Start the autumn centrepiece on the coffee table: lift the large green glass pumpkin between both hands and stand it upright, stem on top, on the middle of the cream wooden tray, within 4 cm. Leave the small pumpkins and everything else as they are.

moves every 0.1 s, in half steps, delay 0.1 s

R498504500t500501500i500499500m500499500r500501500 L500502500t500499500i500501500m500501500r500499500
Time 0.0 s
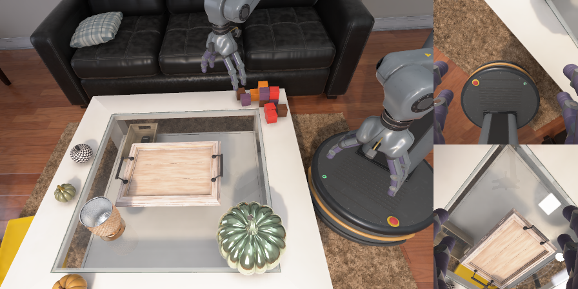C551 R498652462500600500570500429151t522413676i522587676m478587676r478413676e580538512 L594654351500600500430500572151t522588676i522412676m478412676r478588676e697580378

R495498488498496504500t500505500i500495500m500495500r500505500 L496498496498502504500t500491500i500509500m500509500r500491500
R492492470497488510500 L492490492497506510500t500488500i500512500m500512500r500488500
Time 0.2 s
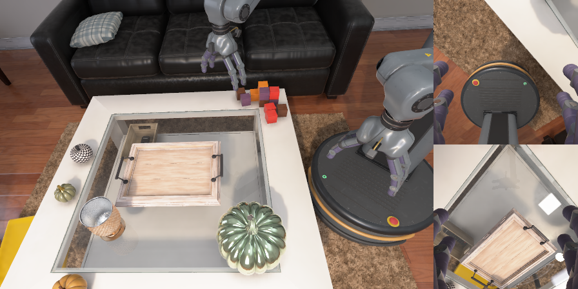C551 R498652461499600500571501430151t522414676i522585676m478585676r478415676e580538513 L594654350499600500431499572150t522585676i522415676m478415676r478585676e698580378

R489484455495480514500t500504500i500496500m500496500r500504500 L489480489495508516500t500489500i500511500m500511500r500489500
R489480443495474518500t500503500i500496500m500496500r500504500 L487474485495510520500t500492500i500511500m500511500r500489500
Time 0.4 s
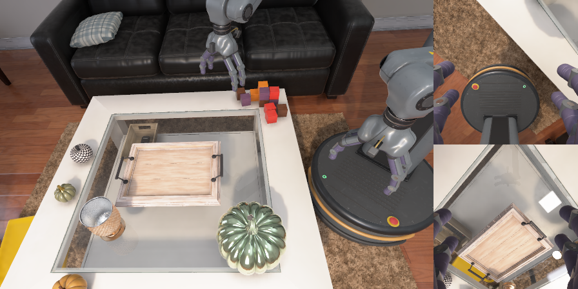C551 R497651458495600498574503433146t522417676i522582676m478582676r478418676e580538513 L593652349495600498432498574135t522577676i522423676m478423676r478577676e699580378

R486478437493472520500t500503500i500496500m500496500r500504500 L485474483493512522500t500495500i500511500m500511500r500489500
R484478437491472521500t500503500i500496500m500496500r500504500 L485474483493512522500t500495500i500511500m500511500r500489500
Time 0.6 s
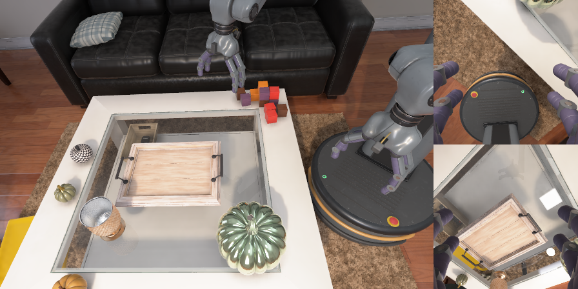C551 R496648451488599495581507442141t522419676i522580676m478580676r478420676e580537514 L591649347486599497436494576125t522572676i522429676m478429676r478571676e702580378

R484478437491472521500t500503500i500496500m500496500r500504500 L485474483493512522500t500494500i500511500m500511500r500489500
R486480437493472520500t500503500i500496500m500496500r500504500 L483474483493512522500t500493500i500511500m500511500r500489500
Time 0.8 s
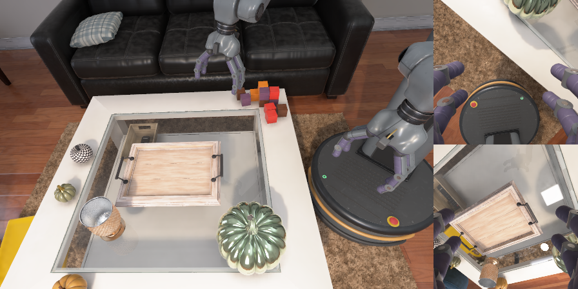C551 R494645444481598491586512450137t522421676i522577676m478577676r478423676e580537514 L589646345478597495440490580115t522569676i522436676m478436676r478564676e706581377

R484480437493474520500t500503500i500497500m500497500r500504500 L483474483493512522500t500492500i500511500m500511500r500489500
R484478437491474521500t500503500i500497500m500497500r500503500 L483474481493510522500t500492500i500511500m500511500r500489500
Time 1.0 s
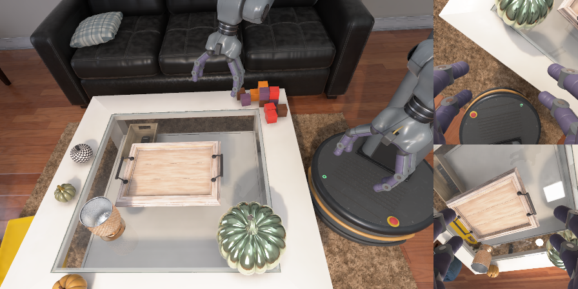C551 R492642436475596486590518460132t522424676i522575676m478575676r478425676e580536514 L587642344469595494445488583103t522565676i522442676m478442676r478558676e710581376

R484478437491472521500t500503500i500497500m500497500r500503500 L485474483495510522500t500491500i500505500m500505500r500490500
R482478437491472523500t500503500i500497500m500497500r500504500 L485474483493512522500t500491500i500505500m500505500r500495500e533498480
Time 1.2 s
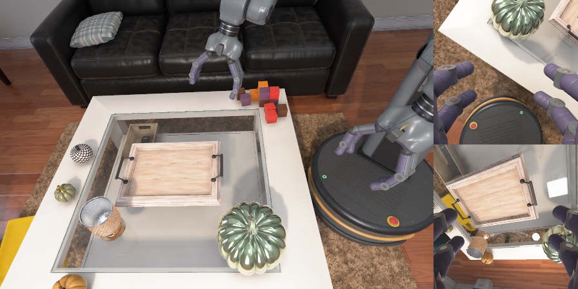C551 R490638427468592479592525471127t522426676i522573676m478573676r478428676e579537513 L585638341459591493451484586089t522558676i522449676m478449676r478550676e715580374

R484480439491472523500t500503500i500496500m500497500 L483474483493512522500t500491500i500504500m500504500r500497500
R486480439491472521500t500503500m500496500r500504500e498502498 L483476483493512522500t500491500
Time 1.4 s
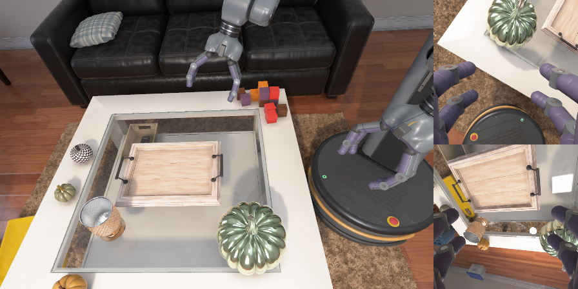C551 R488636420463589473592533480123t522428676i522571676m478571676r478430676e579538512 L583635339451587493456483588082t522552676i522451676m478451676r478548676e719580372

R482478437491472521500t500503500i500496500r500504500 L485474483493512522500t500493499i500515498m500515498r500485498
R482480439493472520500t500503500i500496500m500496500 L485474483493512522500t500497500i500501500m500501500r500499500
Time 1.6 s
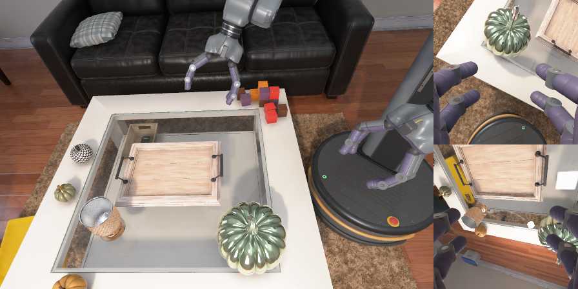C551 R487633415460586467592538487120t522430676i522569676m478569676r478431676e579539512 L581632338445583493461482590076t522548676i522453676m478453676r478547676e720580371

R482480439493474520500t500503500m500496500r500504500 L483476481493512522500
R484480439491474521500t500503500i500496500m500496500r500504500 L483476481493512522500
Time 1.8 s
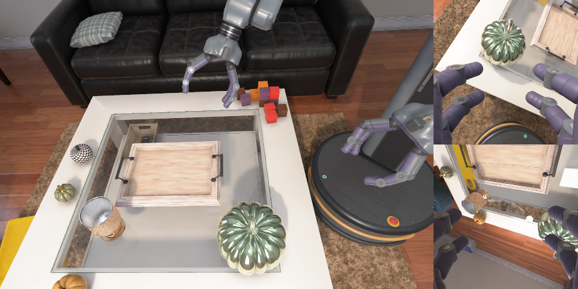C551 R484630406457581460589546498115t522432676i522566676m478566676r478434676e578540509 L579628335437577493468481593071t522546676i522456676m478456676r478543676e724580368

R482480439491472521500t500503500i500496500m500496500r500504500 L483474483495512524500
R482478439491472521500t500503500i500496500m500496500r500504500 L483474483495512524500
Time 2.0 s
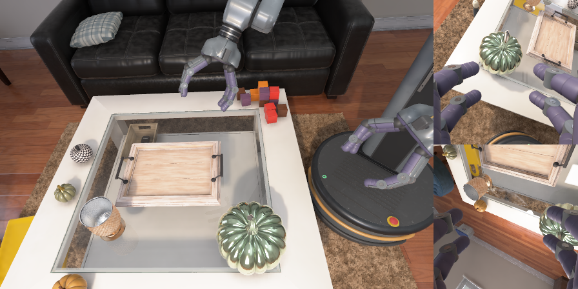C551 R483627398455576452584553506111t522434676i522564676m478564676r478437676e576541507 L577625333430571495474480595073t522546676i522454676m478454676r478546676e727579365

R482478439491472521500t500504500i500496500m500496500r500504500 L483476481493512522500
R482480439493472520500t500504500i500496500m500496500r500504500 L483476481493510522500
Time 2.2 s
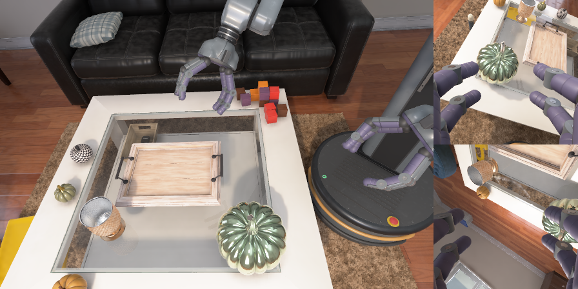C551 R481625393455572447580558511108t522435676i522562676m478562676r478438676e575541506 L575622332425566496478481596073t522546676i522454676m478454676r478546676e728579363

R482478439493472520500t500504500i500496500m500496500r500504500 L485476481493510522500
R482478439491474521500t500503500i500496500m500496500r500504500 L483476481493512522500
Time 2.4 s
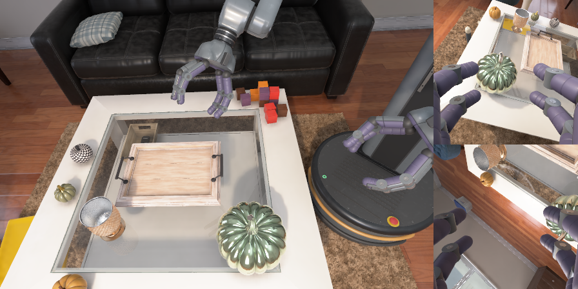C551 R479622386456567441574565518103t522438676i522560676m478560676r478440676e573541504 L573619330420559498484482597073t522546676i522454676m478454676r478546676e730578360

R482480437491474521500t500503500i500496500m500496500r500504500 L481476481493514522500e516482439
R482480437493472520500t500503500i500496500m500496500r500504500 L483476481493512522500e514480435
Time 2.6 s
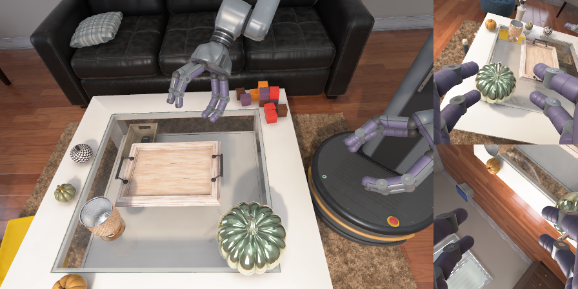C551 R477618377457560433564573524098t522440676i522557676m478557676r478443676e568541499 L571615327414550501492484598073t522546676i522454676m478454676r478546676e732576352

R481480445493474518500t500504500i500496500m500496500r500505500e461470476 L485478485495510520500e513480441
R485484457495478514500t500504500i500495500m500495500r500505500 L487482487497510518500e509482449
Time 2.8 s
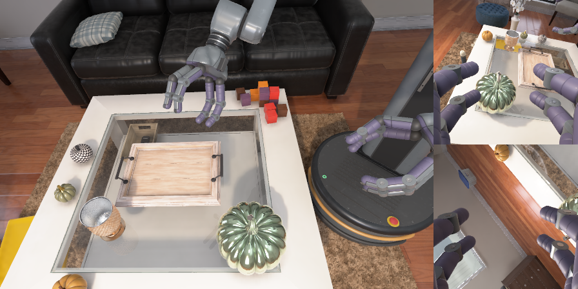C551 R476616371459557428558577528095t522442676i522556676m478556676r478445676e566539497 L570613326411545503495485599073t522546676i522454676m478454676r478546676e733575349

R490488461495482512500t500504500i500495500m500495500r500505500 L487484489497510516500e505482452
R488488465495484510500t500503500i500495500m500495500r500505500 L489486491497508512500e503482456
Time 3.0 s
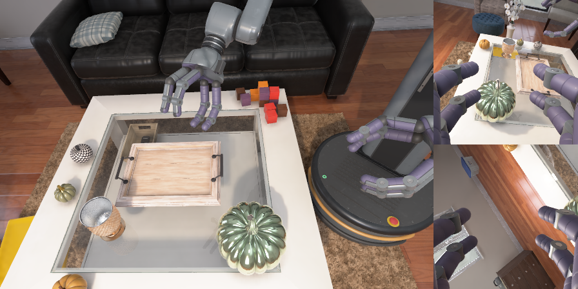C551 R475614366462553424551580531089t522444676i522553676m478553676r478448676e562537494 L568610324408539505500486599073t522546676i522454676m478454676r478546676e733573343

R490492473496488508500t500504500i500495500m500495500r500505500 L492490492497506510500e504484462
R489492479498490508500t500504500i500495500m500495500r500505500 L493494490496504508500e502486466
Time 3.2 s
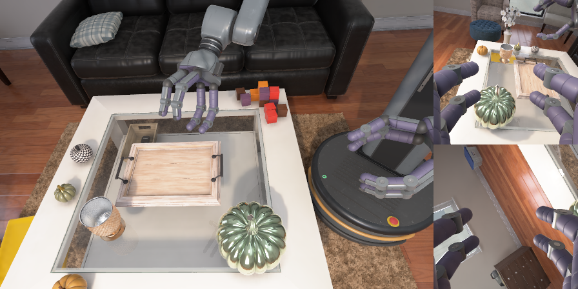C551 R474612362464550421546583532085t522446676i522550676m478550676r478451676e558533490 L567608324407535507503488599073t522546676i522454676m478454676r478546676e733571339

R495496476498490508500t500504500i500495500m500495500r500505500 L494494494498504508500
R491492479498490508500t500505500i500495500m500495500r500505500 L492490494498504508500
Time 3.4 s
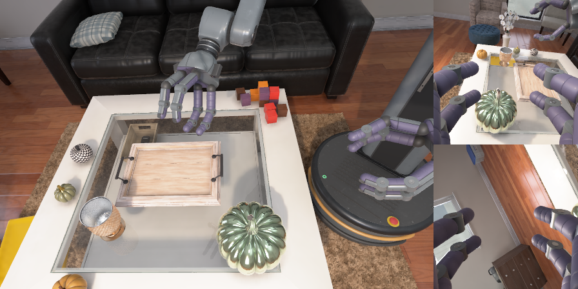C551 R473611360466548419542585533079t522449676i522547676m478547676r478454676e554530488 L566607322406532508505489599073t522546676i522454676m478454676r478546676e734570335

R493496476498488506500t500505500i500495500m500495500r500505500 L492492494497506510500
R484488465495484512500t500505500i500495500m500495500r500505500 L487486489497508514500
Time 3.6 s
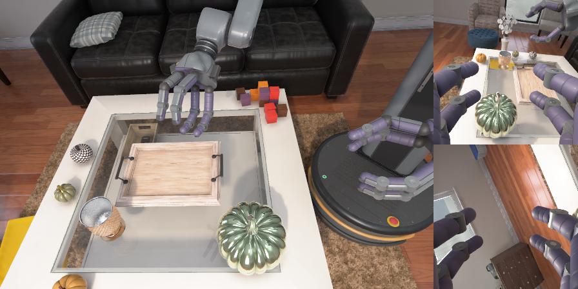C551 R472610357468546417538586534073t522452676i522544676m478544676r478457676e551526485 L566606322405529509507490599073t522546676i522454676m478454676r478546676e733568332

R485486449495478516500t500505500i500495500m500495500r500505500 L483482485495510518500
R485484443495474518500t500505500i500495500m500495500r500505500 L483480481495510518500
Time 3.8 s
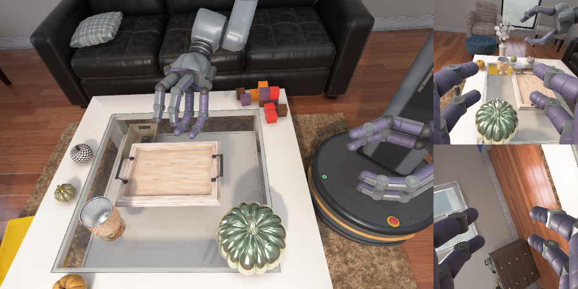C551 R471608353471543414531589534067t522455676i522542676m478542676r478459676e548523480 L564603321404523512510492599073t522546676i522454676m478454676r478546676e732565325

R483482443495474518500t500505500i500495500m500495500r500506500 L483480479495510518500
R485484449495476516500t500505500i500494500m500494500r500506500 L485480483495510518500e470440428
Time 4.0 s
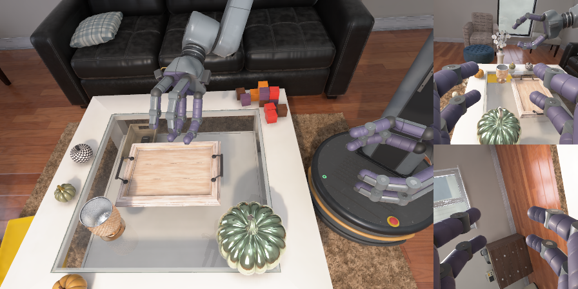C551 R469605344479539410518592535060t522459676i522538676m478538676r478463676e545521468 L562600318402515516515496599073t522546676i522454676m478454676r478546676e728555311

R487484455495480514500t500506500i500494500m500494500r500506500 L487482487495510516500e471454450
R490490469495486510500t500506500i500494500m500494500r500506500 L492490492497508512500
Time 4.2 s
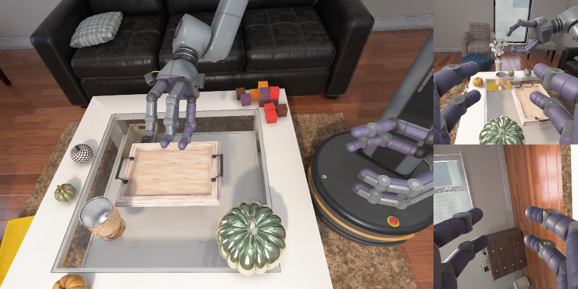C551 R468603340483537409512593535055t522461676i522535676m478535676r478466676e544522465 L561598317402510518518498598073t522546676i522454676m478454676r478546676e726553308

R495498486t500506500i500494500m500494500r500506500 L496496496
Rt500506500i500494500m500494500r500506500
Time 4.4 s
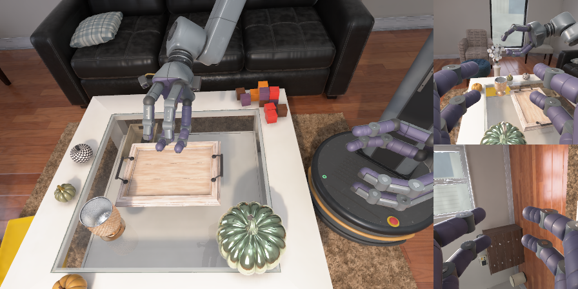C551 R467602337486535407507594534047t522465676i522532676m478532676r478469676e544522459 L560597316402507521521500598073t522546676i522454676m478454676r478546676e723549304

R498502502500500500500t500506500i500494500m500494500r500506500
Rt500506500i500494500m500494500r500506500
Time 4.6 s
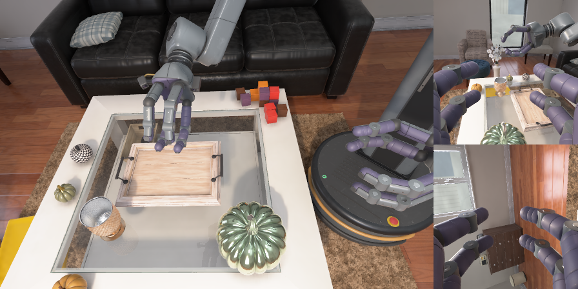C551 R467602337486534407507594534040t522469676i522528676m478528676r478473676e544523459 L560596316402507521521500598073t522546676i522454676m478454676r478546676e723549304

Rt500506500i500494500m500494500r500506500
R498504498t500506500i500494500m500494500r500506500 L498504498
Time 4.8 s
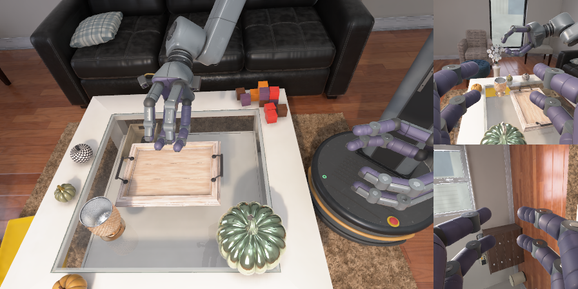C551 R467602337486535407507594534033t522473676i522525676m478525676r478476676e544523459 L560596316402507521521500598073t522546676i522454676m478454676r478546676e723549304

Rt500506500i500494500m500494500r500506500
R496506498t500506500i500494500m500494500r500506500 L498506498
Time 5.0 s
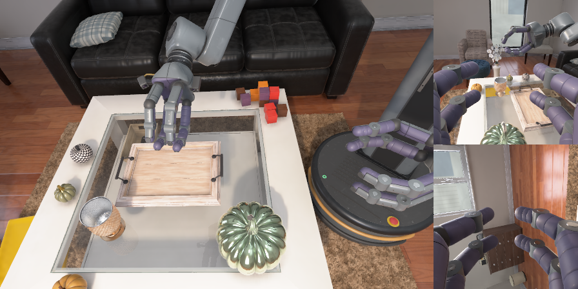C551 R467602337486535407507594534023t522478676i522520676m478520676r478481676e544523459 L560596316402507521521500598073t522546676i522454676m478454676r478546676e723549304

Rt500506500i500494500m500494500r500506500
Rt500506500i500494500m500494500r500506500
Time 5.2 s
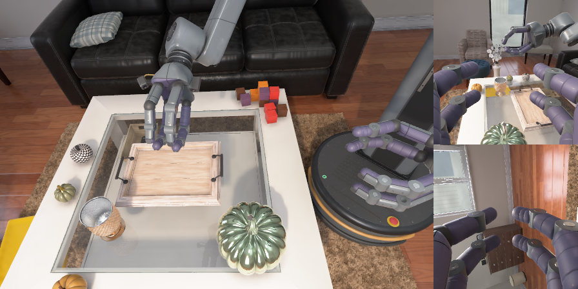C551 R467602337486535407507594534018t522481676i522518676m478518676r478483676e544523458 L560597316402507521521500598073t522546676i522454676m478454676r478546676e722549304

Rt500506500i500494500m500494500r500506500
Rt500506500i500494500m500494500r500506500
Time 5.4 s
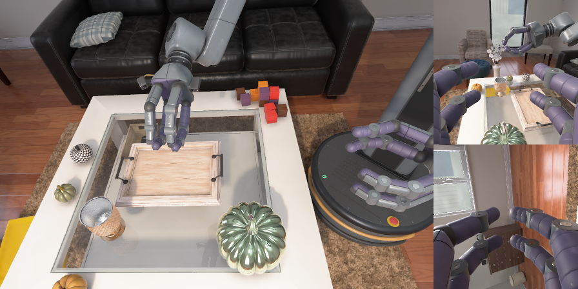C551 R467603337486535407507594534011t522484676i522514676m478514676r478487676e544523458 L560597316402507521521500598073t522546676i522454676m478454676r478546676e722549304

Rt500506500i500494500m500494500r500506500
Rt500506500i500494500m500494500
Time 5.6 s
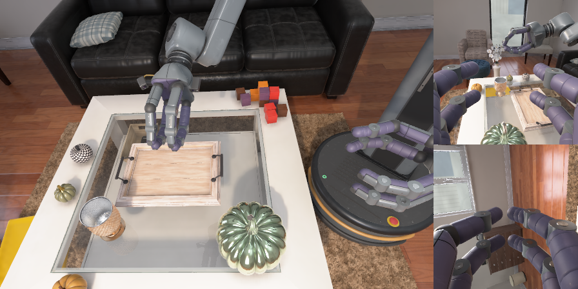C551 R467603337486535407507594534001t522489676i522510677m478510677r478491677e544523458 L560597316402507521521500598073t522546676i522454676m478454676r478546676e722549304

R498506500t500501499i500498499m500498499r500502499 L498506500
R498512500t500509496i500487494m500486494r500514494e497500512 L498512500e506504496
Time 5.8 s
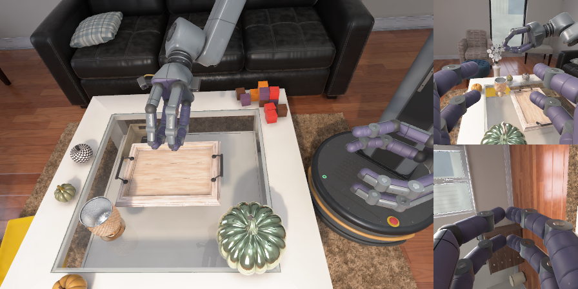C551 R467603337486535407507594534000t522491676i522508677m478509677r478492677e544523458 L560597316402507521521500598073t522546676i522454676m478454676r478546676e722549304

R498520500t500520490i500471484m500471484r500529484e497508512 L498518500e506512496
R498526500t500525487i500465479m500464478r500536478e497512512 L498524500e508520498
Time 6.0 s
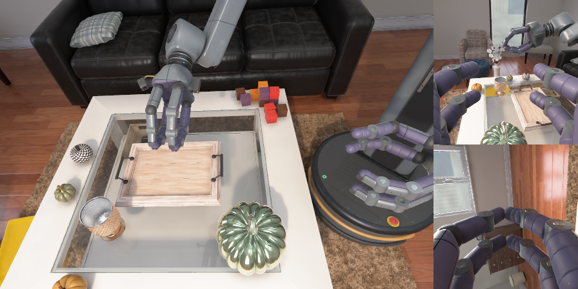C551 R467604337486535407507594534000t522492675i522507676m478508676r478493676e544524458 L560598316402507521521500598073t522546676i522454676m478454676r478546676e722550304

R498530500t500517491i500474486m500473485r500527485e497516510 L498530498e506524498
R498538500t500510495i500483492m500483491r500517491e497524510 L498538500e506530498
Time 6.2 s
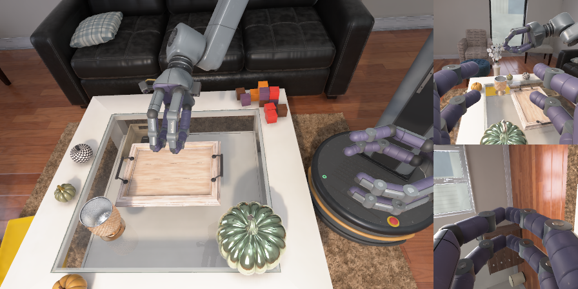C551 R467608337486535407507594534000t522493675i522506675m478507676r478494676e544528458 L560602316402507521521500598073t522546676i522454676m478454676r478546676e722554304

R498544500t500503498i500493497m500493496r500507496e497528510 L498542500e506536498
R500548500t500500499i500498499m500497498r500503498e496532508 L498546500e506540498
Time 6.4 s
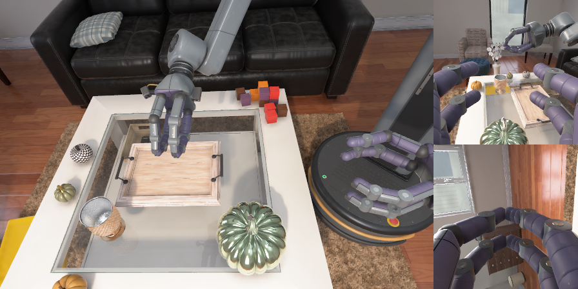C551 R467611337486535407507594534000t522493675i522506676m478507676r478494676e544531458 L560605316402507521521500598073t522546676i522454676m478454676r478546676e722556304

R498552500t500500499m500497498r500503498e498536506 L498552500e504540500
R498552500r500503498e498536504 L500552500e504538500
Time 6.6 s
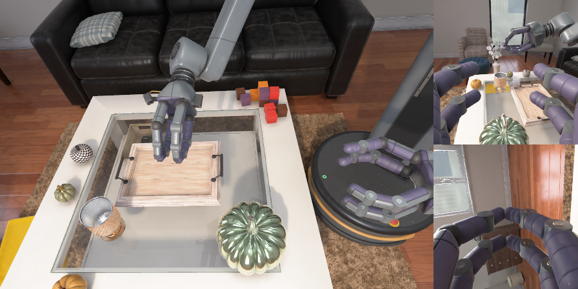C551 R467616337486535407507594534000t522491675i522507676m478508676r478493676e544535458 L560610316402507521521500598073t522546676i522454676m478454676r478546676e722561304

R498550500e498532506 L500548500e504536498
R496544500m500497498e496528508 L498542500e506536498
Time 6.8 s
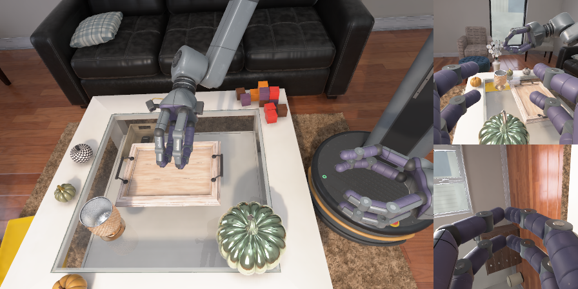C551 R467622337486535407507594534000t522490675i522507676m478508675r478492675e545541457 L560616316402507521521500598073t522546676i522454676m478454676r478546676e722566304

R498542500e495528510 L498542500e506536498
R498542500e495528512 L498542500e506536498
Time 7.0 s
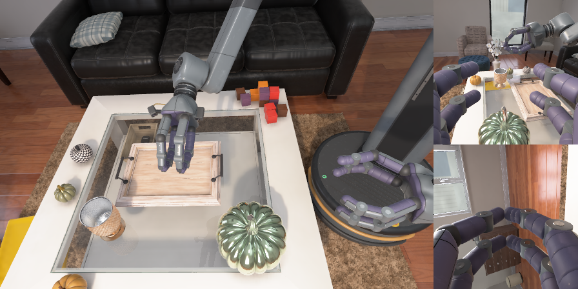C551 R467626337486535407507594534000t522490675i522507676m478508675r478492675e545545457 L560620316402507521521500598073t522546676i522454676m478454676r478546676e721570304

R498544502t500502499e497528510 L500542498e508536498
R498542500e497526510 L500540498e508534498
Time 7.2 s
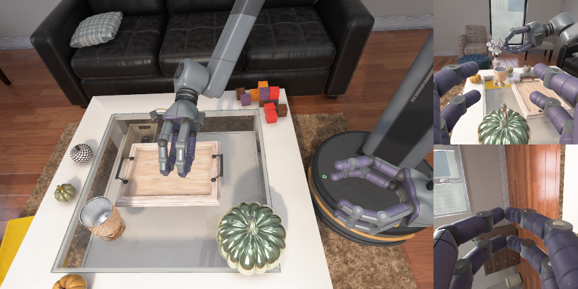C551 R467631337486535407507594534000t522490675i522507676m478509675r478492675e545550457 L560625316402507521521500598073t522546676i522454676m478454676r478546676e721575304

R498542500e496528508 L498544500e506534498
R498542500e496528508 L498542500e506536498
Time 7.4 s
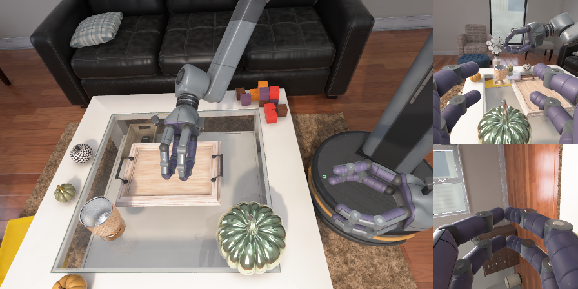C551 R467635337486535407507594534000t522490675i522507676m478509675r478492675e545554457 L560629316402507521521500598073t522546676i522454676m478454676r478546676e722579304

R496542500e495526510 L498540500e508536498
R498544500e495530510 L500544500e508538498
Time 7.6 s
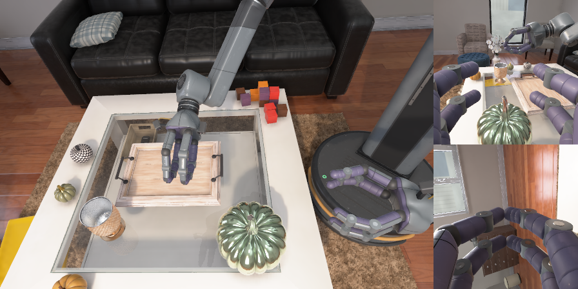C551 R467640337486535407507594534000t522490675i522507676m478509675r478492675e545561457 L560635316402507521521500598073t522546676i522454676m478454676r478546676e721586304

R498544500e497530512 L500544500e508538498
R498546500e497530510 L498546498e506538498
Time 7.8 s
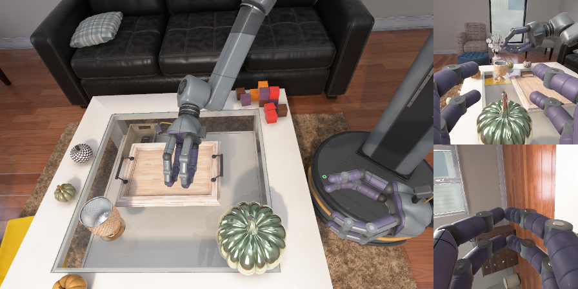C551 R467645337486535407507594534000t522490675i522507676m478509675r478492675e545565457 L560639316402507521521500598073t522546676i522454676m478454676r478546676e722590304

R498544500r500503499e497530510 L498544500e506538498
R498546500e496532508 L498546500e506538498
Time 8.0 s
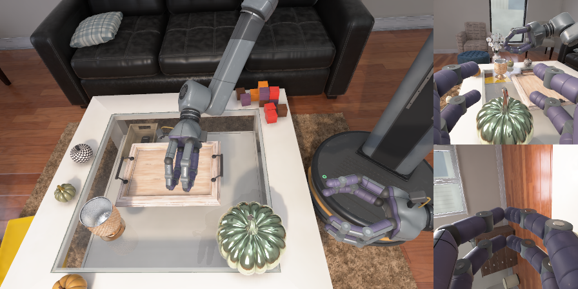C551 R467649337486535407507594534000t522490675i522507676m478509675r478492675e545568457 L560643316402507521521500598073t522546676i522454676m478454676r478546676e721593304

R498546500m500497499e496530508 L500544500e506536498
R498544500e497528510 L500542500e506536498
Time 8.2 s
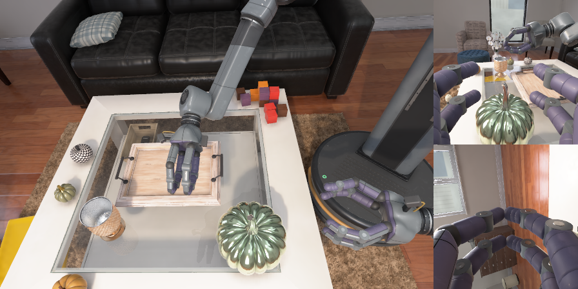C551 R467653337486535407507594534000t522490675i522507676m478509675r478492675e545573457 L560648316402507521521500598073t522546676i522454676m478454676r478546676e721597304

R498542500e495526510 L498540500e508536498
R498544500e497530510 L498544500e506538498
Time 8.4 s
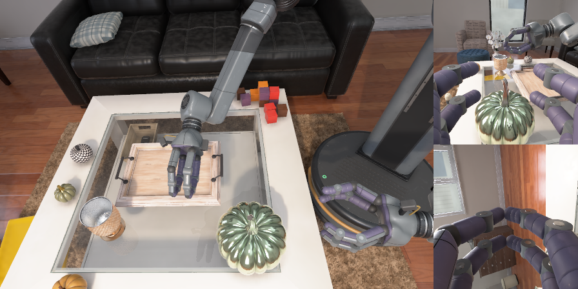C551 R467658337486535407507594534000t522490675i522507676m478509675r478492675e545577457 L560652316402507521521500598073t522546676i522454676m478454676r478546676e722602304

R498544500e497530510 L498544500e506536498
R498542500t500503499e497528510 L500542500e508536498
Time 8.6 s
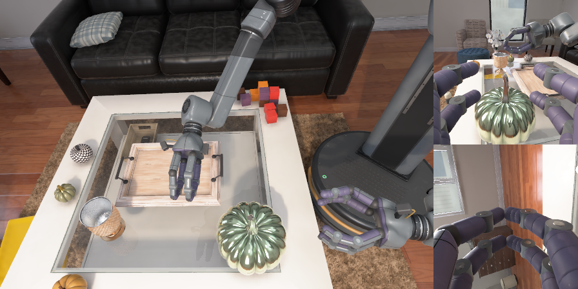C551 R467662337486535407507594534000t522490675i522507676m478509675r478492675e545582457 L560657316402507521521500598073t522546676i522454676m478454676r478546676e721606304

R498542500e497528510 L500542500e506536498
R498544500e497528510 L500544498e506536498
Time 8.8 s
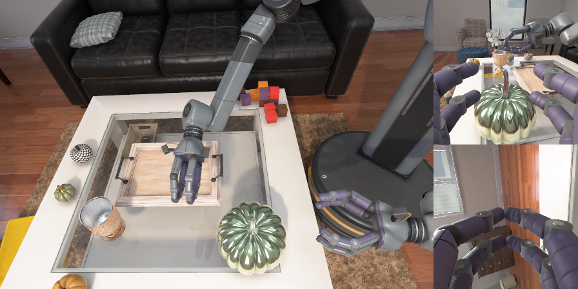C551 R467667337486535407507594534000t522491675i522507676m478509675r478492675e545586457 L560661316402507521521500598073t522546676i522454676m478454676r478546676e722611304

R498544500e496528508 L498544498e506536498
R498542498t500502499e497526510 L498542500e506536498
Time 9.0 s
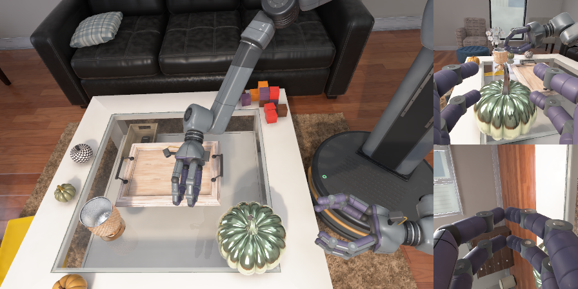C551 R467672337486535407507594534000t522491675i522507676m478509675r478492675e545593457 L560667316402507521521500598073t522546676i522454676m478454676r478546676e721618304

R498542500e497528510 L498542500e508536498
R500542500e497528510 L500542500e508536498
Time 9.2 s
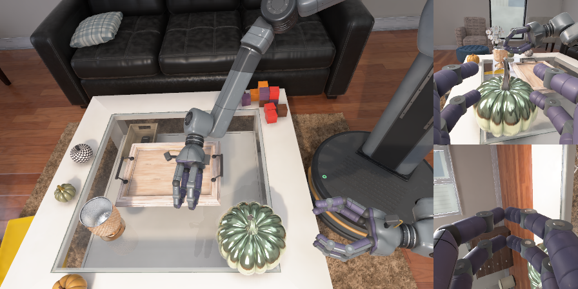C551 R467676337486535407507594534000t522491675i522507676m478509675r478492675e545595457 L560670316402507521521500598073t522546676i522454676m478454676r478546676e721620304

R498544500e497528510 L500542500e506534498
R498544500e496528508 L498544500e506536498
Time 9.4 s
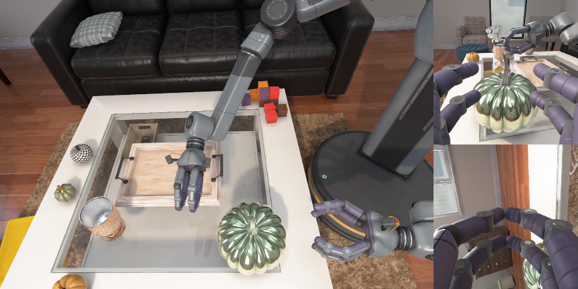C551 R467680337486535407507594534000t522491675i522507676m478509675r478492675e545599457 L560674316402507521521500598073t522546676i522454676m478454676r478546676e722624304

R498542500e495528510 L498542500e506536498
R498544500e497528510 L500542500e506536498
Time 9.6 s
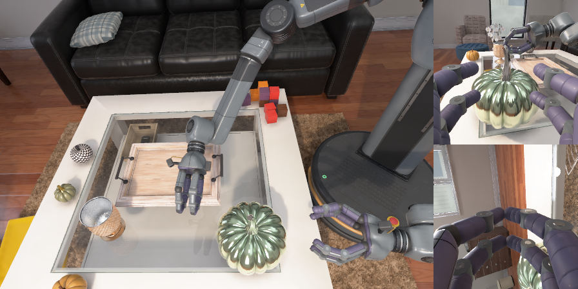C551 R467685337486535407507594534000t522491675i522507676m478509675r478492675e545604457 L560679316402507521521500598073t522546676i522454676m478454676r478546676e721629304

R498544500e497528510 L500542498e508536498
R500544500e497530510 L498544498e506538498
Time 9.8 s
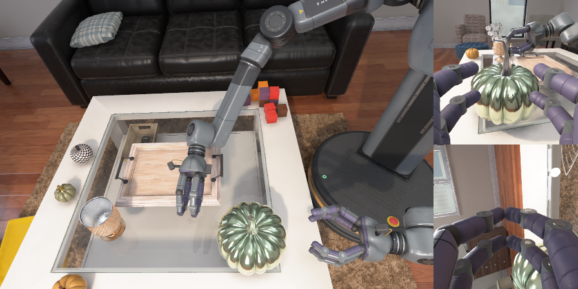C551 R467689337486535407507594534000t522491675i522507676m478509675r478492675e545608457 L560683316402507521521500598073t522546676i522454676m478454676r478546676e722633304

R498544500m500496499e497528510 L498544500e506536498
R498544500e497528510 L500542500e506536498
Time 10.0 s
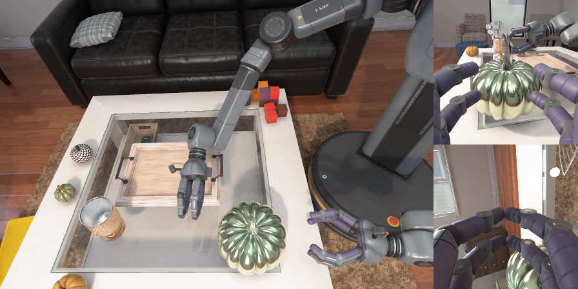C551 R467694337486535407507594534000t522491675i522507676m478509675r478492675e545613457 L560688316402507521521500598073t522546676i522454676m478454676r478546676e722638304

R498538498e495526512 L500538500e508534498
R498532500i500497498e493520516 L498532500e510534497
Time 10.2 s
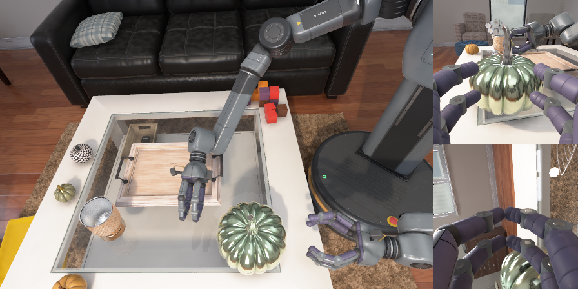C551 R467699337486535407507594534000t522491675i522507676m478508675r478492675e545619457 L560693316402507521521500598073t522546676i522454676m478454676r478546676e722644304

R498526500e493514514 L498524500e510526497
R500520500e495506512 L500520500e508516498
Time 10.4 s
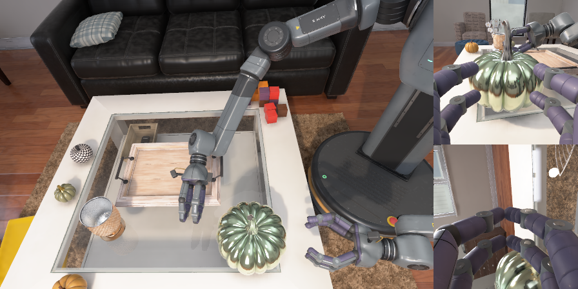C551 R467701337486535407507594534000t522491675i522507675m478508675r478492675e544621458 L560695316402507521521500598073t522546676i522454676m478454676r478546676e722646304

R500514500i500497499e496498508 L500514500e506506498
Le506500498
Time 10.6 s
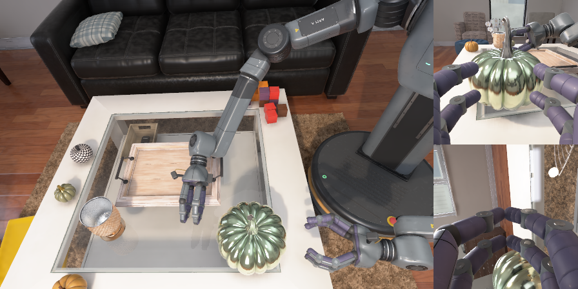C551 R467702337486535407507594534000t522491675i522507675m478508675r478492675e544623458 L560696316402507521521500598073t522546676i522454676m478454676r478546676e722649304

hold
hold
Lt500501500r500501500
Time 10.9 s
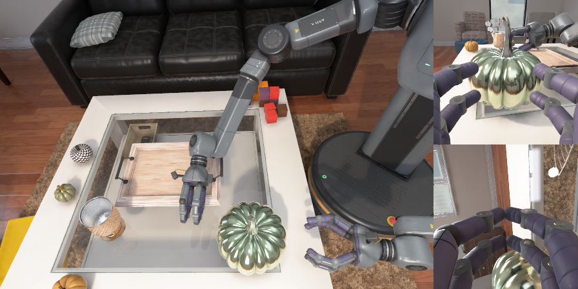C551 R467703337486535407507594534000t522491675i522507675m478508675r478492675e544623458 L560697316402507521521500598073t522546676i522454676m478454676r478546676e722649304

R506518498 L492516502t500504500i500496500m500496500r500504500
R516540493504498500500 L482536507
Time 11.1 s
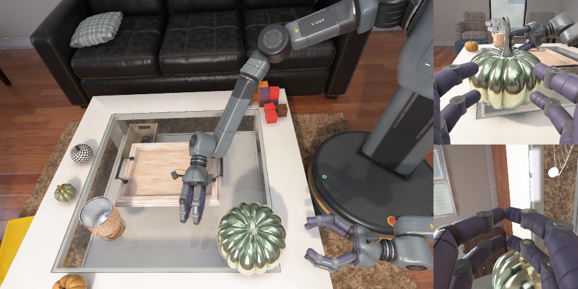C551 R467703337486535407507594534000t522491675i522507675m478508675r478492675e544623458 L560697316402507521521500598074t522547676i522454676m478454676r478546676e722649304

R525560488506498500500 L471552512498498498500
R533568488508498498500 L461564514498496498500
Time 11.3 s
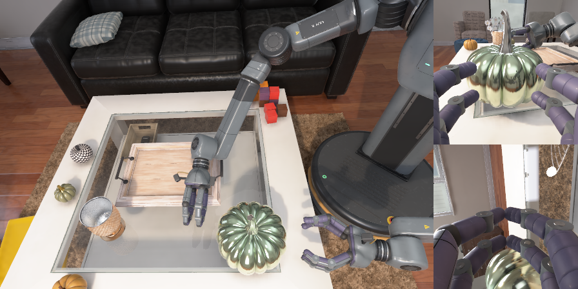C551 R471710336487537408507593536000t522491675i522507675m478508675r478492675e545627456 L556703318402507520520500598080t522550676i522450676m478450676r478549676e717652306

R543560489508498498500i500496499 L455558517500496498500
R547540487506498500500 L449542515500496498500
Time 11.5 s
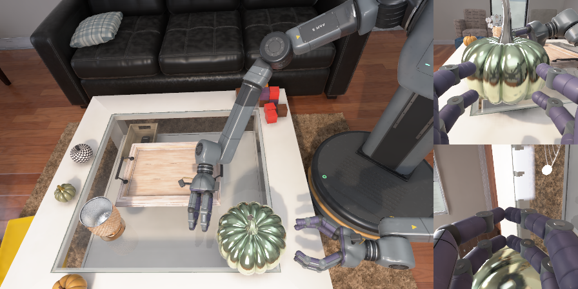C551 R474715335488539409508592539000t522491675i522507675m478508675r478492675e546628455 L553708319402507519519501598081t522550676i522450676m478450676r478549676e715655307

R537522490504498500500 L458524508
R520508497 L478514503
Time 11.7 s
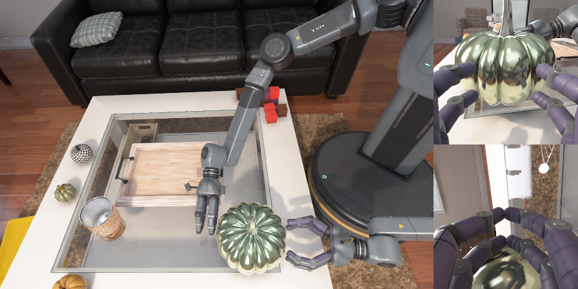C551 R480718333488541409507591540000t522491675i522507676m478508675r478492675e547630456 L547711321402508518518501598081t522550676i522450676m478450676r478550676e708658310

R510504499 L490508501
R510504497m500497498 L490504503
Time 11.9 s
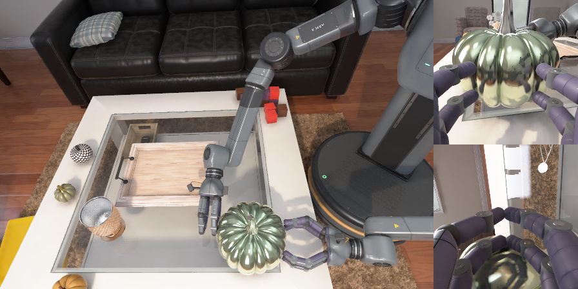C551 R481718333488541410507591541000t522491675i522507676m478508675r478492675e547630457 L545712321402508518518501598081t522550676i522450676m478450676r478550676e706659311

R512502495 L486502501
R512502497 L486504501
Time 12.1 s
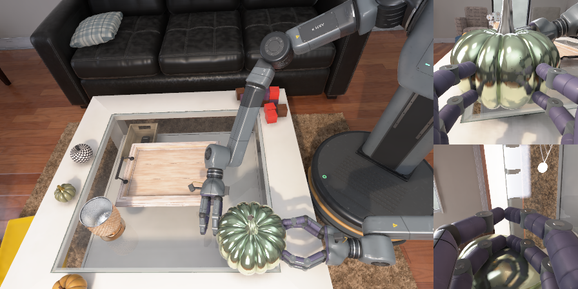C551 R482718333488541410507591541000t522491675i522507676m478508675r478492675e547630458 L545712321402508518518501598081t522550676i522450676m478450676r478550676e705659312

R518502495m500497499 L484504503r500501500
R523504491 L480504505t500499500
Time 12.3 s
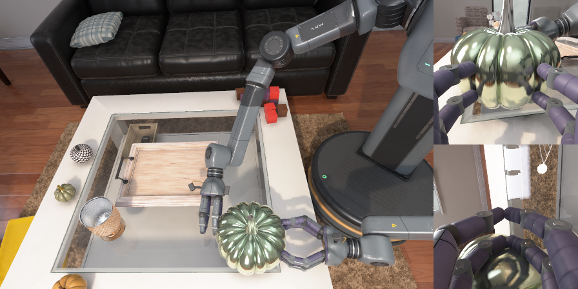C551 R482718334487542410508591541000t522491675i522507676m478509675r478493675e547629460 L544713321402508518518500598083t522552676i522450676m478450676r478549676e704659312

R527506490 L478502505t500498500
R531508488 L478502505t500497500r500502500
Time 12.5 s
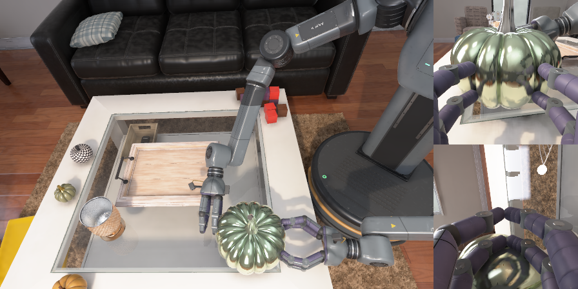C551 R482718334486542410508591541000t522491675i522507676m478509675r478493675e547629460 L544713321402508518518501598084t522553676i522450676m478450676r478549676e703659312

L478502505
Lt499495500m500499501
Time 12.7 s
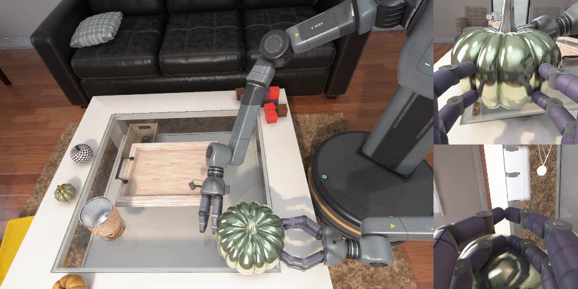C551 R482718334486542410508591541000t522491675i522507676m478509675r478493675e547629461 L543713321402508518518501598085t523553676i522450676m478451675r478549676e703659312

Lt499494500r500503500
Ri500497499 Lm500498501
Lt499493501
Lr500504501
R531502486 L478494507t499493501r500505501
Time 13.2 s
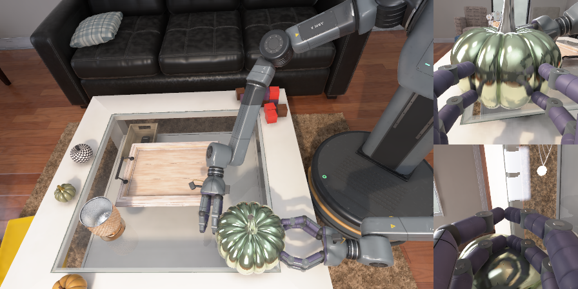C551 R482717334486542410508591541000t522491675i522507676m478509675r478493675e547629461 L543713321402508518518500598085t522553676i522449676m478450676r478548676e703659311

R533490486 L476484507t499492501i500502500
R531474488 L474466508r500506500
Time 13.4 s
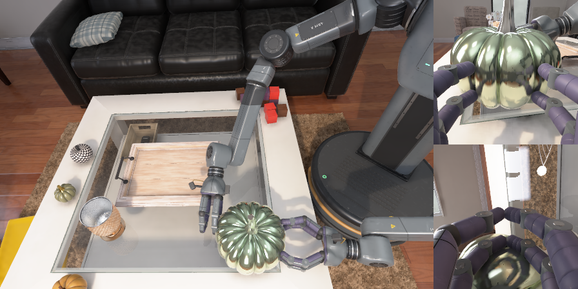C551 R482717334486542410508591541000t522491675i522507676m478509675r478493675e547629461 L544713321402508519519500598085t522553676i522449676m478450676r478548676e703659311

R528458492 L471444510t500495500i500503500m500502500r500501500
R524442497498494498500 L465430512498500502500t501493500i500508500m500508500r500494500
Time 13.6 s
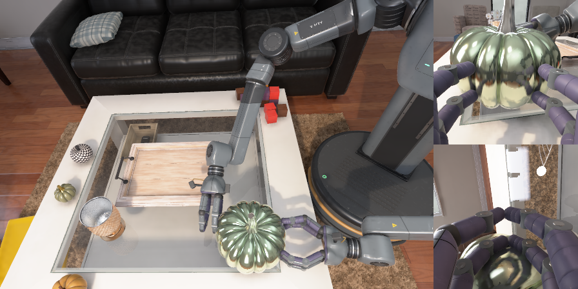C551 R481713334486542410508591541000t522491675i522507676m478511676r478495675e546626465 L543709322402509519519500598085t521553676i522449676m478450676r478549676e706658311

R518434505498496498500 L459422516500502502500t501488499i500515499m500515499r500486499
R511426511498498498500e489440547 L453416525500504502500t501485499i500518499m500519499r500483498
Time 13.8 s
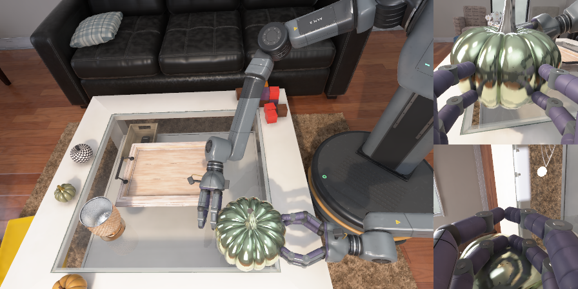C551 R481709336485542411508591542000t522491675i522507676m478511676r478495674e545624467 L543704322402509519519500598085t521554676i522450675m478450675r478548676e706658310

R503422518498500498500m500492497 L448412531500504502500t500491500i500509500m500511500r500491499
R497420524496500498500 L442412535500504504500t500495500i500502500m500508500r500495500
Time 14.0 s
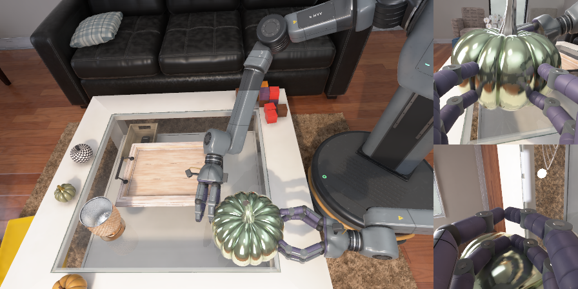C551 R478699339483543411508590542000t522491675i522507676m478514677r478498673e544616474 L539694324403509521521500598076t522552676i522456675m478451675r478544676e706657310

R496426528496500496500 L440418540498506502500t500495500
R492428531498500496500m500490496r500498501 L436420542498506502500t500496500i500501500m500506500r500496500
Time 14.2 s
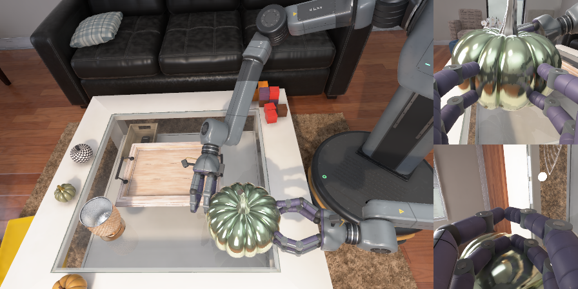C551 R475692343481542411508591541000t522491675i522507676m478514677r478498673e544614477 L536688327403509522523500597076t522552676i522456675m478451675r478545676e705657310

R490430533498502496500 L434424544500506502500t500497500i500499500m500504500r500498500
R488432535496502496500 L435426548500506502500t500498501i500498501m500503501r500499500
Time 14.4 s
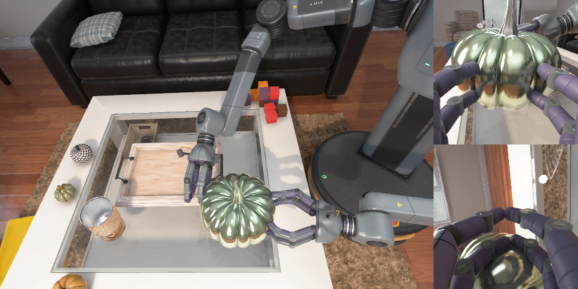C551 R471684348480542412509591541000t522491675i522507676m478514677r478498673e545609481 L531680331404509525525500597077t522552675i522456675m478451675r478545676e701656309

R488436537496502496500 L433428550500506502500i500497501m500502501r500500501
R484438537498502496500r500499501e508452534 L431432552500506502500t500499501i500496501
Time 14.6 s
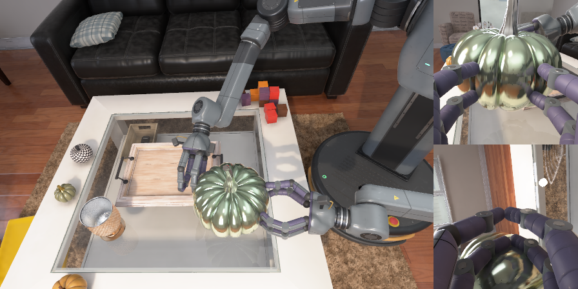C551 R467677354477542412511591541000t522491675i522507676m478514677r478498673e545605486 L526672335404509528528500596077t522552675i522456675m478451675r478545675e697656309

R484438537498500496500e510454531 L431434552500506504500m500501501r500501500
R484440537498500496500m500489496e510464529 L431436554500506504500t500499500
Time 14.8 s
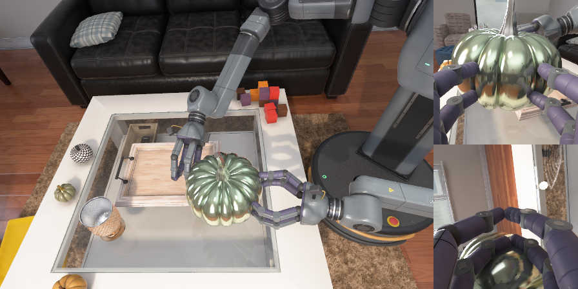C551 R462671360475542413512591541000t522491675i522507676m478514677r478498673e546601489 L521666339405509530531500595078t522552676i522455675m478451675r478545675e691655310

R482444539498502496500e514472531 L429438556500506502500i500496501r500502501
R480442539496502496500e514480529 L427438558500504502500r500502501
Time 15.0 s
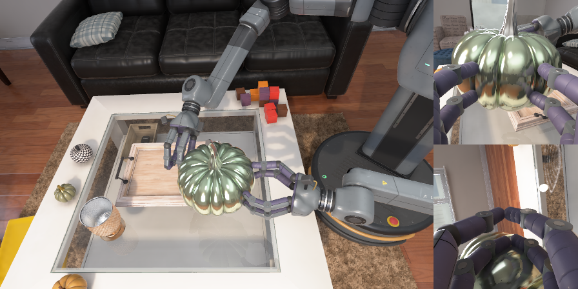C551 R457664367473542414513591540000t522491675i522507676m478514677r478498673e548598492 L515659344406509533533500594079t522552676i522454676m478451675r478545675e685653310

R480444539496500496500e516486527 L429440560498504502500i500496500m500501501
R478446537498500498500 L427440560498506502500
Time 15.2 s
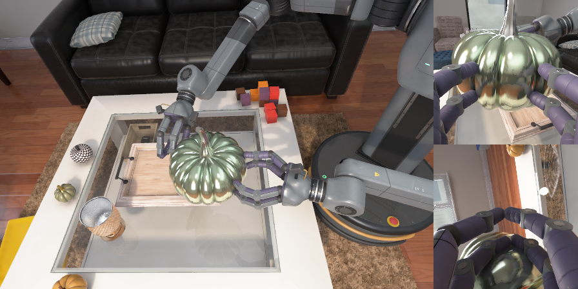C551 R452658373470542414514591540000t522491675i522507676m478514677r478498673e549596495 L509653349407509535535500594079t523552675i522454676m478450675r478545675e678651311

R476448537498500498500 L427442560500506502500
R476448537498500496500m500488496r500499501 L428444562500504502500t500499500
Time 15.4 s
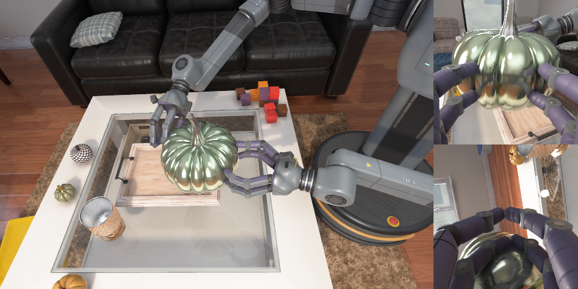C551 R447652380468542415515591539000t522491675i522507676m478515678r478498673e550595497 L504647354408509538538501593081t523553675i522452676m478450675r478545675e671648312

R476448539498502496500 L428446564500504502500
R474448540498502498500 L426444564500504502500
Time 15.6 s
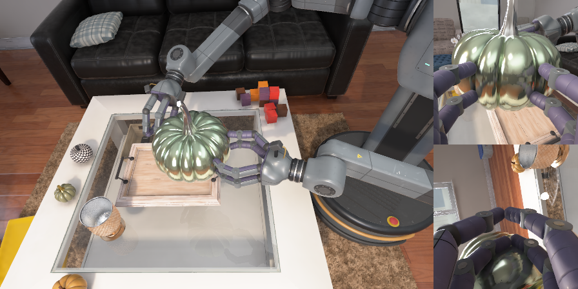C551 R441647386467542416516591539000t522491675i522507676m478515678r478498673e551594498 L497642360409509540540501592083t523553675i522451676m478451675r478545675e664645315

R472450540498500498500r500500501 L426446566500504502500e416452541
R472452540498500496500m500488496 L426448568502504504500m500500501
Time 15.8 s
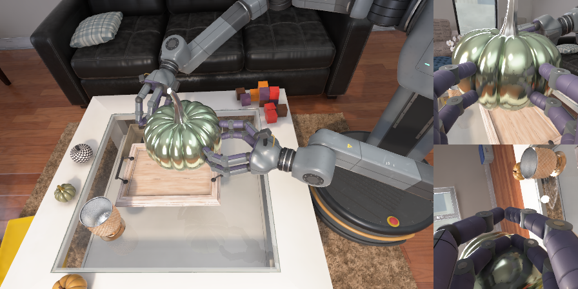C551 R434640395464542417517591538000t522491675i522507676m478514678r478498673e551593499 L490635366410510542543500590084t523554675i522451676m478451675r478546675e654638318

R472452540498500496500 L426448568502504504500
R470454540498500498500r500500501 L424450571500504502500
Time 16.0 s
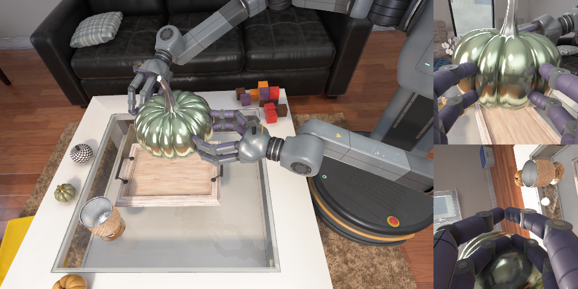C551 R429635402462542417518591538000t522491675i522507676m478515678r478498673e551593498 L483630372411509544545500590084t523554675i522451676m478451675r478546675e646632321

R468454538498500498500 L424450571500504502500
R470460534498500498500m500487495 L426456568
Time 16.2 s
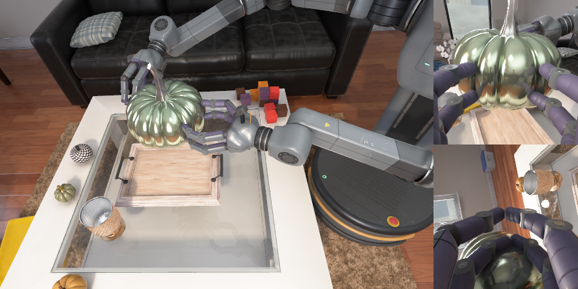C551 R424632408461542418518591538000t522491675i522507676m478515678r478498673e550593498 L479626377412510546546500589084t523554675i522451676m478451675r478546674e643628323

R474466530r500500501 L430462564500500504500
R481474521498498496500 L439472558500500504500
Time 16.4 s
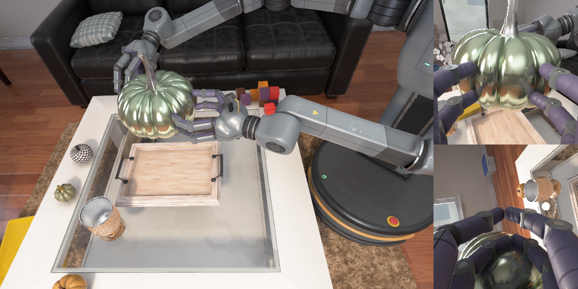C551 R418627414460542419519591537000t522491675i522507676m478515678r478499673e549592495 L472622382412510547548500588084t523554675i522451676m478451674r478546674e636622328

R490482509 L451480549502500502500
R502488494498496498500 L464488536
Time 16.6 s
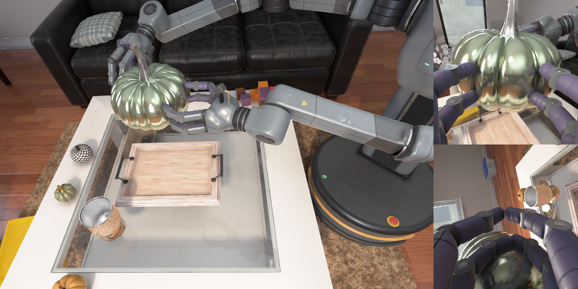C551 R414625420459542419520591537000t522491675i522507676m478515678r478499673e547592491 L467619387413510548549501587084t523554675i522451676m478451674r478546674e632619335

L475494525
hold
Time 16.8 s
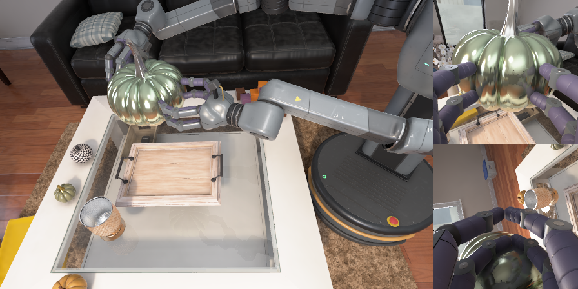C551 R412624422458542419520591537000t522491675i522507676m478515678r478499673e546593489 L465618389413510549549500587084t523554675i522451676m478451674r478546674e629617339

Lm500501501
hold
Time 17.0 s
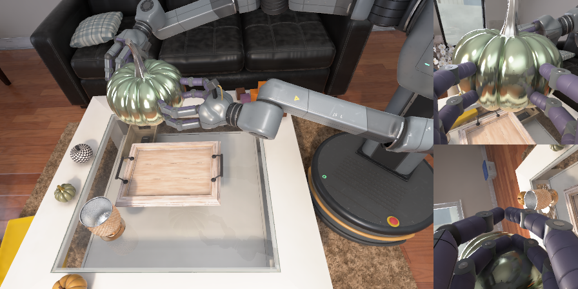C551 R412624422458542419520591537000t522491675i522507676m478515678r478499673e546593489 L465618389413510549549500587084t523554675i522451676m478451674r478546674e629617339

R519498475 L483498521t499497501i500501500
R519504475e500496502 L483502519r500500501e485484521
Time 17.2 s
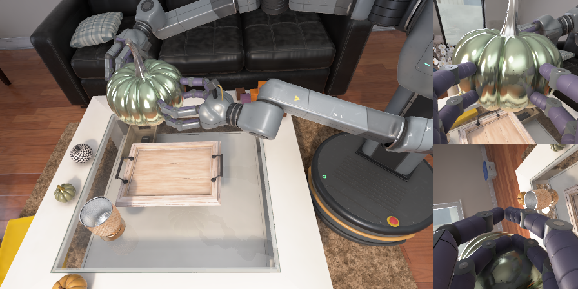C551 R412624422458542420520591537000t522491675i522507676m478515678r478499673e546593489 L465618389413510549549500587084t523554675i522451676m478451674r478546674e629617339

R520510473r500500501e502502504 L483508519e485492523
R520516473e502512504 L483516517t500495500i500502500m500503501r500498501e485502523
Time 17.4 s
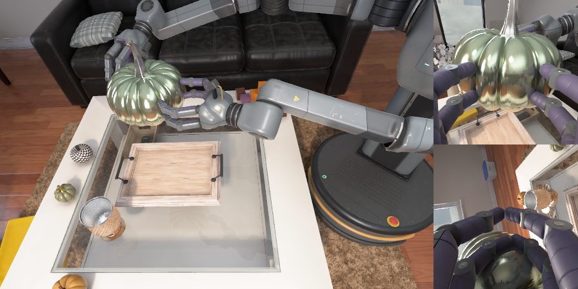C551 R412624423458542419520591537000t522491675i522507676m478515678r478499673e546593489 L465619390413510549549500587084t522554675i522451676m478451674r478546674e629617339

R520524473e502518504 L483522519i500503500m500504501e485508525
R520530473e502526504 L483530519e485516525
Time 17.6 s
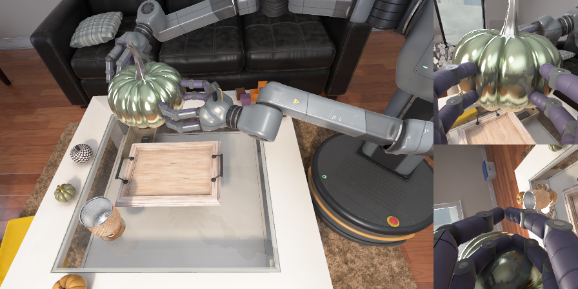C551 R412627422458542420520591537000t522491675i522507676m478515678r478499673e546595489 L465621389413510549549500587084t522554675i522451676m478451674r478546674e629619339

R518536473e502532504 L483536519i500502500m500503501e485522525
R520542473e502538504 L485542519t500496501i500501501r500500502e485528525
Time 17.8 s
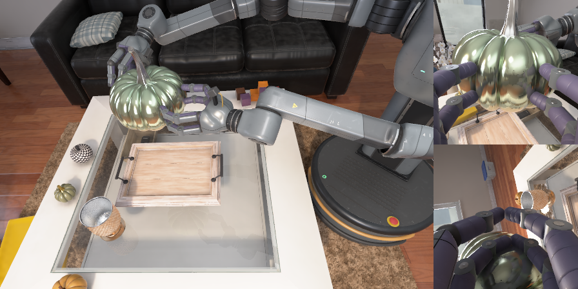C551 R412630422458542420520591537000t522491675i522507676m478515678r478499673e546599489 L465625389413510549549500587083t523554675i522452676m478451674r478545674e629623339

R520546473r500500501e502538504 L483546519t500497501i500500501m500502502e488530527
R521548475e502536502 L483548519r500501502e486530529
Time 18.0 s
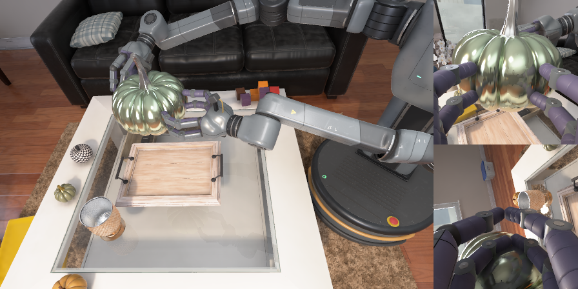C551 R412636422458542420520591537000t522491675i522507676m478515678r478499673e546604489 L465630389413510549549500587083t523554675i522452676m478451674r478545674e629628339

R520548473e502538502 L483548519i500499500m500501501e486532529
R520542473m500486495e502536504 L483540519e486528527
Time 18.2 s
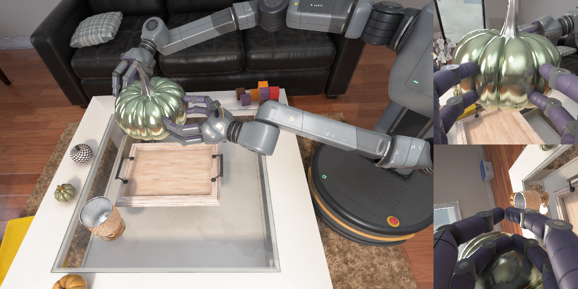C551 R412642423458542420520591537000t522491675i522507676m478515678r478499673e546609489 L465636389413510549549500587083t523554675i522452676m478451675r478545674e629634339

R520540473e502536504 L485538519e485526525
R520534473e502532504 L485534519e485520525
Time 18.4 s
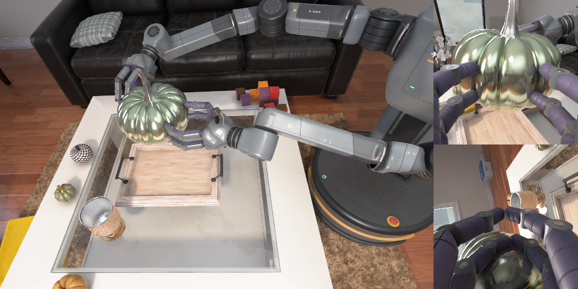C551 R411647422458542420520591537000t522491675i522507676m478515678r478499673e546614489 L465642389413510549549500587083t523554675i522452676m478451675r478546675e629639340

R520532473e502528504 L483532519r500500501e485516525
R519532475e502528504 L483530519i500501500m500502501e485518525
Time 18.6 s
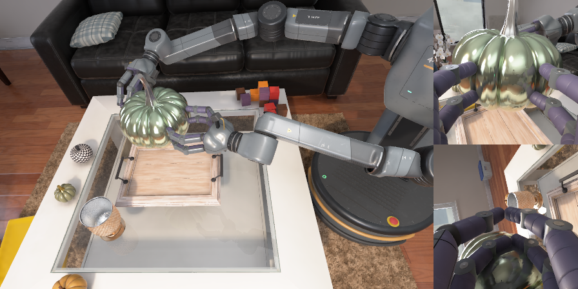C551 R412651422458542420520591537000t522491675i522507676m478515678r478499673e546619489 L465646389413510549549500587084t523554675i522451676m478451675r478545675e629644340

R520532473e502530504 L483530519e485520523
R518536473e502532504 L483534519e485522523
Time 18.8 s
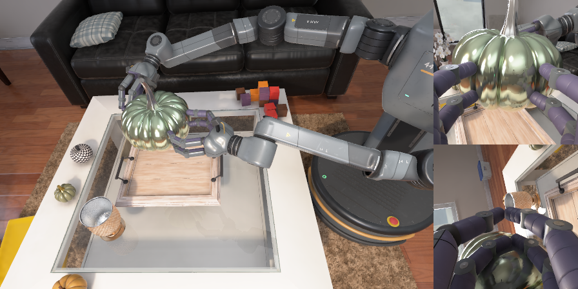C551 R412655422458542420520591537000t522491675i522507676m478515678r478499673e546623489 L465650389413510549549500587084t523554675i522451676m478451675r478545674e629648340

R520540473e502534504 L483538519e485524525
R521542475e502536504 L483540519t500496500e486526527
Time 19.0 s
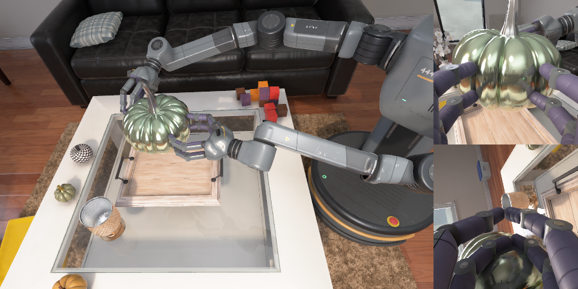C551 R412660422458542420520591537000t522491675i522507676m478515678r478499673e546628489 L465655389413510549549500587084t523554675i522451676m478451675r478545674e629652339

R521538475e502534504 L483538519r500499501e485524525
R518538473e502534504 L483538519e485524525
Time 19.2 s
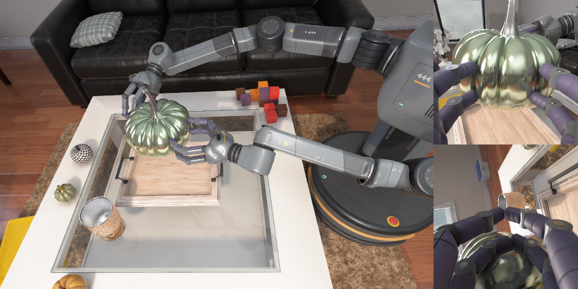C551 R412665422458542420520591537000t522491675i522507676m478515678r478499673e546632489 L465660389413510549549500587084t523554675i522451676m478451675r478545674e629657340

R518536473e502534504 L483534519e485524523
R520538473e502534504 L483536519r500500501e485526523
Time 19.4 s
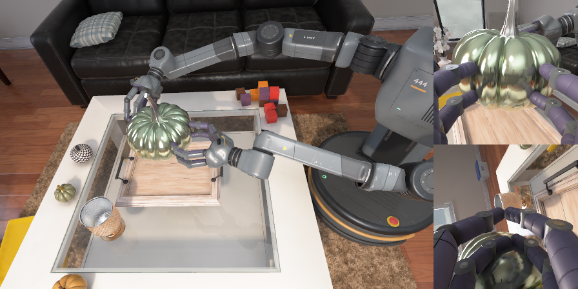C551 R412670422458542420520591537000t522491675i522507676m478515678r478499673e546637489 L465664389413510549549500587083t523554675i522451676m478451675r478545674e629662340

R521540475e502536504 L485538519t500497501m500502501e487526525
R520536473e502530504 L485534519r500501502e487520525
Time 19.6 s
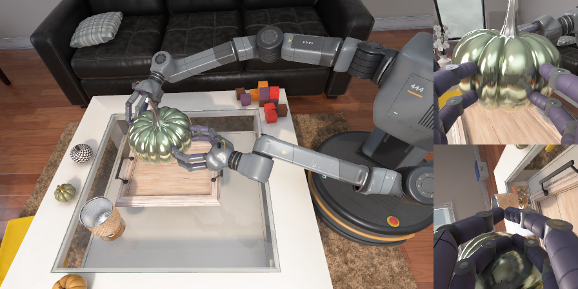C551 R412674422458542420520591537000t522491675i522507676m478515678r478499673e546642489 L465669389413510549549500587083t523554675i522451676m478451675r478545674e629666340

R519532475e502526504 L483530519i500500501m500501501e485516525
R519530475e502528504 L483530519i500499500e485518525
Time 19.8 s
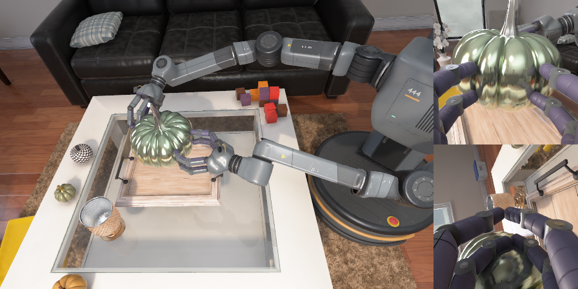C551 R412679422458542420520591537000t522491675i522507676m478515678r478499673e546646489 L465674389413510549549500587084t523554675i522451676m478451674r478545674e629671340

R518532473e502530504 L483532519i500501500m500502501r500500501e485520523
R518540473e502534504 L483538519t499496500m500503501r500499501e485524525
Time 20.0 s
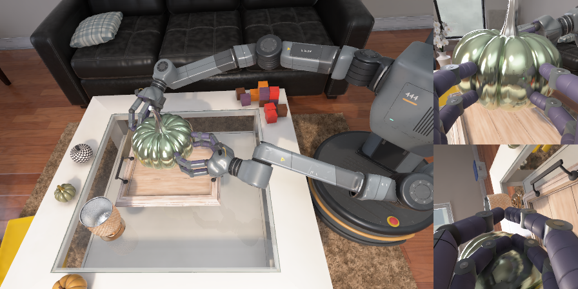C551 R412684422458542420520591537000t522491675i522507676m478515678r478499673e546653489 L465679389413510549549500587084t523554676i522451676m478451675r478545675e629677340

R520538473e502534504 L483536519i500502500e485524525
R521538475e502534506 L483538519e485524525
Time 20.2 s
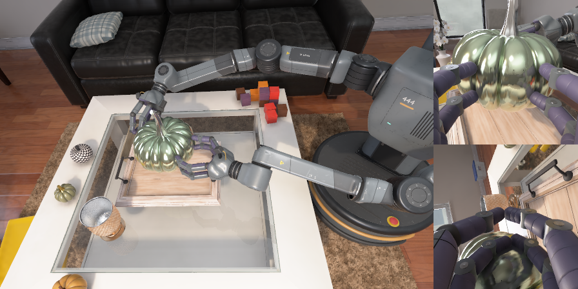C551 R412689422458542420520591537000t522491675i522507676m478515678r478499673e546657489 L465683389413510549549500587083t522554675i522451676m478451675r478545674e629682340

R520536473e502534504 L483536519e485524525
R518538473e502534504 L483538519e485524525
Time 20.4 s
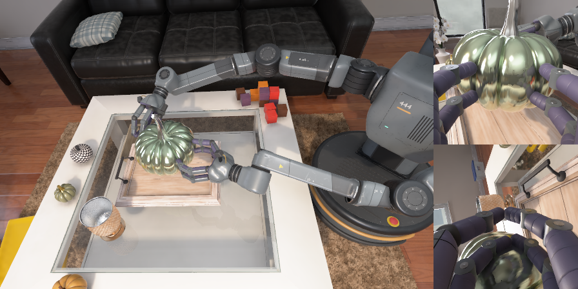C551 R412692422458542420520591537000t522491675i522507676m478515678r478499673e546660489 L465687389413510549549500587084t522554675i522451676m478451675r478545674e629684340

R518540473e502534504 L483538519i500501500m500502501r500500501e485524525
R520538473e502532504 L483536519e485524525
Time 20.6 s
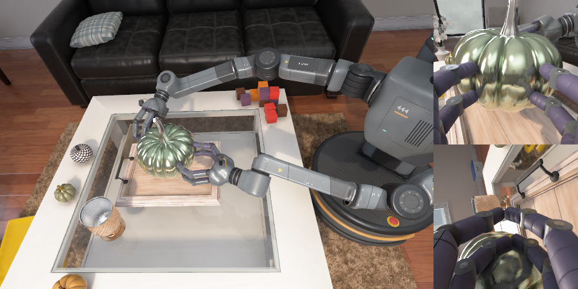C551 R412697422458542420520591537000t522491675i522507676m478515678r478499673e546665489 L465692389413510549549500587084t522554675i522451676m478451675r478545674e629689340

R521540475e502534504 L483538519t500497500i500501500e485526525
R520540473e502536504 L483540519t500497501i500499500m500501501r500501502e485526525
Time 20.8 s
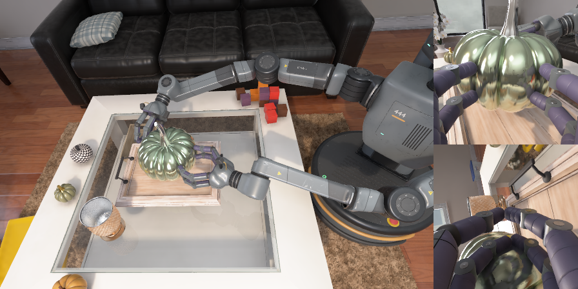C551 R412702422458542420520591537000t522491675i522507676m478515678r478499673e546669489 L465696389413510549549500587084t522554675i522451676m478451675r478545674e629694340

R518540473e502536504 L483540519e485526525
R518536473e502534504 L483534519e485524523
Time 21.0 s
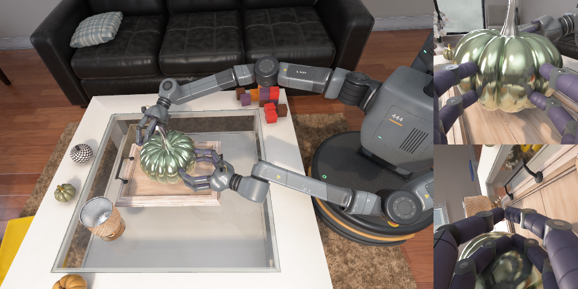C551 R412708422458542420520591537000t522491675i522507676m478515678r478499673e546677489 L465703389413510549549500587084t523554675i522451676m478451675r478545674e629701340

R521530475e502534504 L483528519i500501500e485520521
R521524475e502528504 L483522519t500495500i500503500m500503501r500499501e485514521
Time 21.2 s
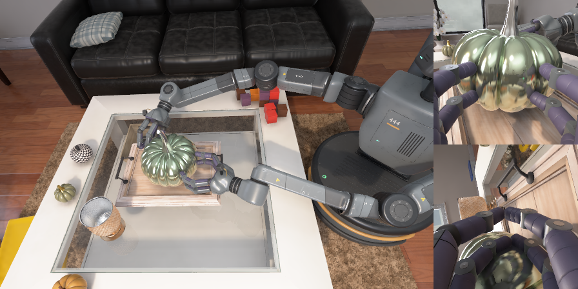C551 R412711422458542420520591537000t522491675i522507676m478515678r478499673e546679489 L465706389413510549549500587084t523554675i522451676m478451674r478545675e629704340

R518516473e502516504 L483516519i500504500m500505501r500497501e485504523
R518514473e502506504 L483514519e485496525
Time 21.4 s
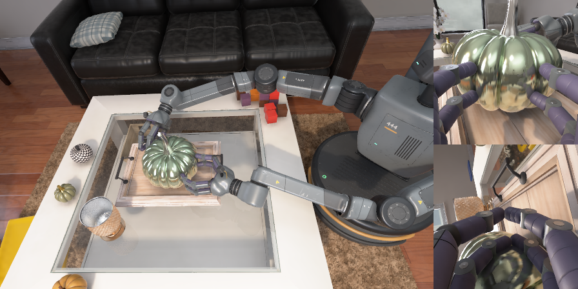C551 R412714422458542419520591537000t522491675i522507676m478514678r478498674e546683489 L465708389413509549549500587084t523554675i522451676m478451674r478545674e629707339

R518514473 Li500503500m500504501r500499501
Lt499497501i500501500m500503501r500500501
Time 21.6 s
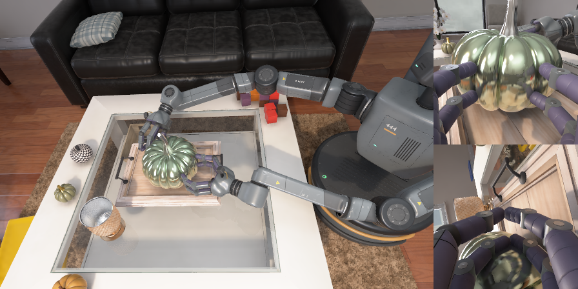C551 R412714422458541419520591536000t522491675i522507676m478513678r478497674e546685489 L465709389413509549549499587083t523553675i522451676m478450675r478545674e629709339

hold
Li500500501m500502501r500501501
hold
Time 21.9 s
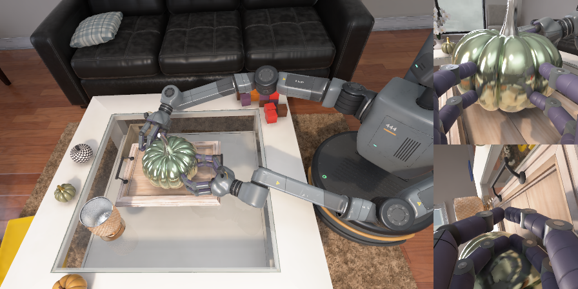C551 R412714422458541419520591536000t522491675i522507676m478513678r478497674e546685489 L465709389413508549549499587083t523554675i522452676m478450674r478545674e629709339

Lt499498500i500499500m500501501
Lr500502502
hold
Lt499498501
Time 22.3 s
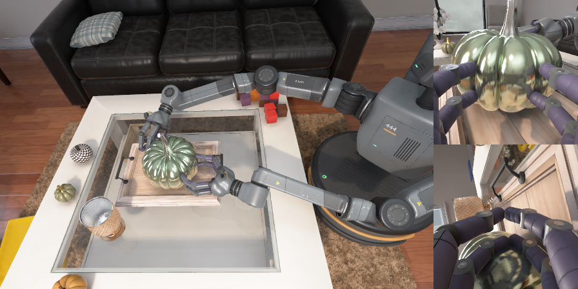C551 R412714423458541419520591536000t522491675i522507676m478512678r478497674e546685489 L465709389413508549549499587083t523554675i522451676m478450674r478545674e629709339

hold
L481510519
hold
Lr500501501
Lt499497500i500501500m500502501
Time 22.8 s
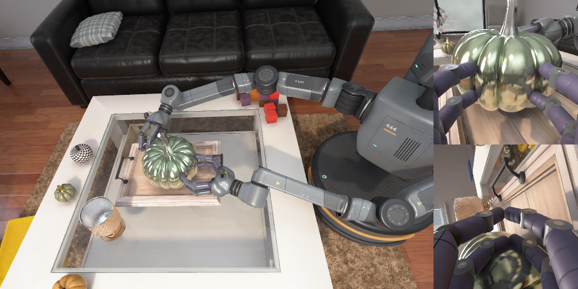C551 R412714423458541419520591536000t522491675i522507676m478512678r478496674e546685489 L465709389413508549549499587084t523554675i522451676m478450674r478545674e629709339

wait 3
Li500500501
Lt499498501m500501502
Lr500502502
hold
Lt499497501i500501500m500502501r500501502
Lt499495500i500503499m500505500r500498501
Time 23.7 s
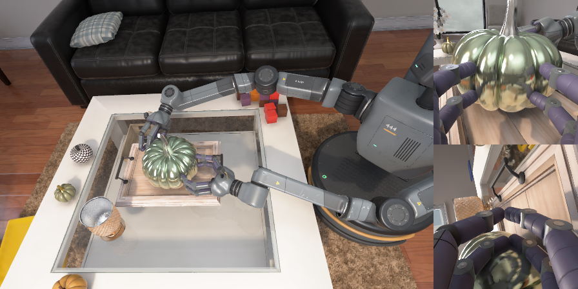C551 R412714423458542419520591536000t522491675i522507676m478512678r478496674e546685489 L465709389413508549549499587084t523554675i522451676m478450675r478544674e629709339

Lt499492500i500507499m500508500r500495501
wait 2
Li500505500m500508501r500496501
Lt499494500i500503500m500506501r500498501
R517512475 L483510519t499496500i500501500m500504501r500500501
R511510481 L485510515i500500501m500504501r500501502
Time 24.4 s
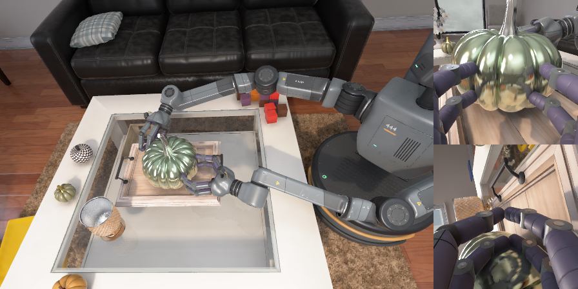C551 R412714423458542419520591536000t522491675i522507676m478512678r478496674e546685488 L465709389413508549549499587082t523554675i522452675m478449675r478544674e629709339

R505510488 L487510513t499497501i500499501m500503501r500502502
R500510496 L490510509
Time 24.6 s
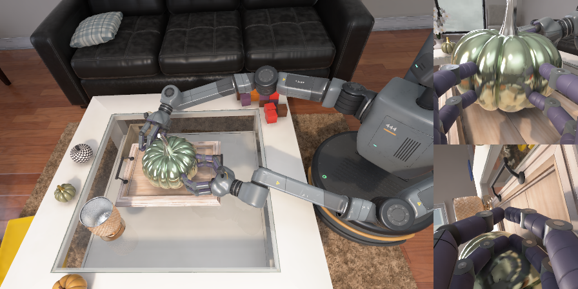C551 R412714423459542419520591536000t522491675i522507676m478512678r478496674e545685488 L465709390413508549549499587082t523554675i522452675m478449675r478544674e629709339

R496506504t500501499i500498499m500491496r500502500 L498504502t499498501i500499500m500502501r500503501
R495494512t500496500i500504499m500499497r500496500 L513496489t500502500i500495500m500498501r500508501
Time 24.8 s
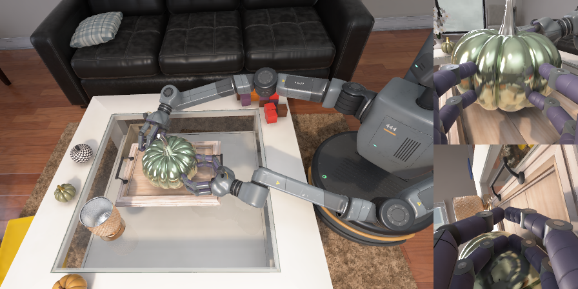C551 R411715423460542418520591536000t522491675i522507676m478510677r478495675e545686486 L465709390413508549549499587083t523553676i522451676m478449675r478544675e629709339

R493476524t500489500i500513500m500508498r500489500 L531484478t500507500i500489500m500492500r500514500
R498458536t500487501i500516501m500513500r500485501 L544472471t500510500i500487500m500489500r500515500
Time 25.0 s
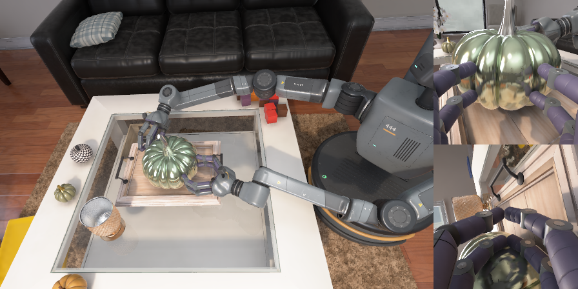C551 R411715424461542418520591537000t522490675i522507675m478509676r478493676e544686484 L466709389413509548549500587083t522553676i522450676m478449676r478547676e631709336

R504450540r500488501 L550464471r500511500
R509444544r500493500 L552462471m500495500
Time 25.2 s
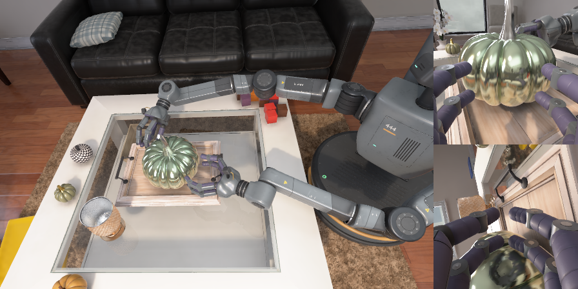C551 R410710428461542418520591537017t522481675i522517676m478515675r478485676e544685484 L471706386413509548548500588098t522559676i522442676m478443676r478556676e634709328

R513442543t500499500i500502500 L550460471e535508452
R515444543 L548458473e533498454
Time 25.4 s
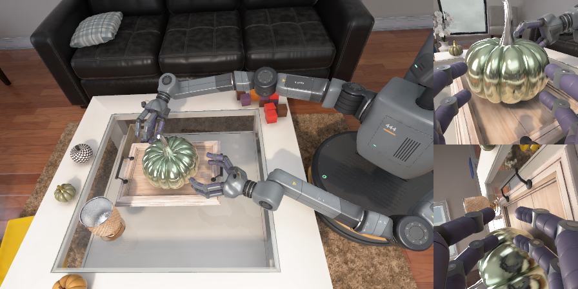C551 R411703433461542418520591536026t522477676i522523676m478521676r478479676e545683486 L477701383413509548548500588105t522562676i522438676m478439676r478561676e639712323

R514448539t500501500i500499500 L545460475e530494460
R512454533 L539468480e522492469
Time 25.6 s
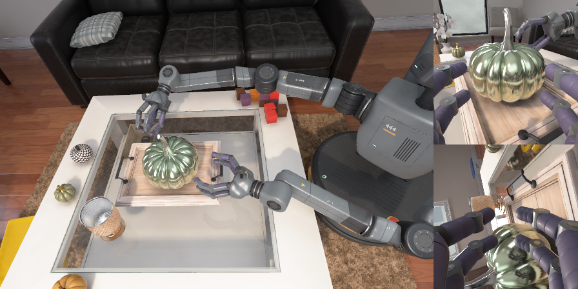C551 R413697437460541418520591536027t522477676i522523676m478522676r478478676e546681488 L482696380412509548548501588105t522562676i522438676m478438676r478562676e643713318

R507468524 L527478486e517490477
R505486512t500501500 L512490493
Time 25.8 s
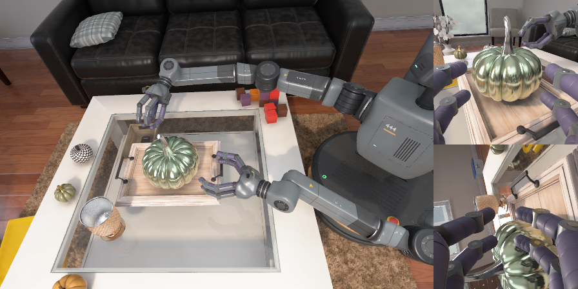C551 R414691441460541418520591536026t522478676i522522676m478522676r478478676e547679490 L487692377412509548548500588105t522562676i522438676m478438676r478562676e646713314

hold
R500504500 L500502500
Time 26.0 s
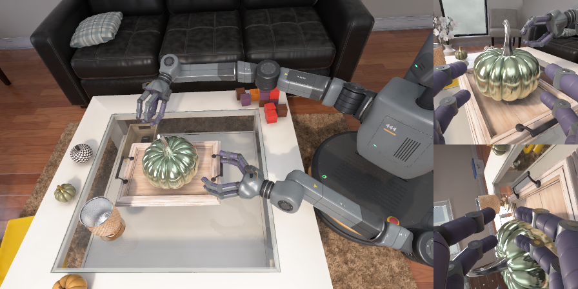C551 R415689443461542418520591536025t522478676i522522676m478522676r478478676e547679490 L488691376413509548548500588105t522562676i522438676m478438676r478562676e647713313

hold
hold
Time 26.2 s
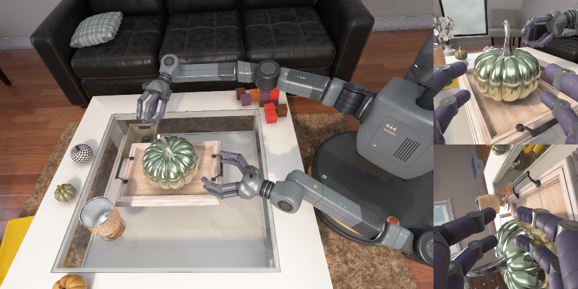C551 R415689443461541418520591536024t522478676i522522676m478522676r478478676e547679490 L489691376413508548548500588105t522562676i522438676m478438676r478562676e647713313

hold
R502502500 L502500502
hold
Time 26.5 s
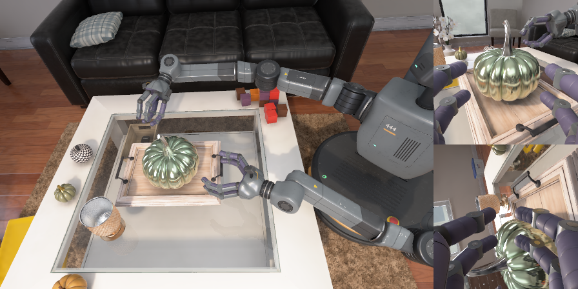C551 R415689443461541418520591536024t522479676i522522676m478522676r478478676e547679490 L489691376413508548548500588105t522562676i522438676m478438676r478562676e647713313

L500502502
R500502500
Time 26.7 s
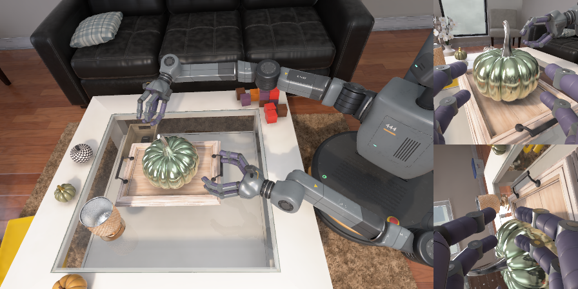C551 R415689443461541418520591536024t522479676i522522676m478522676r478478676e547679491 L489691377413508548548500588105t522562676i522438676m478438676r478562676e647713313

hold
hold
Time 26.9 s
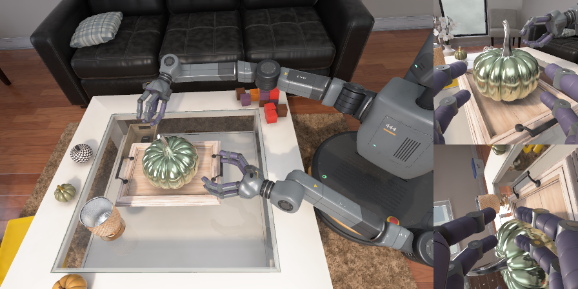C551 R415689443461541418520591536024t522479676i522522676m478522676r478478676e547679490 L489691377413508548548500588105t522562676i522438676m478438676r478562676e647713313

hold
hold
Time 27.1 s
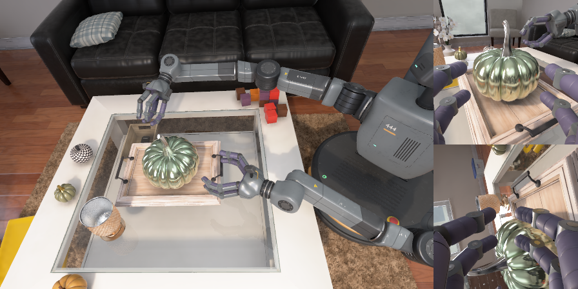C551 R415689443461541418520591536024t522479676i522522676m478522676r478478676e547679490 L489691377413508548548500588105t522562676i522438676m478438676r478562676e647713313

hold
hold
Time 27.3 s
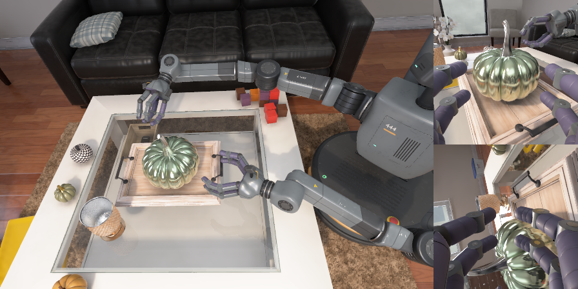C551 R415689443461541418520591536024t522479676i522522676m478522676r478478676e547679490 L489691377413508548548500588105t522562676i522438676m478438676r478562676e647713313

done
